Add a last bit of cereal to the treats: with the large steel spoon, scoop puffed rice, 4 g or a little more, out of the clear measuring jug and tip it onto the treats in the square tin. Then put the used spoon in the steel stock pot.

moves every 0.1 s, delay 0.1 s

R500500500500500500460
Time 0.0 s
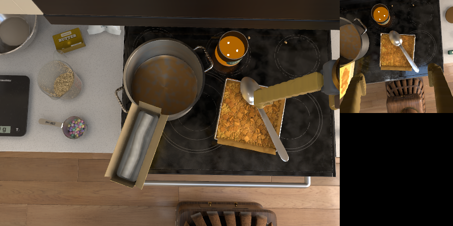C583 R573677280500600500600500498140

R502506497501501502460
R505515493501502505460
R509526486502504509500
R513537481503506513500
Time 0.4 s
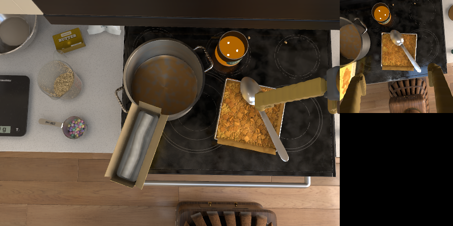C583 R575683277493600501600507495135

R516543478505507515460
R517545477505507515460
R518544477504507515460
R518543477504507515460
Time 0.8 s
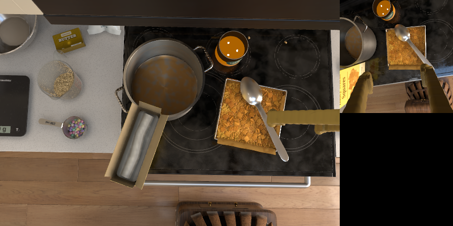C583 R583705267468594510593534485096

R518542478504508514460
R517541478504508513460
R518541478503507513460
R518540478503507514460
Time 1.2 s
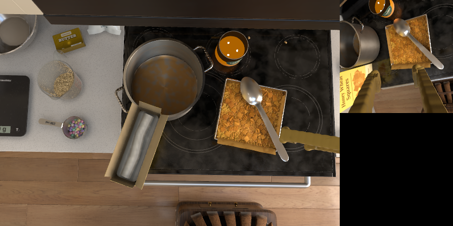C583 R589720258452585519583552479065

R519539480503507514468
R519538480503507513500
R519538480503507513500
R518537481503507514500
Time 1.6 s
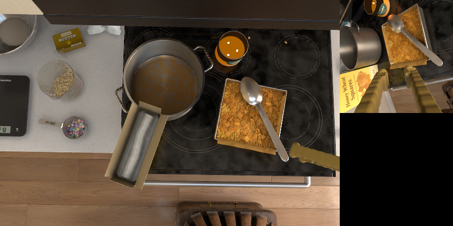C583 R599739249435569531564572474033

R518537482503506514500
R519536483504506513500
R519535485504506514500
R517534487505506514500
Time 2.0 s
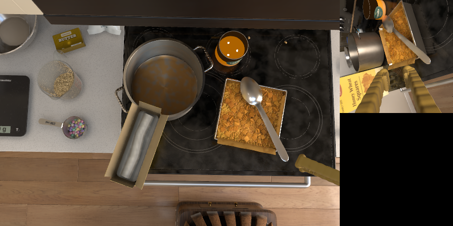C583 R606752243426553541546585475033

R516534490506506514500
R514532494507506514500
R511529498508505514500
R507525501509504512500
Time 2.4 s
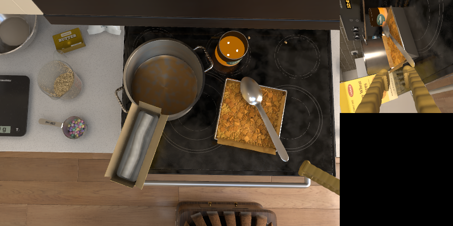C583 R612767240421528554522596483033

R505522504509504511500
R504517505507504510500
R503513504506503508500
R501507503504502504500
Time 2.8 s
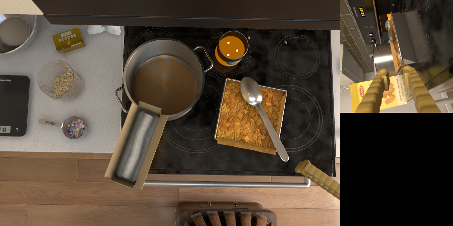C583 R614774242421511560508599493033

hold
hold
hold
R497504502501500501500
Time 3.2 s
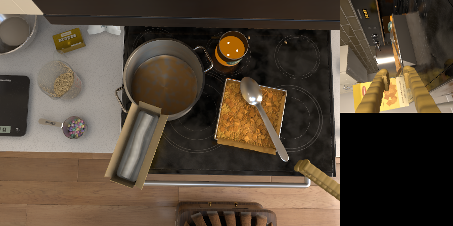C583 R613774242421510561508599494033

R495508505502500503500
R493510507504500505500
R491511509504500506500
R487510511503500504500
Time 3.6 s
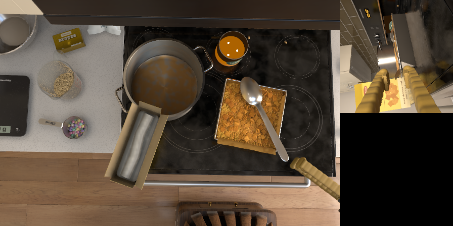C583 R610778245421502561502600498033

R484507512502500502500
R483503513
R482501514
R485500512
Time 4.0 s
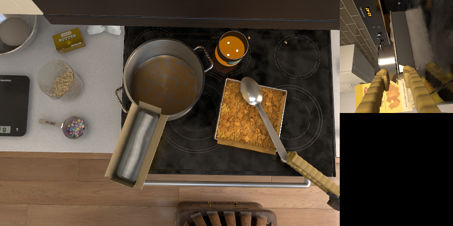C583 R603780250421500561500600500033

R488500509
R493500505
hold
hold
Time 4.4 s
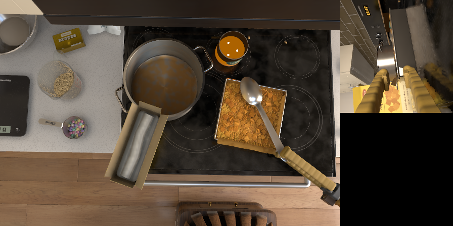C583 R600780253421500561500600500033

R501499499500500500467
hold
R500500500
hold
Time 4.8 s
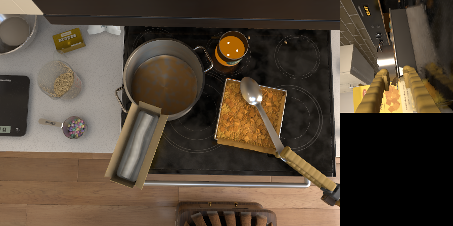C583 R600780253421500561500600500025

hold
hold
hold
hold
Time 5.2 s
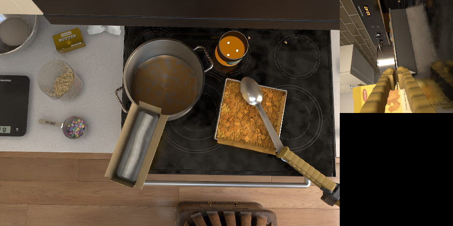C583 R600780253421500561500600500002

hold
hold
R500499500
R500496500
R500491500
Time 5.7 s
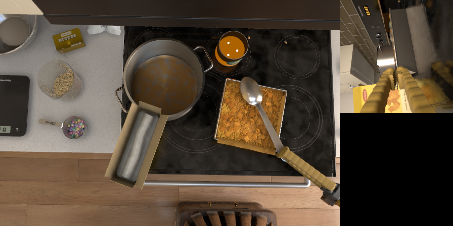C583 R600779253421500561500600500001

R500483500
R500476500
R500469500500500500500
R500465500499500499500
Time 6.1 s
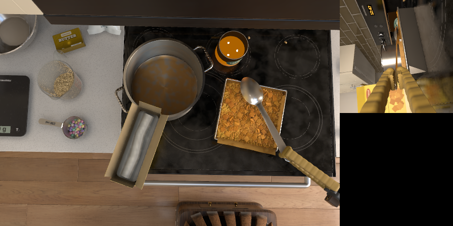C583 R600769253421502561501600499002

R500463500499501498500
R500465500499501498500
R500471500499500498500
R500479500
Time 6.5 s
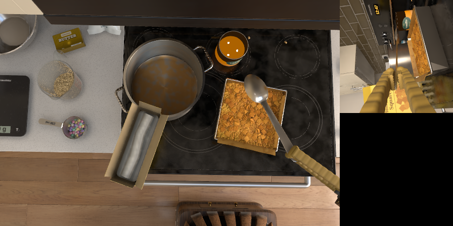C583 R600755253421507560506600495002

R500488500
hold
hold
hold
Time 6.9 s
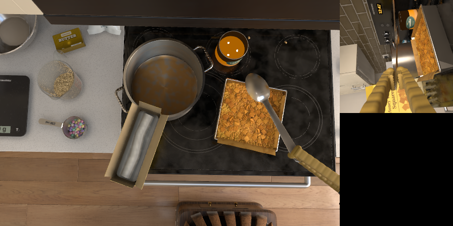C583 R600753253421506561505600496002

hold
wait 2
R492493497497496498500
R483485494494492497500
R474476489490487495500
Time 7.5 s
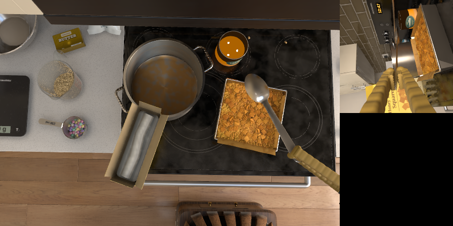C583 R597751252418512555508599491002

R467470485488484493500
R464468483486482491500
R464468482485482490500
R465469481486482488500
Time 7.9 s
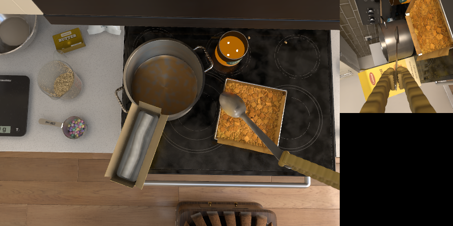C583 R584740246410531532524594476002

R467470482487482487500
R470472484488483486500
R472474486489484486500
R474475488491484485500
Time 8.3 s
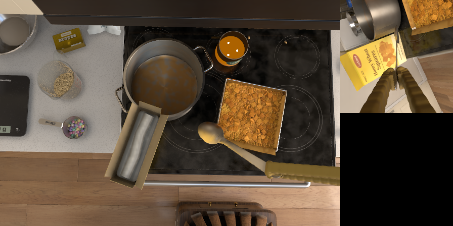C583 R570727238416555500551579467002

R476476490493484485500
R478477492495485486500
R479478494495485486500
R481479496496485486500
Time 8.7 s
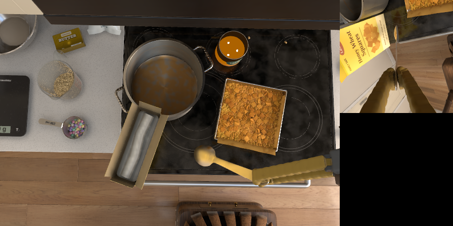C583 R559716234438574473579557477002

R482480498498485486500
R482479501499484486500
R483479503500484485500
R483479505501484485500
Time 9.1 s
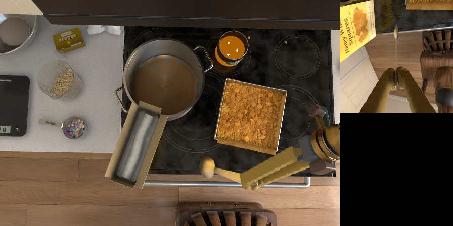C583 R553709234462584461592538494002

R483478508502483486500
R483478511502482486500
R482479514503482485500
R481478517505482485500
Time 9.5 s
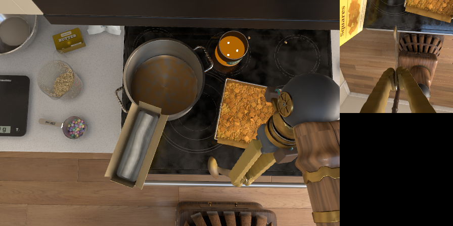C583 R545699238494591458597516519002

R479477521506481485500
R476475524507481485500
R472474529509480485500
R469474533510480485500
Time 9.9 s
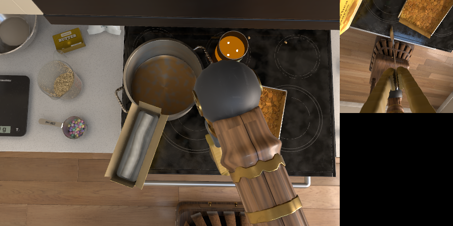C583 R534688249529592473586487549001

R464474537511481485500
R460476539512481485500
R456478538512481487500
R453481536512482489500
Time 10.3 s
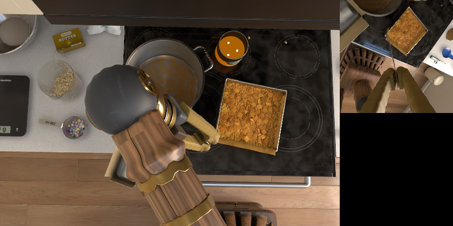C583 R520678263550586496567464565002

R449486533512483491500
R446490529511484493500
R443495524509484495500
R441499519507485496500
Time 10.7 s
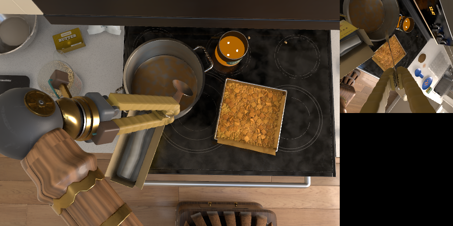C583 R494672277559577524543445572002

R439503512506485496500
R438507508504485497500
R438510503502486498500
R439513500500487498500
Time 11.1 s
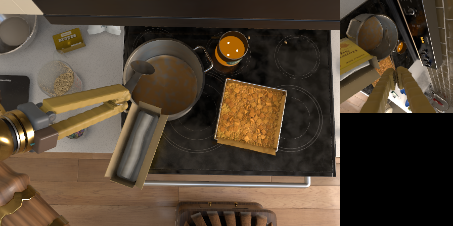C583 R471674281557573539526439575002

R439515497499488498500
R440516496499488499500
R441517495499488499500
R441518493498488499500
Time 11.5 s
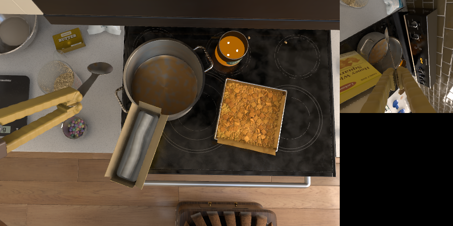C583 R445680280551571548510440579002

R443517493498489499500
R448516493498490499500
R458513494499491499500
R471510496499494499500
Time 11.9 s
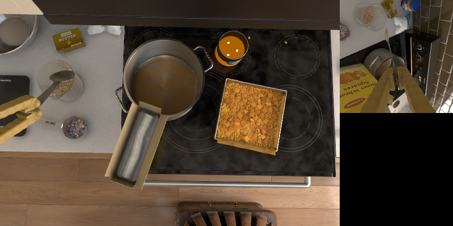C583 R422687276545572553497442581002

R485505498500497500500
R496502500
R500499500500499501500
hold
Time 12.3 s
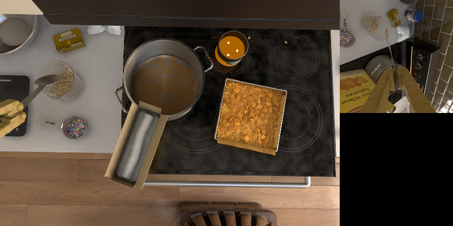C583 R416689276543572555493442581002

R501500500
R499506505497500500500
R497513511493500499500
R497524520487501499500
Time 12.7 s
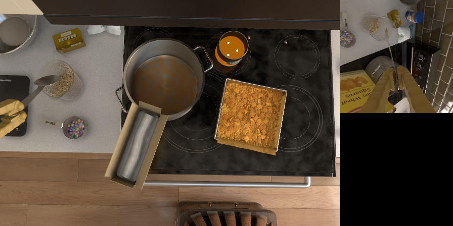C583 R415690277543574552492445583002

R497533528482501500500
R499541531480502500500
R500544529481502499500
R500544522486501499500
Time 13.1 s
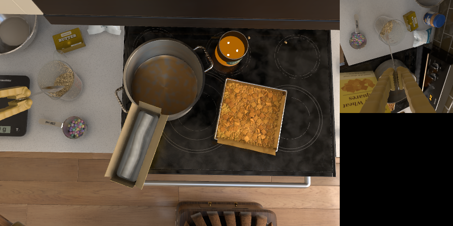C583 R414705288543585530494469595002

R499541514491501499500
R499532507496500499500
R500523502
R500513496503500501500
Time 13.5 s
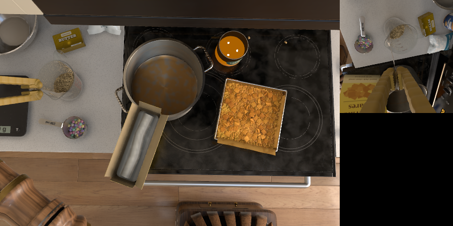C583 R414722294545587520494481598001

R500508492507499501500
R500506490511498501500
R500508491513499501500
R501511492514499501500
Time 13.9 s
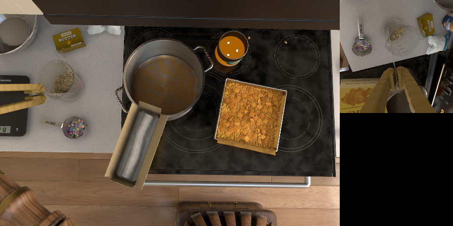C583 R414725290544584532494467594002

R501512492514499501500
R501509492514498501500
R500509493512499501500
R500509495510499501500
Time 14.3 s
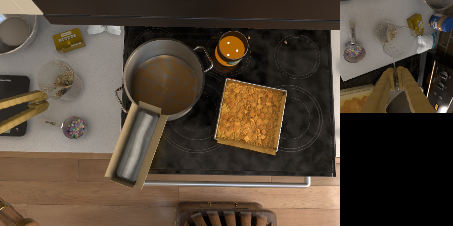C583 R414729287543577547492451587002

R500509498508500500500
R500505498506500500500
R500503498504500500500
R501499496504500501500
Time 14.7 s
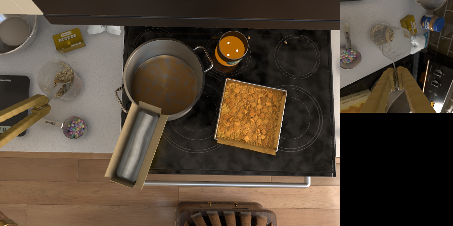C583 R414732286543571556492442581002

R501497493505500501500
R500494490506500500500
R500494486508500500500
R501494484509500500500
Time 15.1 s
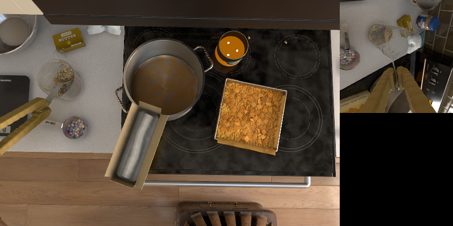C583 R415731283543567561493436576002

R501495483510500500500
R500497482510500500500
R501499482511501500500
R501500482511501501500
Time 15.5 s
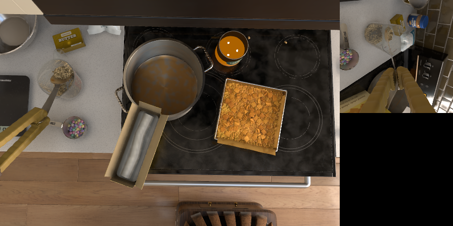C583 R415730276542557570492425566002

R501502482511500501500
R501504481512500500500
R501508481513501500500
R501512481515501500500
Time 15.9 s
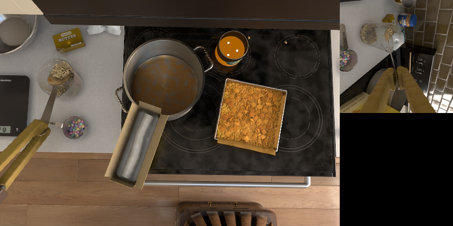C583 R415731268542544579493414551002

R501515482516501500500
R501519483516500500500
R501520484516501500500
R500522484517501501500
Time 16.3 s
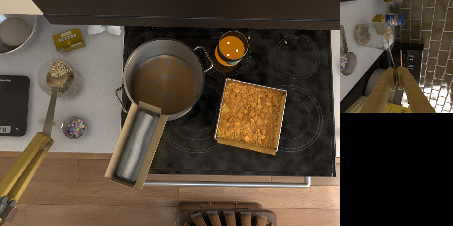C583 R416739260541525588494405530002

R500524485517501501500
R501523486516500500500
R501522487515500500500
R500517490514501500500
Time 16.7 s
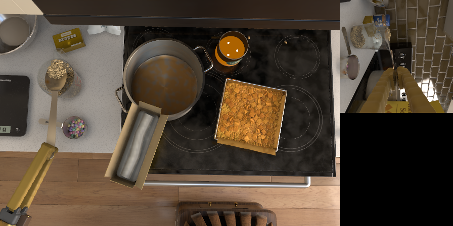C583 R416748254541504591495400507002

R501511494512501501500
R501503496508501501500
R501497498505500500500
R500495499
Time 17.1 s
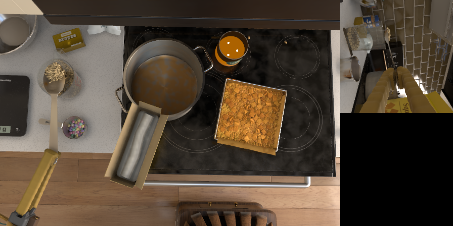C583 R416752251542491590496400492002

R500497500
R500498500501500500500
hold
hold
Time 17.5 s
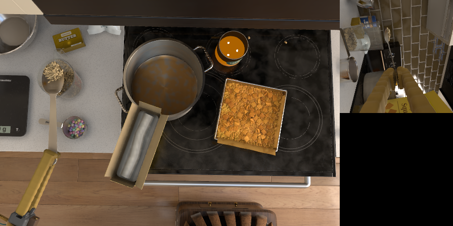C583 R416751251541490590496401491002

hold
R505493503501501500500
R511485506
R517476510500502500500
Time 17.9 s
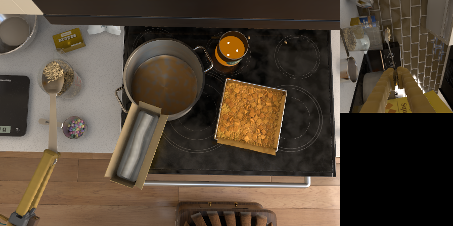C583 R417749252542489590495401490002

R522469513499502500500
R528461516500503500500
R532456517500503500500
R535453519500504500500
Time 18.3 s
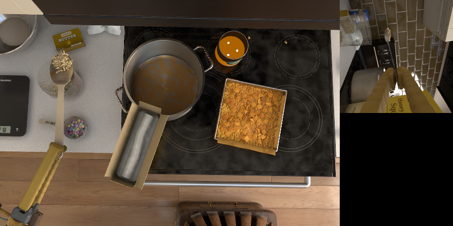C583 R429733259546491588495400493002

R536452519500504500500
R537453519500504500500
R537454519500504500500
R538454519500504500500
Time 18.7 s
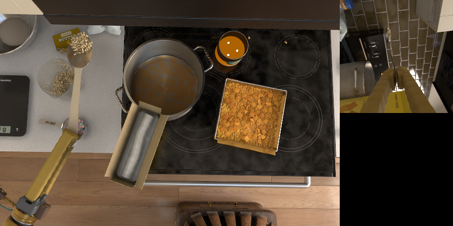C583 R445713267551493586495400495002

R539455518500504500500
R541457518500504500500
R544460518501504500500
R547463516501505500500
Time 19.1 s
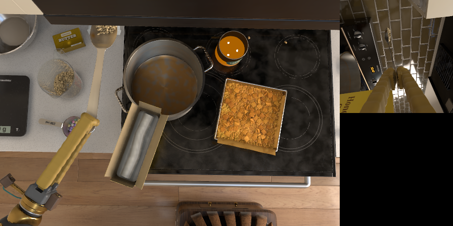C583 R460697274555495583495400497002

R550467515500505500500
R554473514500506500500
R557478512500506500500
R558484510500506500500
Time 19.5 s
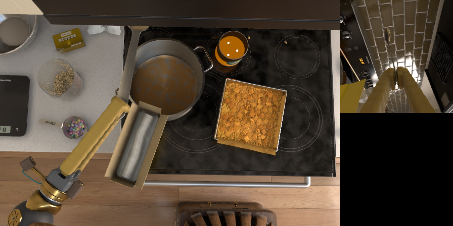C583 R482684281562496579496400498002

R560488509500505501500
R561493506500504501500
R562497503500503502500
R561502499499502502500
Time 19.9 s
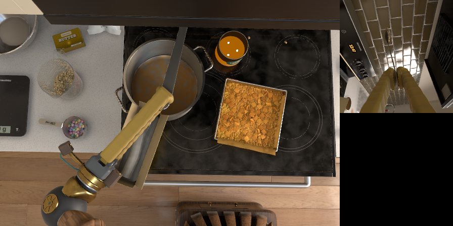C583 R508680284567497575497400499002

R561505494498500502500
R558511486498498502500
R554517479498496502500
R547526474498497501500
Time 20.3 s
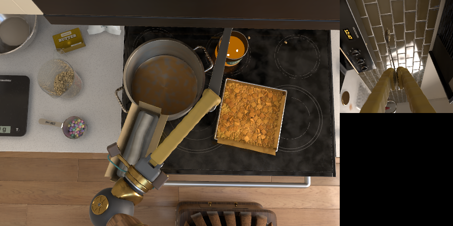C583 R533683280565500576499400501002

R541534471
R532542470500503500500
R525547470501506499500
R516551469501509499500
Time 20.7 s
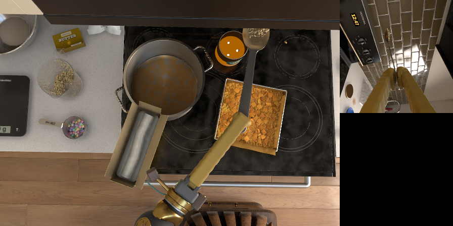C583 R550699268564500577498400501002

R509552468501511499500
R502552467501512499500
R498552466500512500500
R494551464500513500500
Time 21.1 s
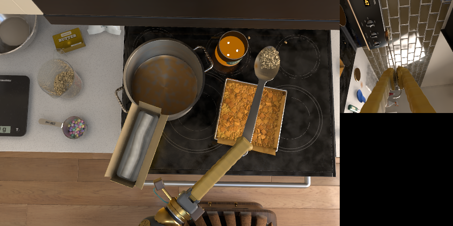C583 R553723252575497566496400500002

R490549464500513500500
R488548464499512500500
R488546464499511500500
R488541468499510501500
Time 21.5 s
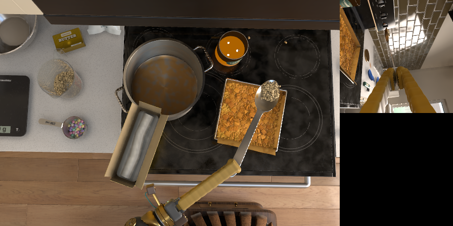C583 R549741239583497555496400502002

R489534473499509501500
R491525480499507501500
R493516486500505501500
R496508493
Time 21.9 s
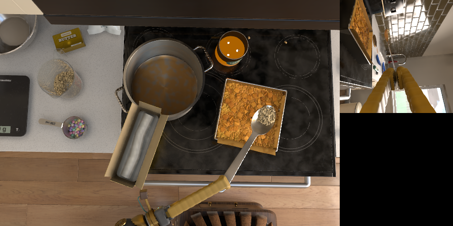C583 R545755228589499545497400503002

R499503498
hold
hold
R499499500500500499500
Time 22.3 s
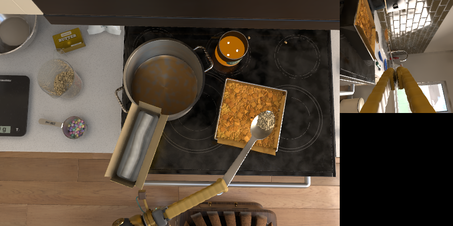C583 R545756227590499545498400504002

hold
hold
R501499500498500499500
R502497500493501499500
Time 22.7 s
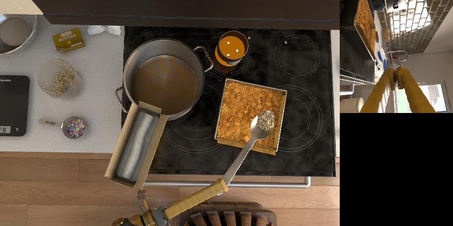C583 R545756227590499544497400504002

R502494501489501499500
R501492502488501499500
R501491503488500497500
R501491504488499496500
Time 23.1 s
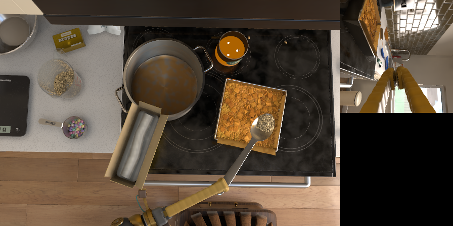C583 R545753228590506543496402521002

R500490504488499496500
R499489504488499495500
R498488504488498495500
R497488504488497494500
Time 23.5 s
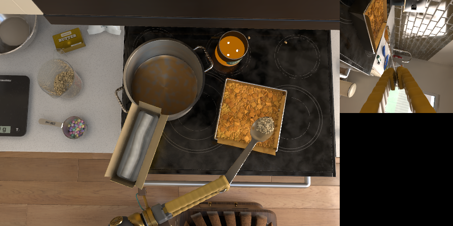C583 R545749230590509543490409541002

R497488503488497493500
R497488503489498493500
R496488504489498493500
R495488504489497493500
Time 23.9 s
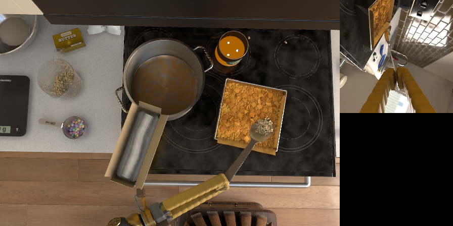C583 R544744231589509544482418555002

R494488504489497493500
R494489504489497492500
R494490505489497492500
R494490505490497492500
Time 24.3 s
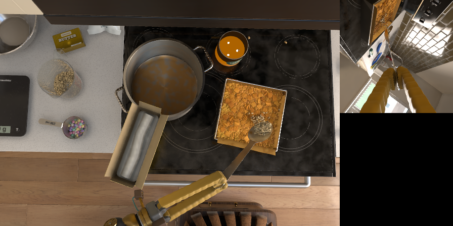C583 R542740233589508546472431567002

R495492504491497493500
R496494503493497494500
R498496502495498496500
hold
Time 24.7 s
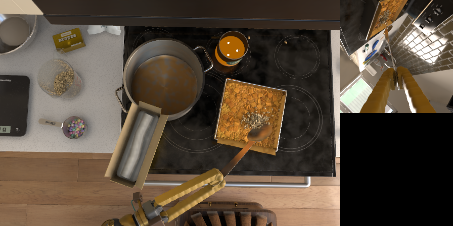C583 R539737235587506548463443574002

hold
hold
hold
hold
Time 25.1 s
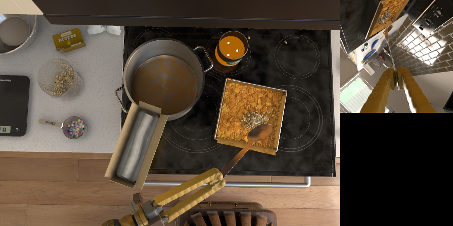C583 R539737235587507548463444574002

hold
hold
hold
hold
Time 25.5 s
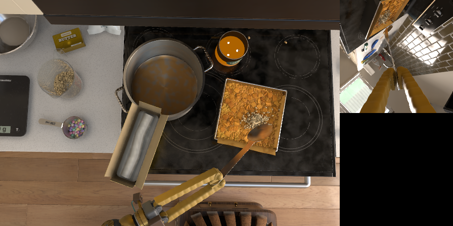C583 R539737235587507548463444574002

hold
hold
hold
hold
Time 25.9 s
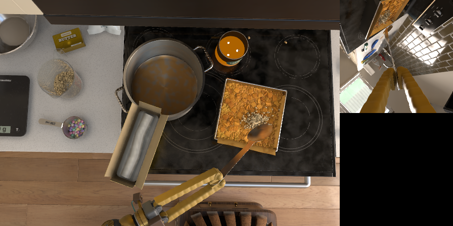C583 R539737235587507548463444574002

hold
hold
hold
hold
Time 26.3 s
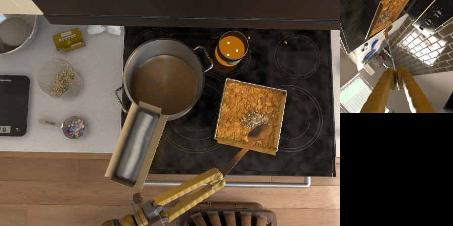C583 R539737235587507548463444574002

hold
hold
hold
hold
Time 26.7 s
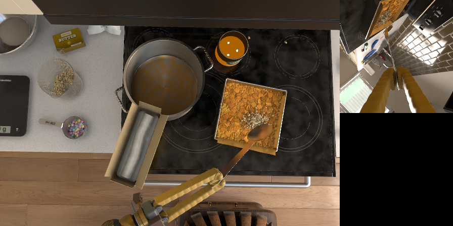C583 R539737235587507548463444574002

hold
hold
hold
hold
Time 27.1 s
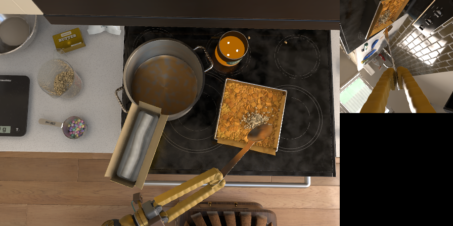C583 R539737235587507548463444574002

hold
hold
hold
hold
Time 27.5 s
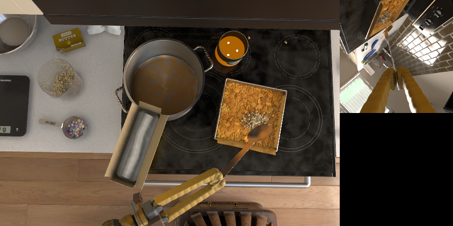C583 R539737235587507548463444574002

hold
hold
hold
hold
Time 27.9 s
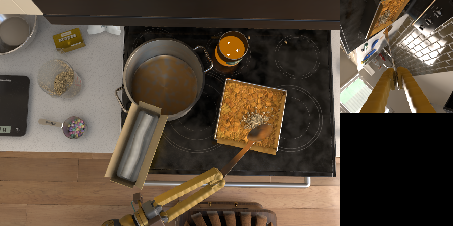C583 R539737235587507548463444574002

hold
hold
hold
hold
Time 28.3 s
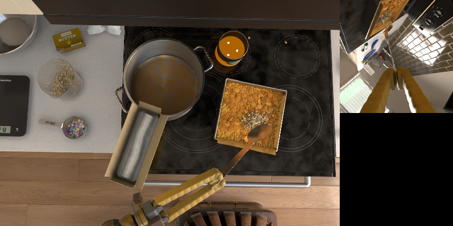C583 R539737235587507548463444574002

hold
hold
hold
hold
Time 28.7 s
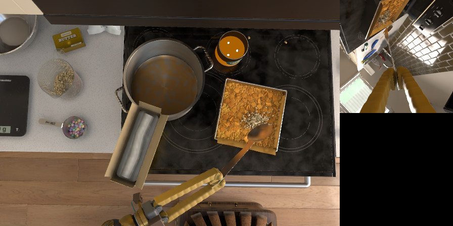C583 R539737235587507548463444574002

hold
hold
hold
hold
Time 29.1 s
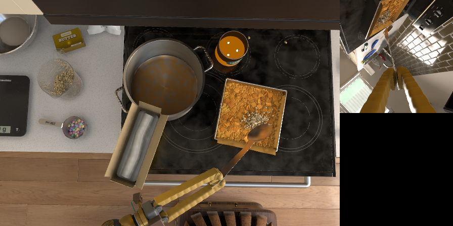C583 R539737235587507548463444574002

hold
hold
hold
hold
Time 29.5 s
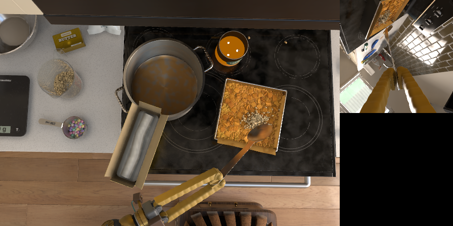C583 R539737235587507548463444574002

hold
hold
hold
hold
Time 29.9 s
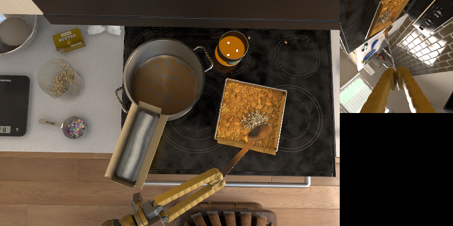C583 R539737235587507548463444574002

R492498495504503503500
R484496491508505507500
R479495488511507509500
R477494485513508510500
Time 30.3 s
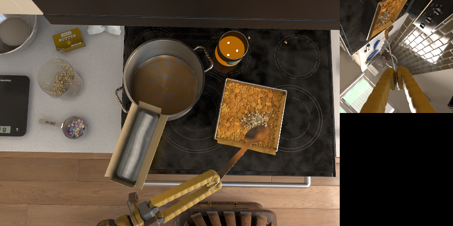C583 R534735231589510544473435571002

R474494484514509510500
R473494484514509510500
R472494484513510510500
R471494483512511510500
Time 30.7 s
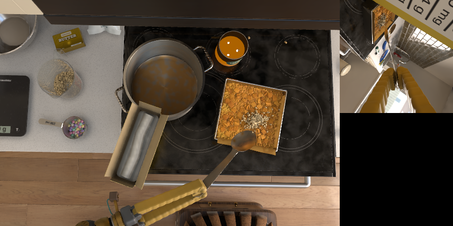C583 R524733225592516536490421560002

R469495482510512511500
R467494481509512511500
R465494481507512512500
R463494481504512513500
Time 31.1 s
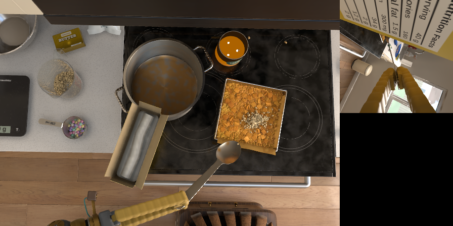C583 R510731217593528523514414549002

R462494481501512514500
R461494481498512515500
R460493481495510515500
R460492482493508515500
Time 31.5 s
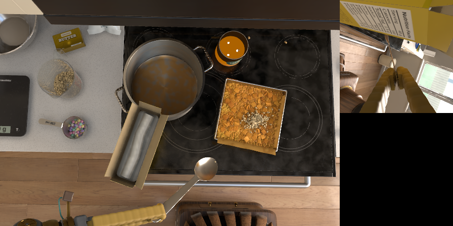C583 R492728208586550505543422545002

R460490483491506515500
R460489485489504515500
R461487488488501514500
R461485491488499514500
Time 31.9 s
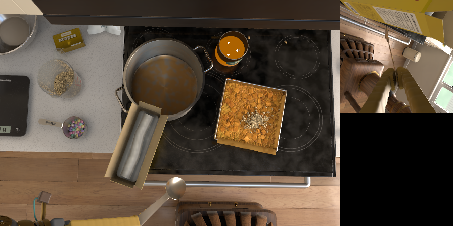C583 R477724202575566493559438551002

R460482499489495513500
R459479507490491513500
R460478516492488511500
R462477523494485509500
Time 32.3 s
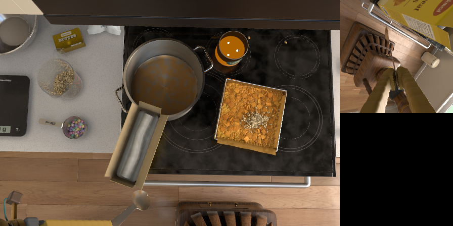C583 R457715204560579489563461567002

R464477530497483507500
R466476536500482505500
R469476543502481502500
R472476548505481500500
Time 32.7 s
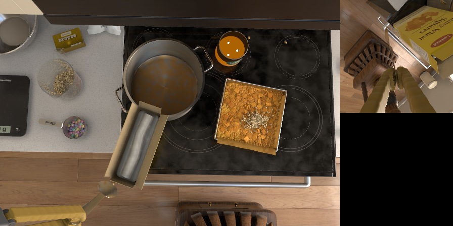C583 R444706216555583499550468581002

R474477552507481499500
R474477554509481498500
R474478556510482497500
R475480556511483497500
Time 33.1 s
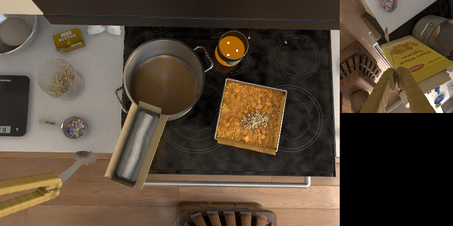C583 R433696238553582520528461588002

R475483557512483497500
R475484557512484497500
R475488555510484498500
R477492550509485498500
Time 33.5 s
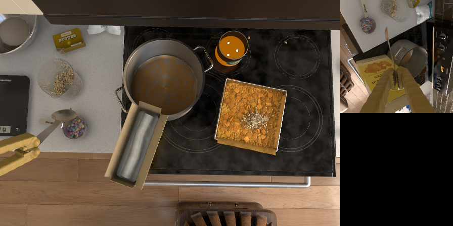C583 R421689264548576544505448585002

R482497538507488498500
R488499526505491498500
R494499514
hold
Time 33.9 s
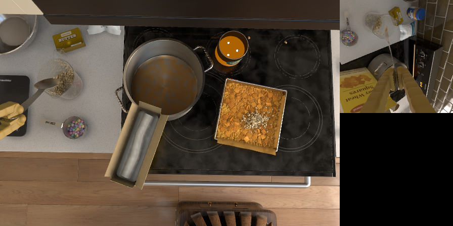C583 R415688276544572554493443582002

R500500501
hold
hold
hold
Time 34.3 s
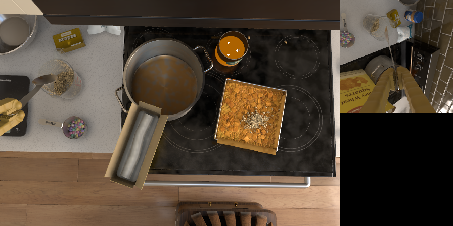C583 R415688276544572554492443582002

hold
hold
hold
hold
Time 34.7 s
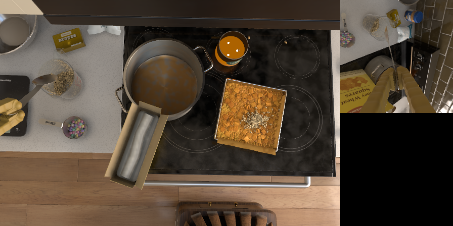C583 R415688276544572554492443582002

R500499500500500501500
hold
hold
hold
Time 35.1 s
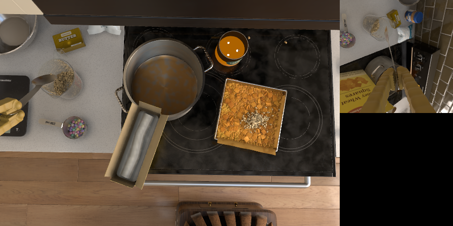C583 R415688276543572554493443582002

hold
hold
hold
hold
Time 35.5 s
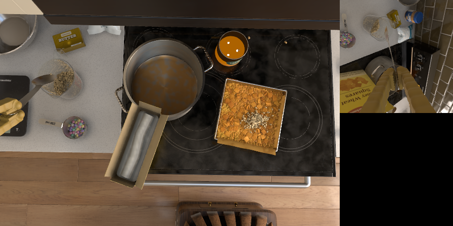C583 R415688276543572554493443582002

hold
hold
hold
hold
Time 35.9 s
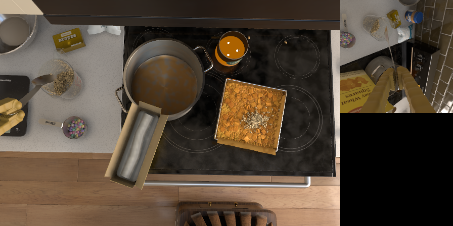C583 R415688276543572554493443582002

hold
hold
hold
hold
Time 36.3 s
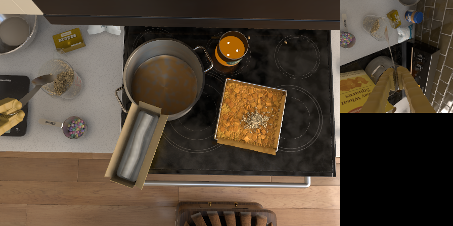C583 R415688276543572554493443582002

hold
hold
hold
hold
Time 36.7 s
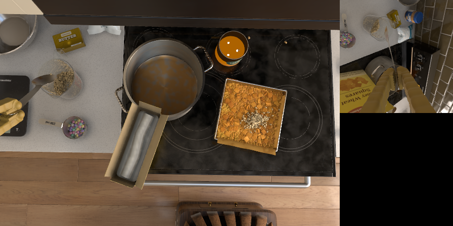C583 R415688276543572554493443582002

hold
hold
hold
hold
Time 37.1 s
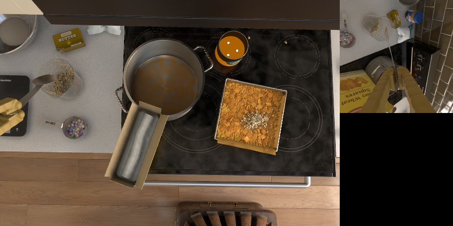C583 R415688276543572554493443582002

hold
R501507508497500500500
R501516516492500500500
R501527525485500499500
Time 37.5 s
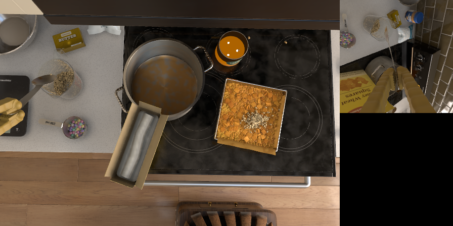C583 R415690279543574552493446584002

R499534529481501499500
R499542531480502499500
R499544528483502499500
R500542520487501499500
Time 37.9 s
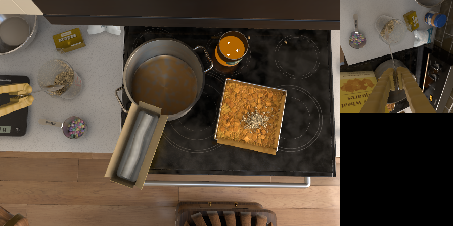C583 R415708292544586527494473596002

R500537512491501499500
R500528506
R500519501500500500500
R500511496505499501500
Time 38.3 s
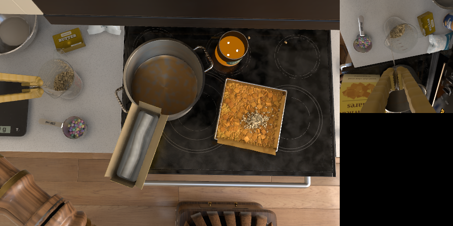C583 R415720295545587519495481598001

R500507492509499501500
R500505490512498501500
R500507490513498501500
R500507490513499501500
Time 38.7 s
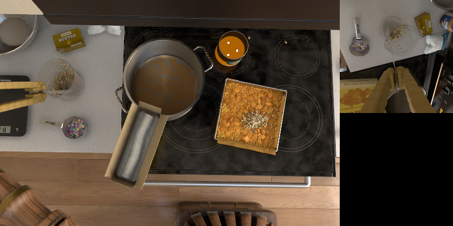C583 R415725292545583534493466594002

R500508490513499501500
R500509493513499501500
R500510494512499501500
R501508495510499501500
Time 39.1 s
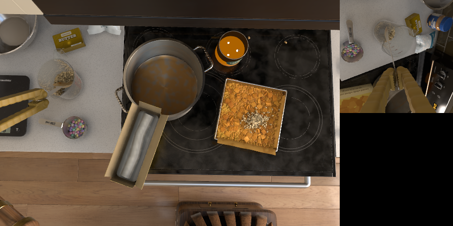C583 R415728289544576547493450587002

R501507497508499501500
R500505498506500500500
R500502498504501500500
R500499495504500500500
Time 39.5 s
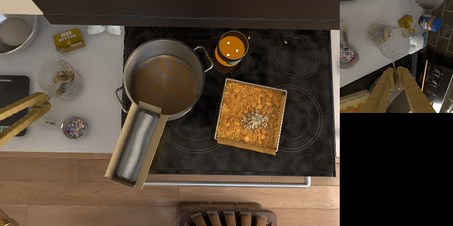C583 R415731288543571556492441581002

R501497492505500501500
R501496489507500501500
R500496486508500500500
R500496483509500500500
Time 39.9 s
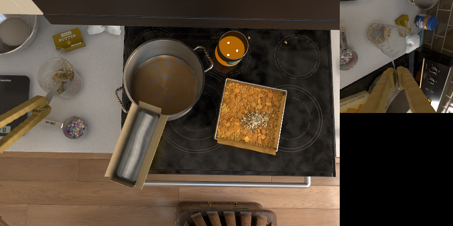C583 R415730284542566562493435575002

R501497483509500500500
R501498482510500500500
R501500482511501500500
R501501482511501501500
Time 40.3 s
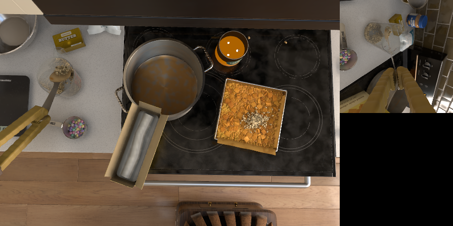C583 R415730277542557571493424565002

R500502482511500501500
R500505481512500500500
R501509480514500500500
R502513481515501500500
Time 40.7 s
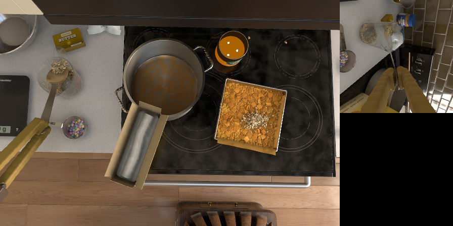C583 R415731269542544580493414551002

R501516481516501500500
R501519483516501500500
R501520484516501501500
R501523485516501501500
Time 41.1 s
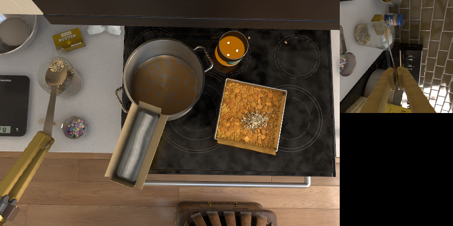C583 R416739261542524588494404529002

R500525485517501500500
R501524487516501500500
R500521488515500500500
R500516490514500500500
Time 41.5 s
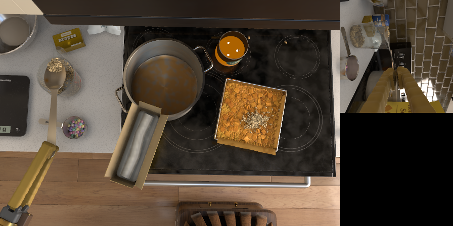C583 R416749255542503591495400506002

R501510494512501500500
R501501497508501500500
R500495498
R501495499502500501500
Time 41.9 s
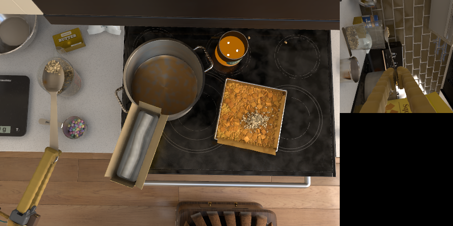C583 R416752252542490590495401491002

R501497500
hold
hold
hold
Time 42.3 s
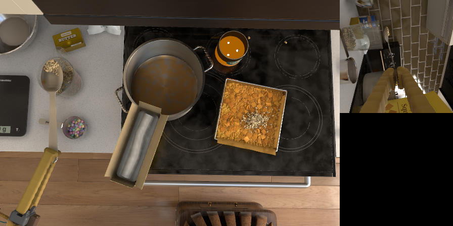C583 R416751252542490590496401491002

hold
hold
hold
hold
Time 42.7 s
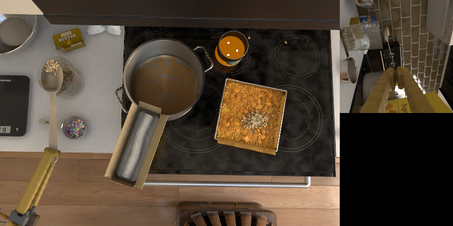C583 R416751252542490590496401491002

hold
hold
hold
hold
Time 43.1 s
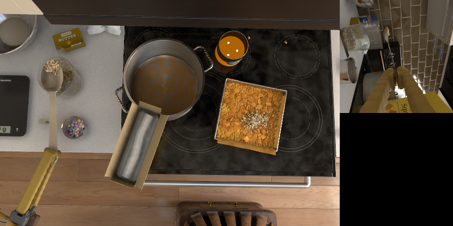C583 R416751252542490590496401491002

hold
hold
hold
hold
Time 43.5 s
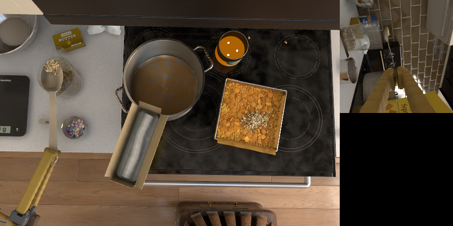C583 R416751252542490590496401491002

hold
hold
hold
hold
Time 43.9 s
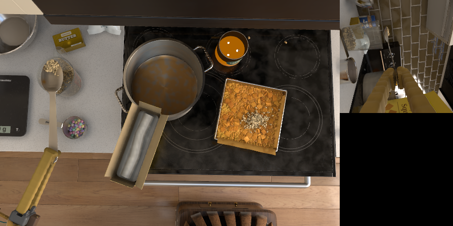C583 R416751252542490590496401491002

hold
hold
hold
hold
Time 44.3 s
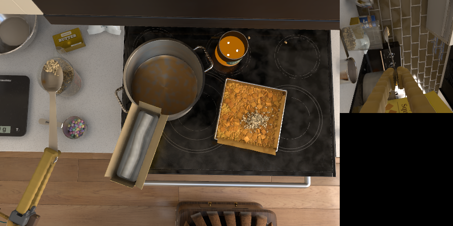C583 R416751252542490590496401491002

hold
hold
hold
hold
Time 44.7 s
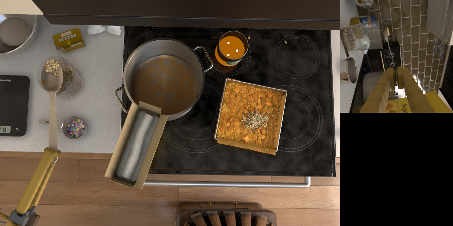C583 R416751252542490590496401491002

hold
hold
hold
hold
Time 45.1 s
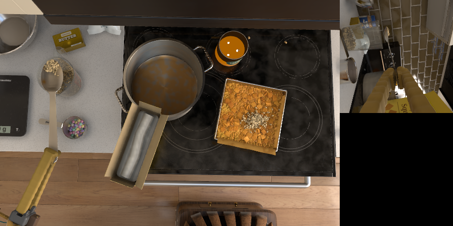C583 R416751252542490590496401491002

hold
hold
hold
hold
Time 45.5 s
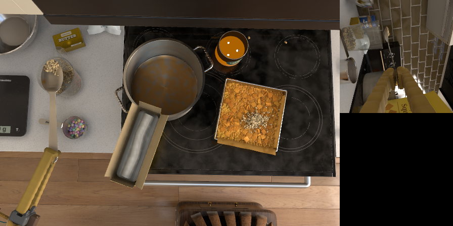C583 R416751252542490590496401491002

hold
hold
hold
hold
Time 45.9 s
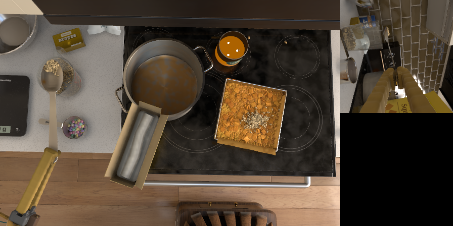C583 R416751252542490590496401491002

hold
hold
hold
hold
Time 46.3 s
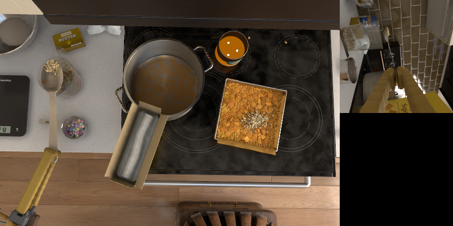C583 R416751252542490590496401491002

hold
hold
hold
hold
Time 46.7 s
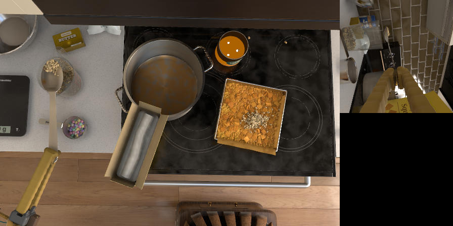C583 R416751252542490590496401491002

hold
hold
hold
hold
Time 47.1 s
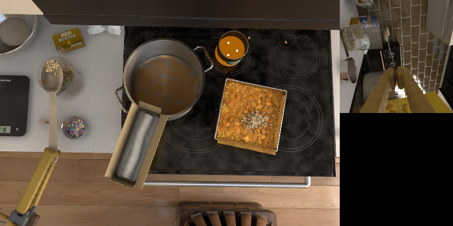C583 R416751252542490590496401491002

hold
hold
hold
hold
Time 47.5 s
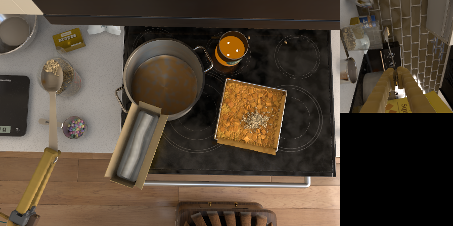C583 R416751252542490590496401491002

hold
hold
hold
hold
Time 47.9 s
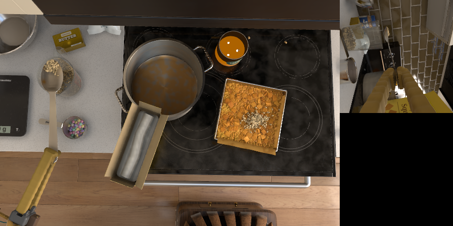C583 R416751252542490590496401491002

R505493503
R510486506500501500500
R516477509500502500500
R521470512500503500500
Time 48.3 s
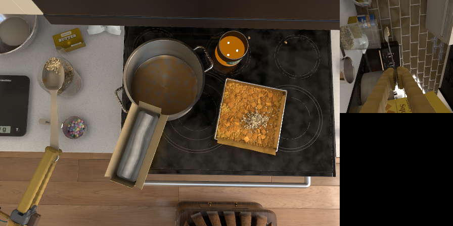C583 R419747254543490590495400491002

R527462515499503500500
R532457517499503500500
R534454519499503500500
R535454519500504500500
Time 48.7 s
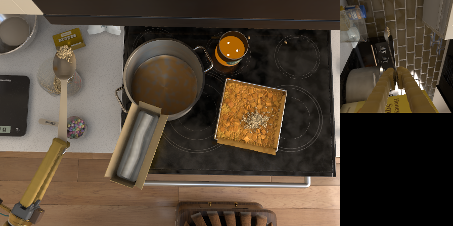C583 R431731261546492588495400494002

R536454519500504500500
R536454518500504500500
R537455519499504500500
R538456519499504500500
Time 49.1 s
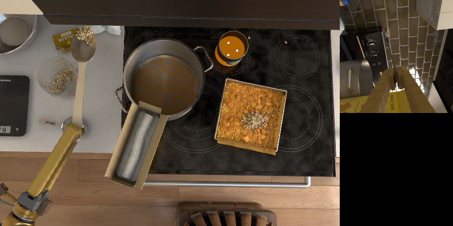C583 R448709270552495585495400497002

R540458518500503500500
R542460518500503500500
R544463518500504500500
R547466518499504500500
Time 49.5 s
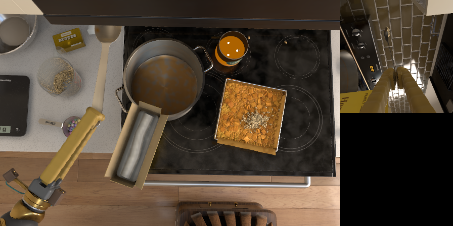C583 R466692278557497582496400499002

R551472517500504500500
R554477516501503500500
R556484516501503500500
R558488514501502501500
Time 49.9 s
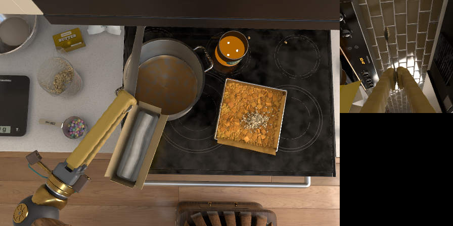C583 R486683285560498580496400500002

R558493511
R559497508500499502500
R560501502499497502500
R560506495498495502500
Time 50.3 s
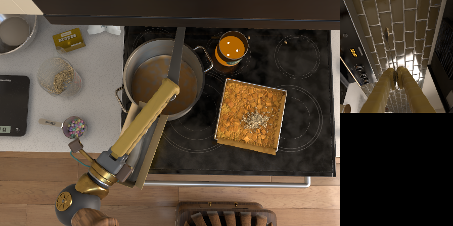C583 R511681289560499580498400500002

R556513487498493502500
R551521480498493501500
R544530475499496500500
R537538473500499500500
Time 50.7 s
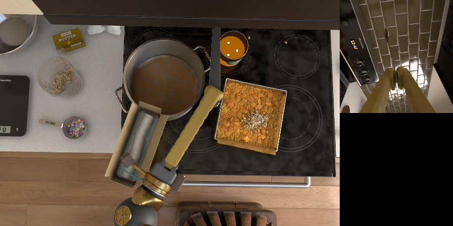C583 R536689282550501587498400502002

R528544472501503499500
R520548471502506499500
R512550470503509499500
R506551469502510499500
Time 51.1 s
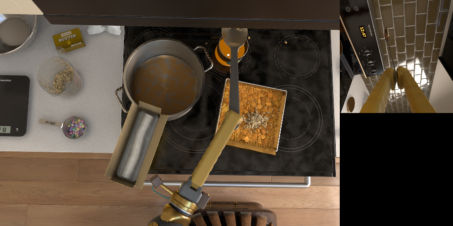C583 R546709269555497584497400499002

R499551467501511499500
R494549465500513500500
R490548464500514500500
R487547463499514500500
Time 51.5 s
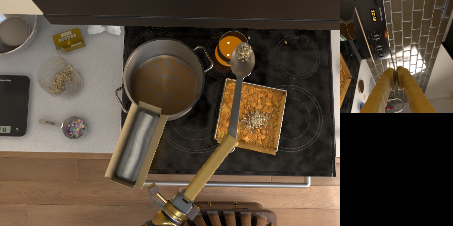C583 R545728256566496575495400498002

R484546463499514500500
R483543465498514501500
R483537469498514501500
R485531474499512501500
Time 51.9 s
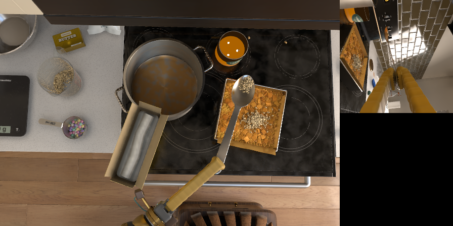C583 R539747241579497562495400502002

R488523481500509501500
R492516487500506501500
R495508494
R498503498500501500500
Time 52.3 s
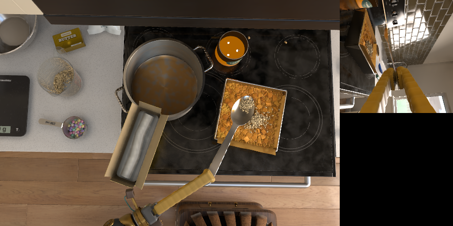C583 R535756234585499552497400503002

hold
hold
hold
hold
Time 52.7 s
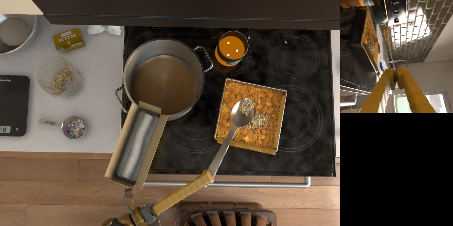C583 R534756234585499552497400503002

R500499500500500499500
R500497500496501499500
R501496501492501498500
R502494501489500497500
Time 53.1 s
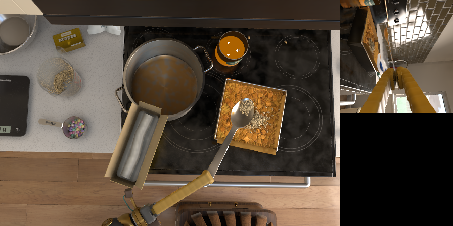C583 R534755234586501551496400508002

R502493501488500496500
R501492502488499496500
R500491503488499495500
R500490503488498494500
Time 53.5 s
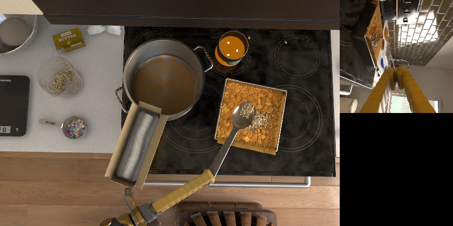C583 R535752235586507551490405529002

R500489503489498493500
R499489503489497493500
R497489503489497492500
R497488502490497492500
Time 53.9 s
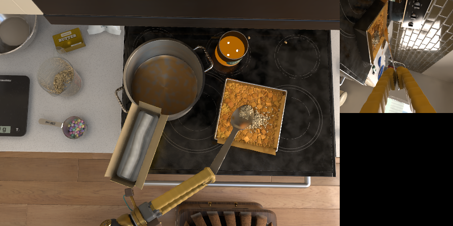C583 R534748236585508553482412543002

R497488502490497492500
R496489502490497492500
R495490502490497491500
R495490501490497490500
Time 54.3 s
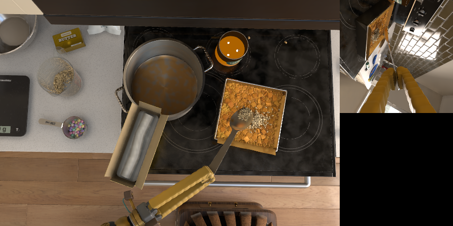C583 R532743237583507555469424557002

R495490501490497491500
R495491502491496491500
R495491503491496491500
R495493502492497492500
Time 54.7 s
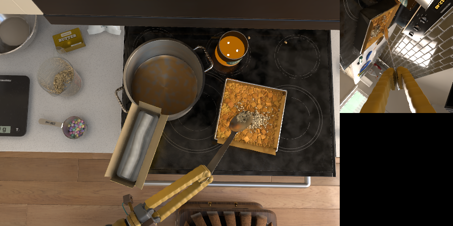C583 R531740237581505558458436564002

R496495502494498494500
R498497501497498496500
hold
hold
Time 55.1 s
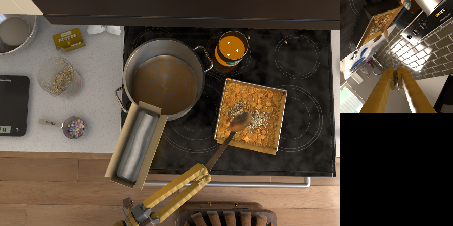C583 R529738238580504560451445568002

hold
hold
hold
hold
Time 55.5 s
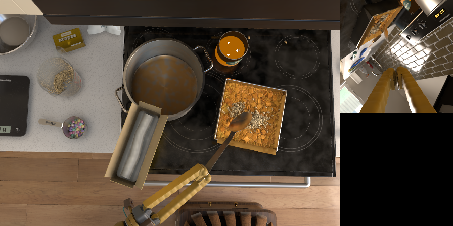C583 R529738238580504560451445568002

hold
hold
hold
hold
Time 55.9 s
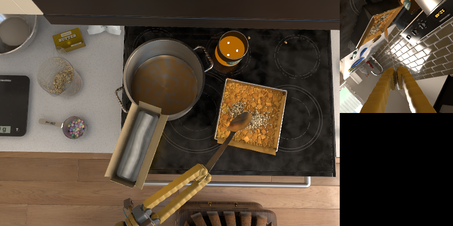C583 R529738238580504560451445568002

hold
hold
hold
hold
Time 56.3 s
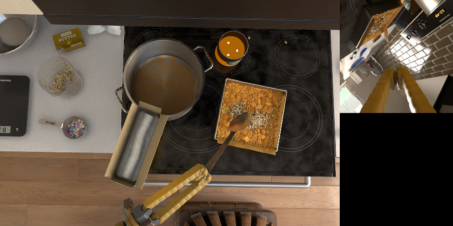C583 R529738238580504560451445568002

hold
hold
hold
hold
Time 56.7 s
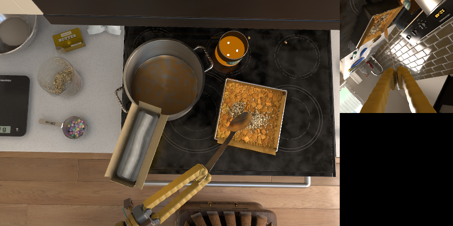C583 R529738238580504560451445568002

hold
hold
hold
hold
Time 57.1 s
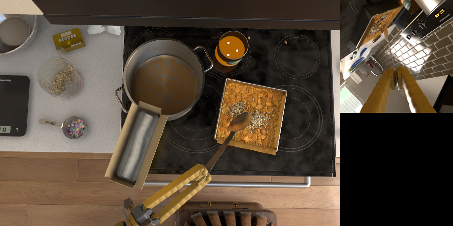C583 R529738238580504560451445568002

hold
hold
hold
hold
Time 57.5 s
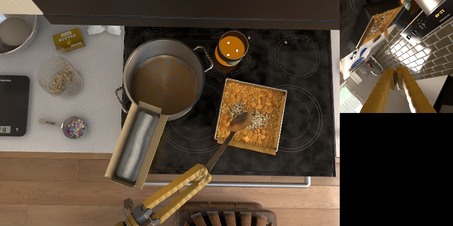C583 R529738238580504560451445568002

hold
hold
hold
hold
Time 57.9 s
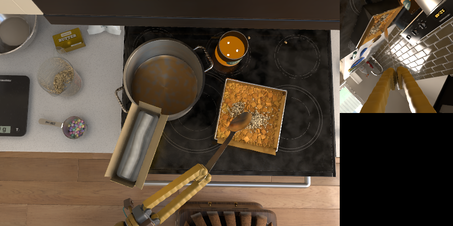C583 R529738238580504560451445568002

hold
hold
hold
hold
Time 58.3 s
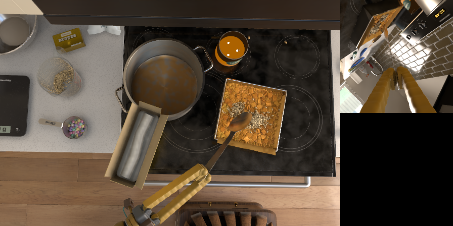C583 R529738238580504560451445568002

hold
hold
hold
hold
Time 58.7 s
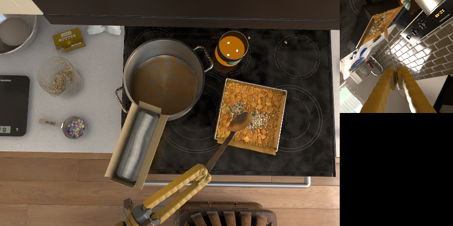C583 R529738238580504560451445568002

hold
hold
hold
hold
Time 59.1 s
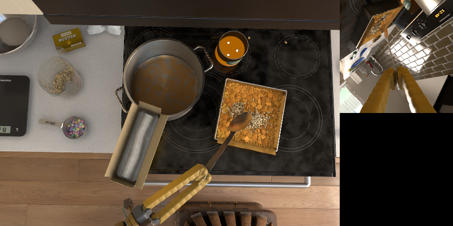C583 R529738238580504560451445568002

hold
hold
hold
hold
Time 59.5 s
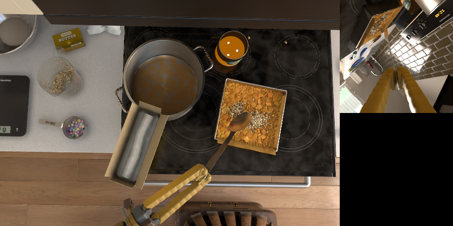C583 R529738238580504560451445568002

hold
hold
hold
hold
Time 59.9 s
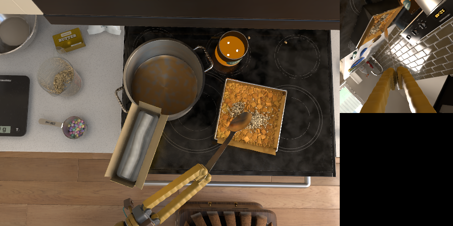C583 R529738238580504560451445568002

hold
hold
hold
hold
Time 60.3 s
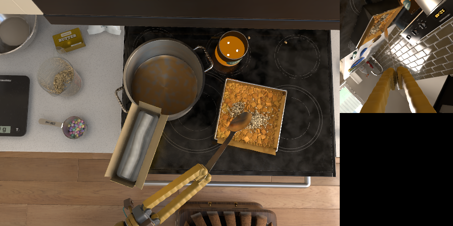C583 R529738238580504560451445568002

hold
hold
hold
hold
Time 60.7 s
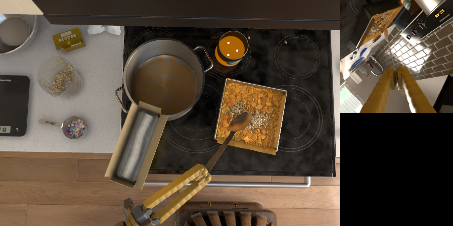C583 R529738238580504560451445568002

hold
hold
hold
hold
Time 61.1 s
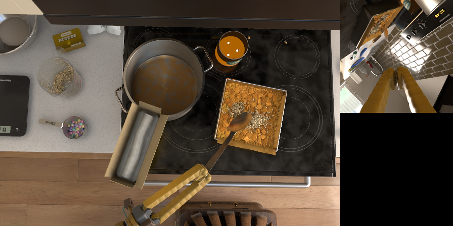C583 R529738238580504560451445568002

hold
hold
hold
hold
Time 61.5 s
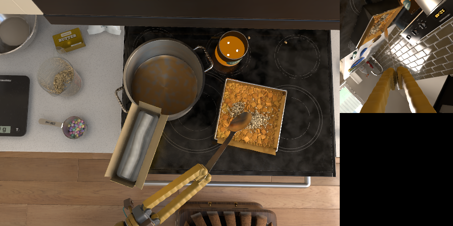C583 R529738238580504560451445568002

hold
hold
hold
hold
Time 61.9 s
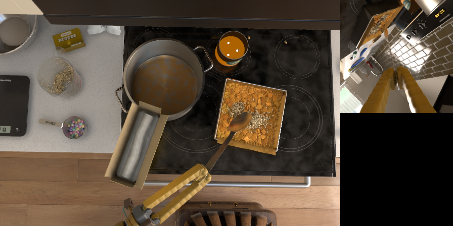C583 R529738238580504560451445568002

hold
hold
hold
hold
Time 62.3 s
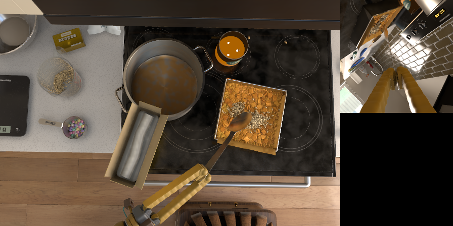C583 R529738238580504560451445568002

hold
hold
hold
hold
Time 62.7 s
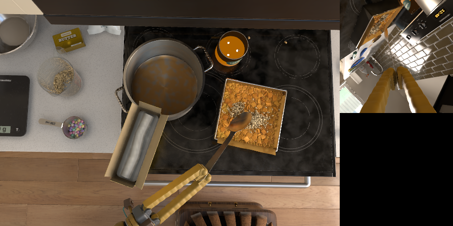C583 R529738238580504560451445568002

hold
hold
hold
hold
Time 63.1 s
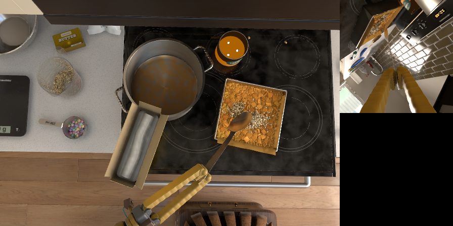C583 R529738238580504560451445568002

hold
hold
hold
hold
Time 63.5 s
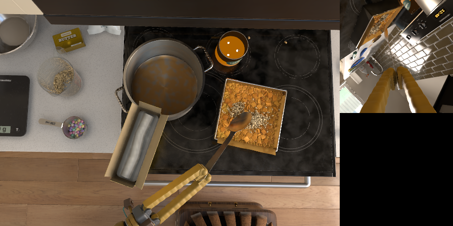C583 R529738238580504560451445568002

hold
hold
hold
hold
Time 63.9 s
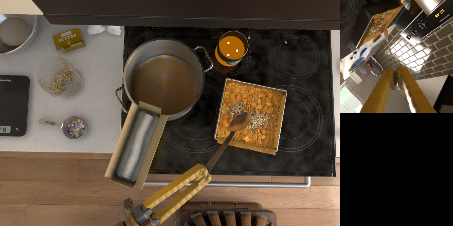C583 R529738238580504560451445568002

hold
hold
hold
hold
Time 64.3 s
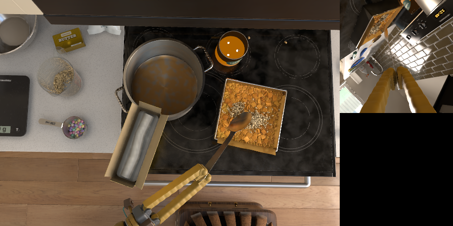C583 R529738238580504560451445568002

hold
hold
hold
hold
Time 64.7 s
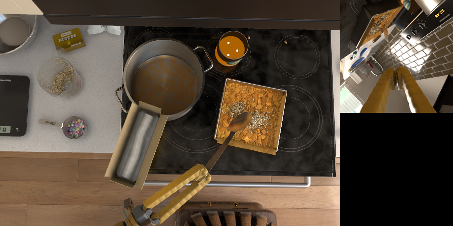C583 R529738238580504560451445568002

R502500506505498503500
R505500513509496506500
R508500518513494509500
R509499520515492511500
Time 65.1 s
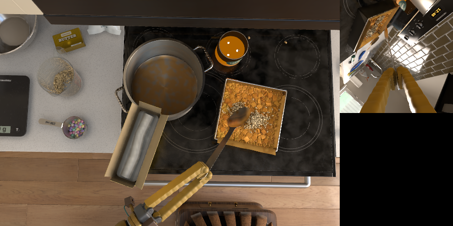C583 R531738243576503564453433558002

R510498522515491512500
R512496524515491513500
R513494525514491514500
R514492526513491515500
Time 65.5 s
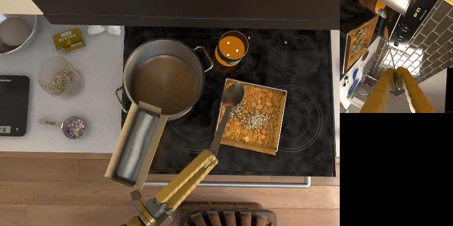C583 R535737252569502573461417539002

R514486528511491516500
R514480529509491517500
R510473528504491517500
R506467526500490516500
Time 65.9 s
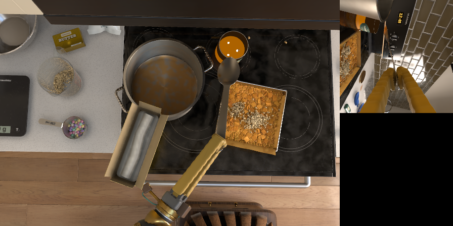C583 R541731264558506581478405523002

R501462521496489513500
R496459515493488509500
R493459510490488506500
R490457507488486504500
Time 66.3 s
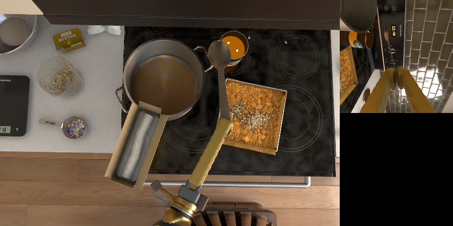C583 R541716272544522587491405529002

R488457504487484501500
R487460502487484499500
R487465500488484498500
R488470500490484497500
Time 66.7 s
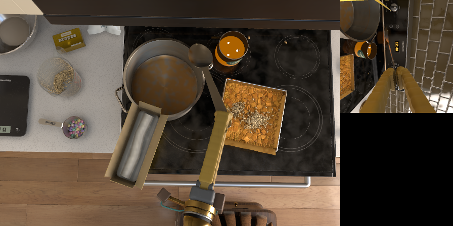C583 R535698274522543587482414547002

R488474500491484497500
R488478500492485496500
R487483501493485495500
R486497505494486496500
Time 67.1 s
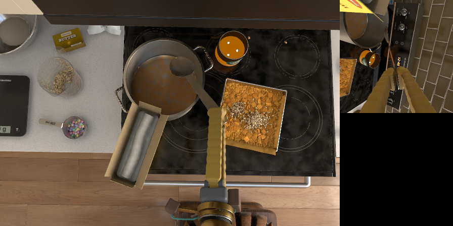C583 R531690274507554584468421553002

R485513509496488497500
R486528512498493498500
R489537512
R491541513
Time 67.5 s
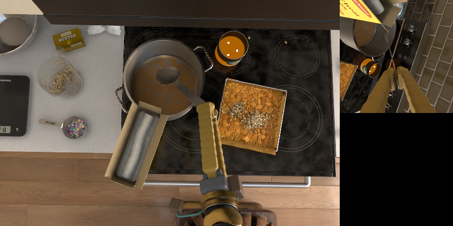C583 R524699279498558581458426552002

R491541512
R491541513
R491541512
R491541512501500501500
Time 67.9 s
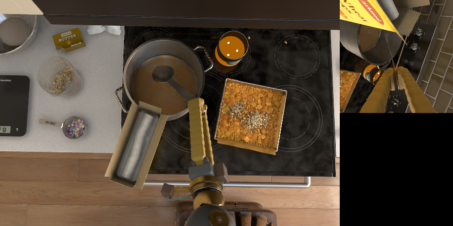C583 R521715283498558581458426552002

R491541512503500502500
R491540512503499502500
R491538511502499502500
R494532508501500502500
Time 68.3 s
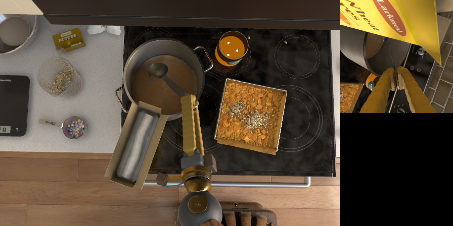C583 R517732289497555583459423549002

R497525505501501502500
R499520502
R499516501500501501500
R500510500
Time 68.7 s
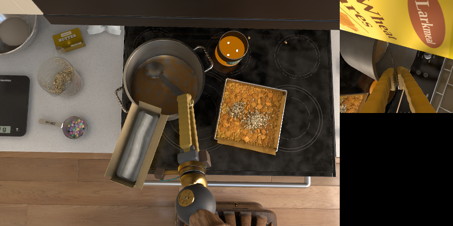C583 R516743291496554584461422549002

hold
R500500500499500501500
hold
hold
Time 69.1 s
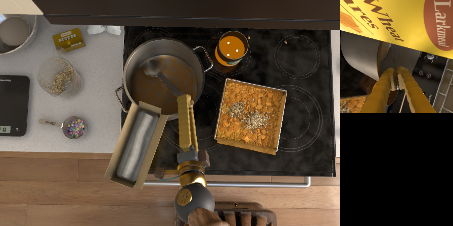C583 R516745291497555583462422550001

hold
hold
hold
hold
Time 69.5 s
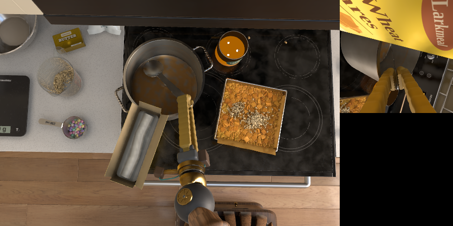C583 R516745291497555583462422550001

hold
hold
hold
hold
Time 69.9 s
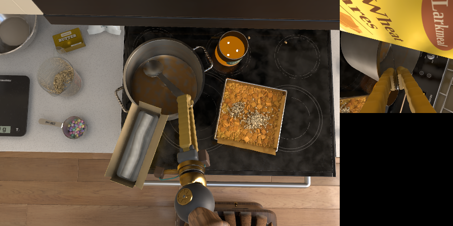C583 R516745291497555583462422550001

hold
hold
hold
hold
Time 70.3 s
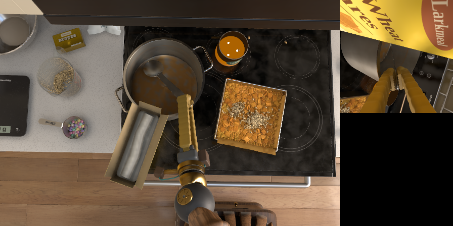C583 R516745291497555583462422550001

hold
hold
hold
hold
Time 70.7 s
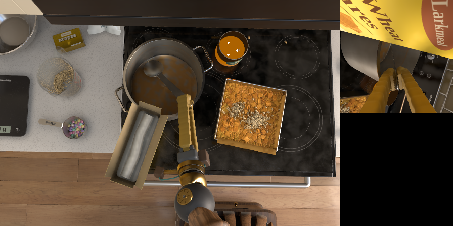C583 R516745291497555583462422550001

hold
hold
hold
hold
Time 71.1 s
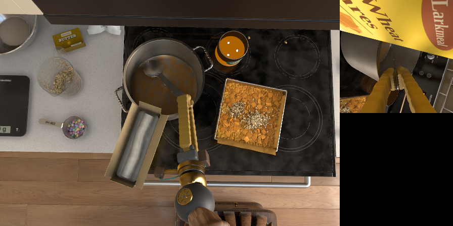C583 R516745291497555583462422550001

hold
hold
hold
hold
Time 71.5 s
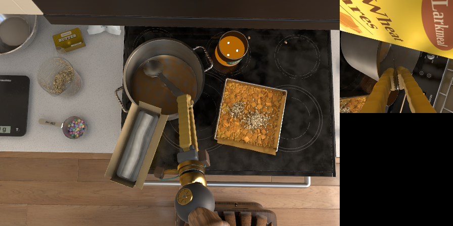C583 R516745291497555583462422550001

hold
hold
hold
hold
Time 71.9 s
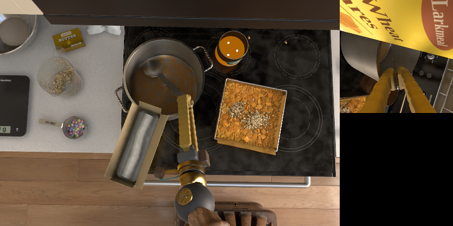C583 R516745291497555583462422550001

hold
hold
hold
hold
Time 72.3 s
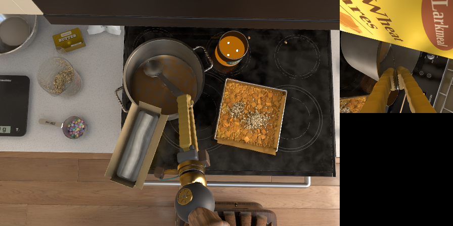C583 R516745291497555583462422550001

hold
hold
hold
hold
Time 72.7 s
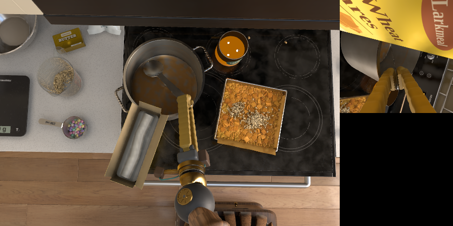C583 R516745291497555583462422550001

hold
hold
hold
hold
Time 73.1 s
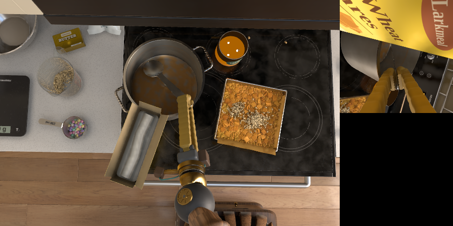C583 R516745291497555583462422550001

hold
hold
hold
hold
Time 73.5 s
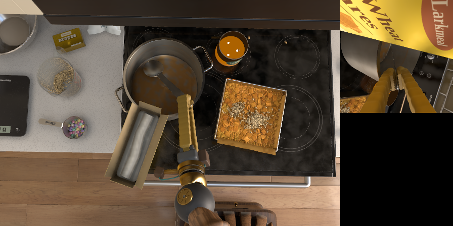C583 R516745291497555583462422550001

hold
hold
hold
hold
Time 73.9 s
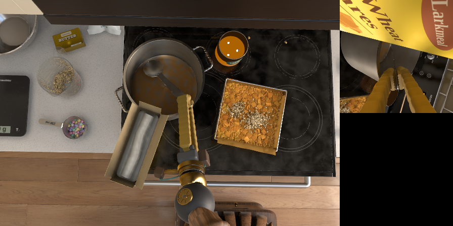C583 R516745291497555583462422550001

hold
hold
hold
hold
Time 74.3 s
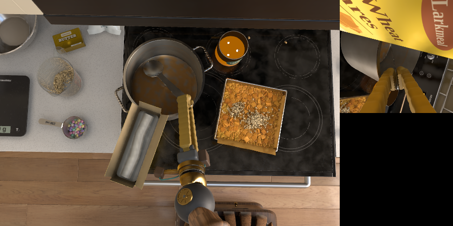C583 R516745291497555583462422550001

hold
hold
hold
hold
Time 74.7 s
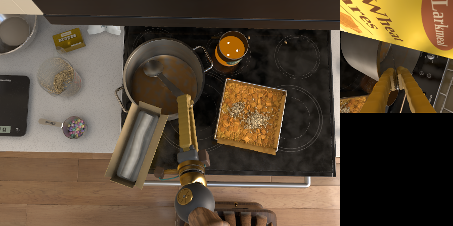C583 R516745291497555583462422550001

hold
hold
hold
hold
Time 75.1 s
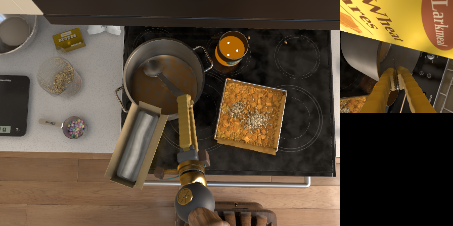C583 R516745291497555583462422550001

hold
hold
hold
hold
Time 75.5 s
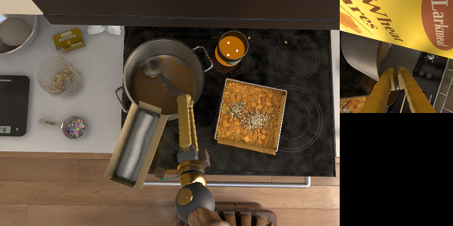C583 R516745291497555583462422550001

hold
hold
hold
hold
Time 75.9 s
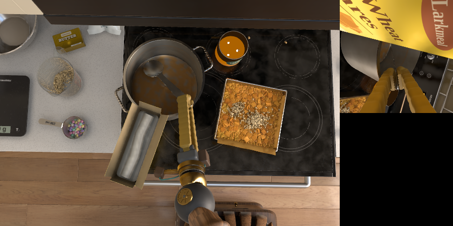C583 R516745291497555583462422550001

hold
hold
hold
hold
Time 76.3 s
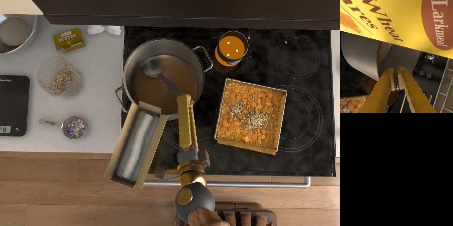C583 R516745291497555583462422550001

hold
hold
hold
hold
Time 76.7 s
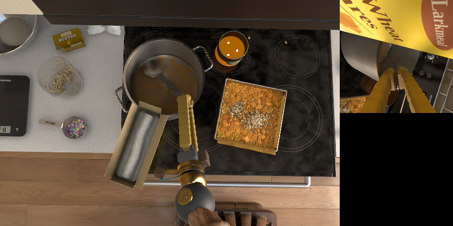C583 R516745291496555583462422550001

hold
R500500500500500500510
R500500500500500500508
hold
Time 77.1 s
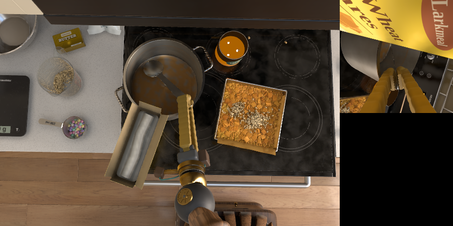C583 R516745291497555583462422550001

hold
hold
hold
R501499499
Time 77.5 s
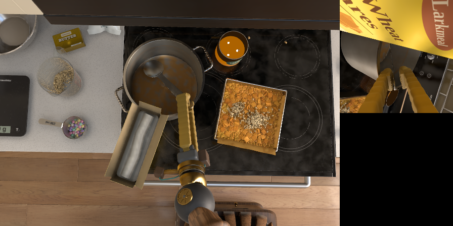C583 R516745291497555583462422550014

R503497496
R505497492500500500504
R507498489
R508501488500500500512
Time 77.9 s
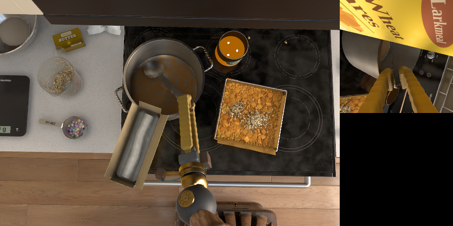C583 R517744288496555583462422550014

R508503489
R507506490500500500514
R506507492
R506507493500500500513
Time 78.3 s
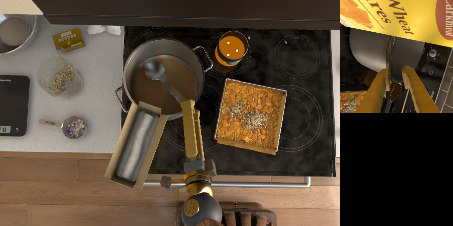C583 R520746284496555584462422550034

R506504493
R507498491500500500532
R509490488
R511482484
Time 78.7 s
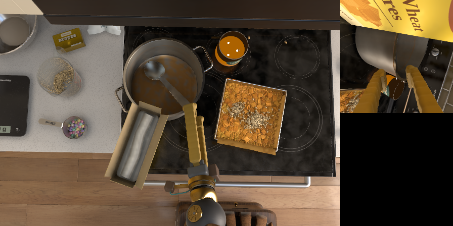C583 R523746280496555584462422549052

R513474481
R513469482
R510467486
R506468491
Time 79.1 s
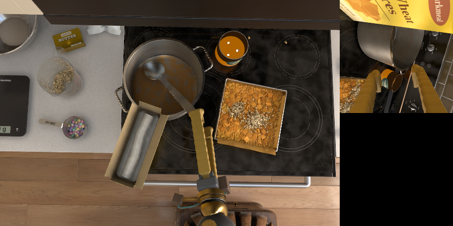C583 R529733272496555584462422549070

R503472496
R501479499
R499489500
hold
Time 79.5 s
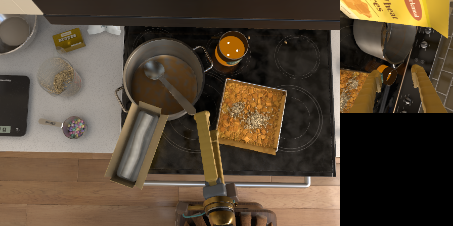C583 R530724271496555583462422550070

R500500500
hold
hold
hold
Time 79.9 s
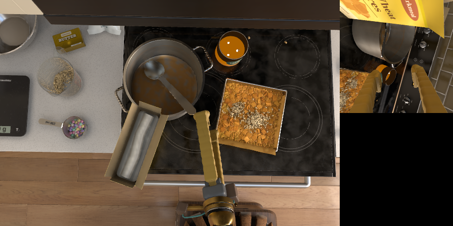C583 R530724271496555584462422550070

hold
hold
hold
hold
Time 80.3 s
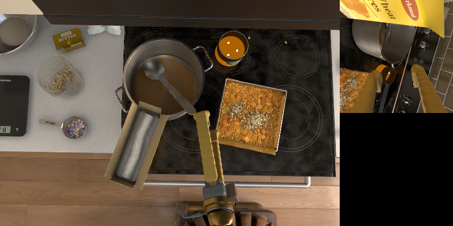C583 R530724271496555584462422549070

hold
hold
hold
hold
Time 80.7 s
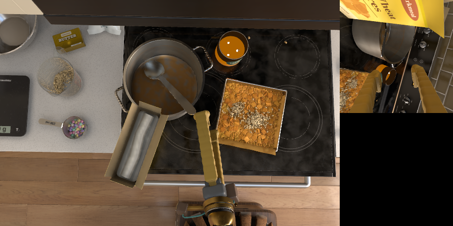C583 R530724271496555584462422549070

hold
hold
hold
hold
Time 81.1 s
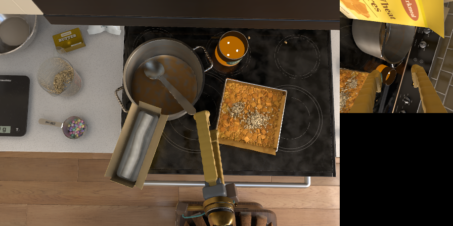C583 R530724271496555584462422549070

hold
hold
hold
hold
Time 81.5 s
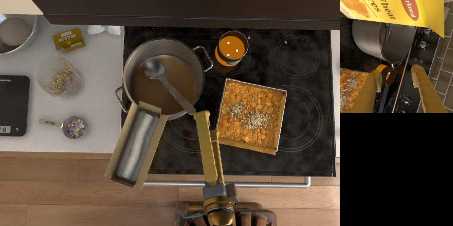C583 R530724271496555584462422549070

hold
hold
hold
hold
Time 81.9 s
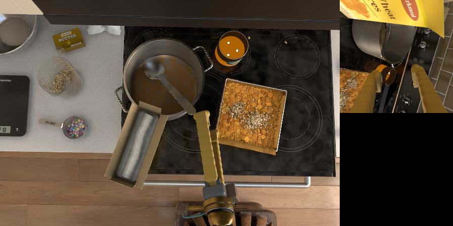C583 R530724271496555584462422549070

hold
hold
hold
hold
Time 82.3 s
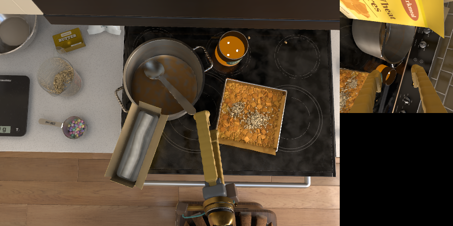C583 R530724271496555584462422549070

hold
hold
hold
hold
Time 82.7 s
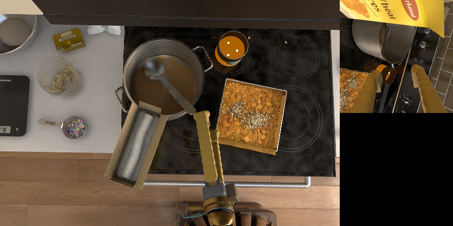C583 R530724271496555584462422549070

hold
hold
hold
hold
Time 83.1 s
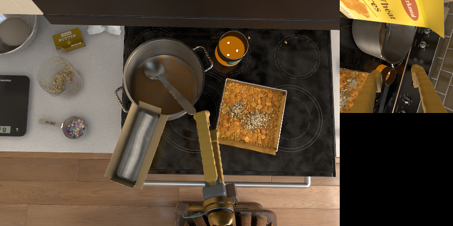C583 R530724271496555584462422549070

hold
hold
hold
hold
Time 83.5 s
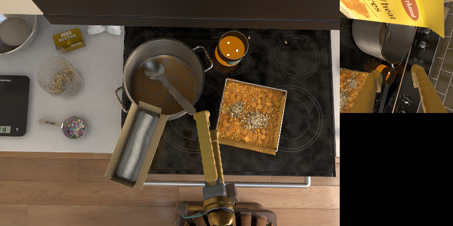C583 R530724271496555584462422549070

hold
hold
hold
hold
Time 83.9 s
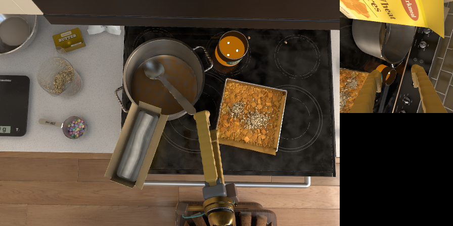C583 R530724271496555584462422549070

hold
hold
hold
hold
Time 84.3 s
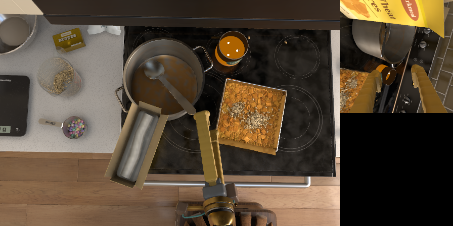C583 R530724271496555584462422549070

hold
hold
hold
hold
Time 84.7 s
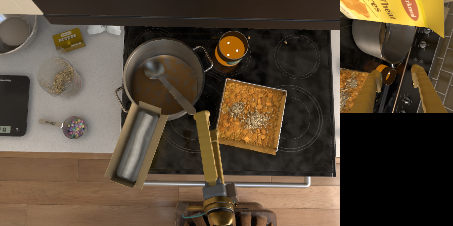C583 R530724271496555584462422549070

hold
hold
hold
hold
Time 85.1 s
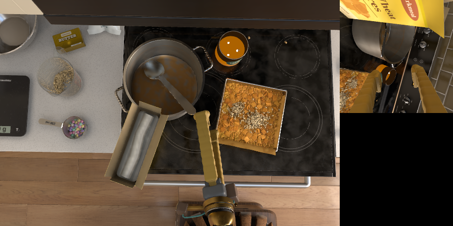C583 R530724271496555584462422549070

hold
hold
hold
hold
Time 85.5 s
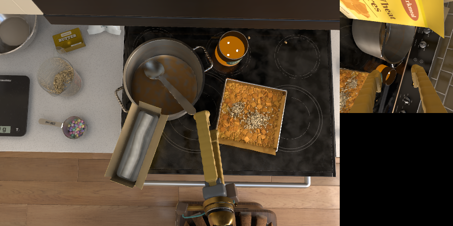C583 R530724271496555584462422549070

hold
hold
hold
hold
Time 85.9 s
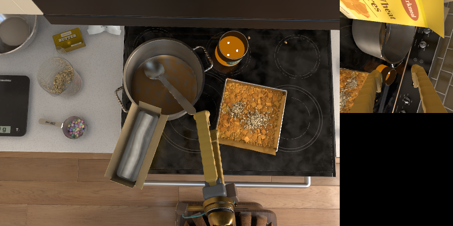C583 R530724271496555584462422549070

hold
hold
hold
hold
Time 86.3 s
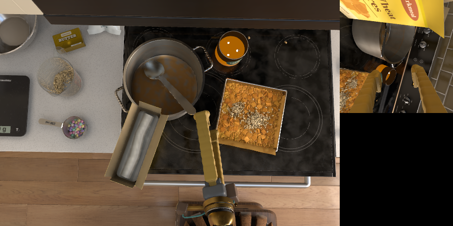C583 R530724271496555584462422549070

hold
hold
hold
hold
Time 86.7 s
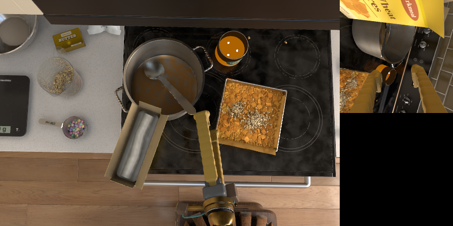C583 R530724271496555584462422549070

hold
hold
hold
hold
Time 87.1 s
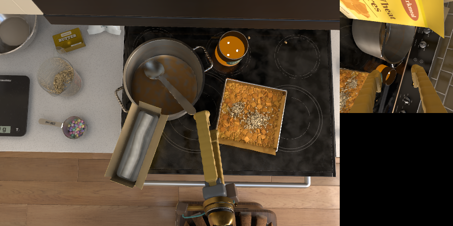C583 R530724271496555584462422549070

hold
hold
hold
hold
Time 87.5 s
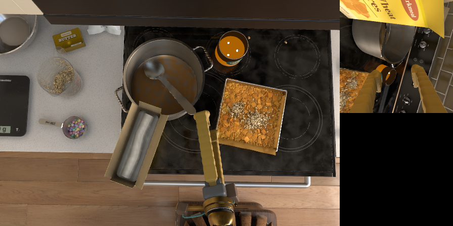C583 R530724271496555584462422549070

hold
hold
hold
hold
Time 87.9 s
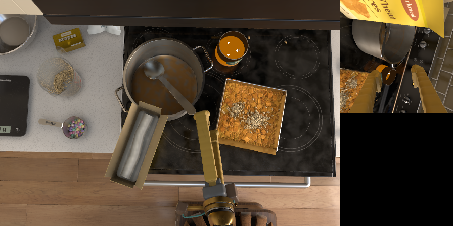C583 R530724271496555584462422549070

hold
hold
hold
hold
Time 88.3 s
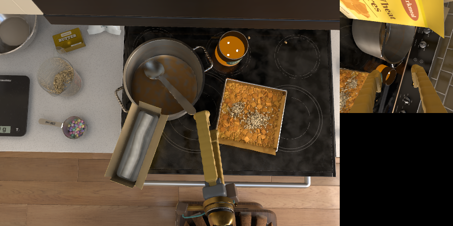C583 R530724271496555584462422549070

hold
hold
hold
hold
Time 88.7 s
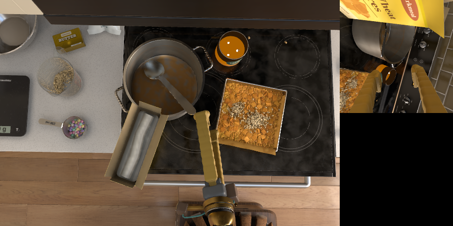C583 R530724271496555584462422549070

hold
hold
hold
hold
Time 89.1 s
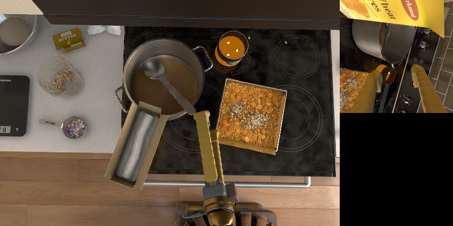C583 R530724271496555584462422549070

hold
hold
hold
hold
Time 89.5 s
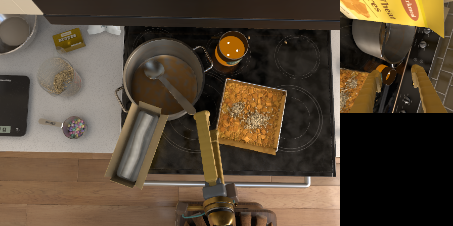C583 R530724271496555584462422549070

hold
hold
hold
hold
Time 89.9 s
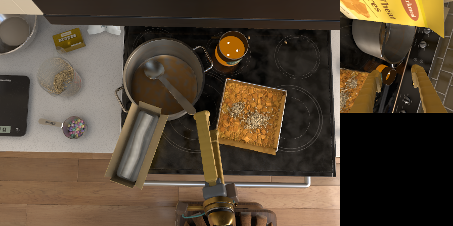C583 R530724271496555584462422549070

hold
hold
hold
hold
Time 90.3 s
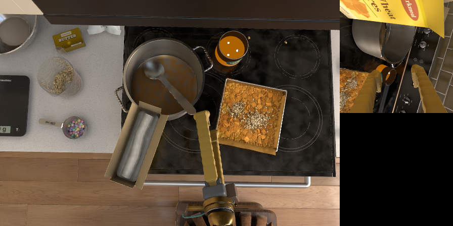C583 R530724271496555584462422549070

hold
hold
hold
hold
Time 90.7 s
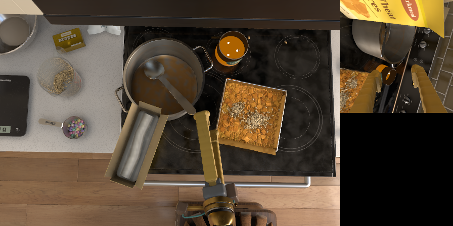C583 R530724271496555584462422549070

hold
hold
hold
hold
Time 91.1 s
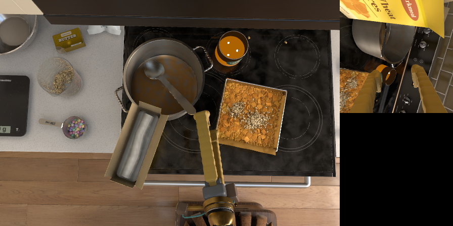C583 R530724271496555584462422549070

hold
hold
hold
hold
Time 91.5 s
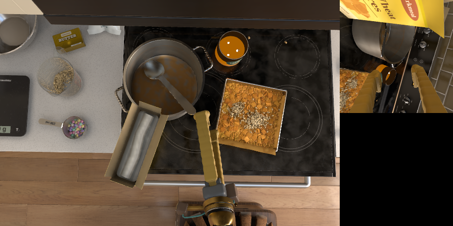C583 R530724271496555584462422549070

done
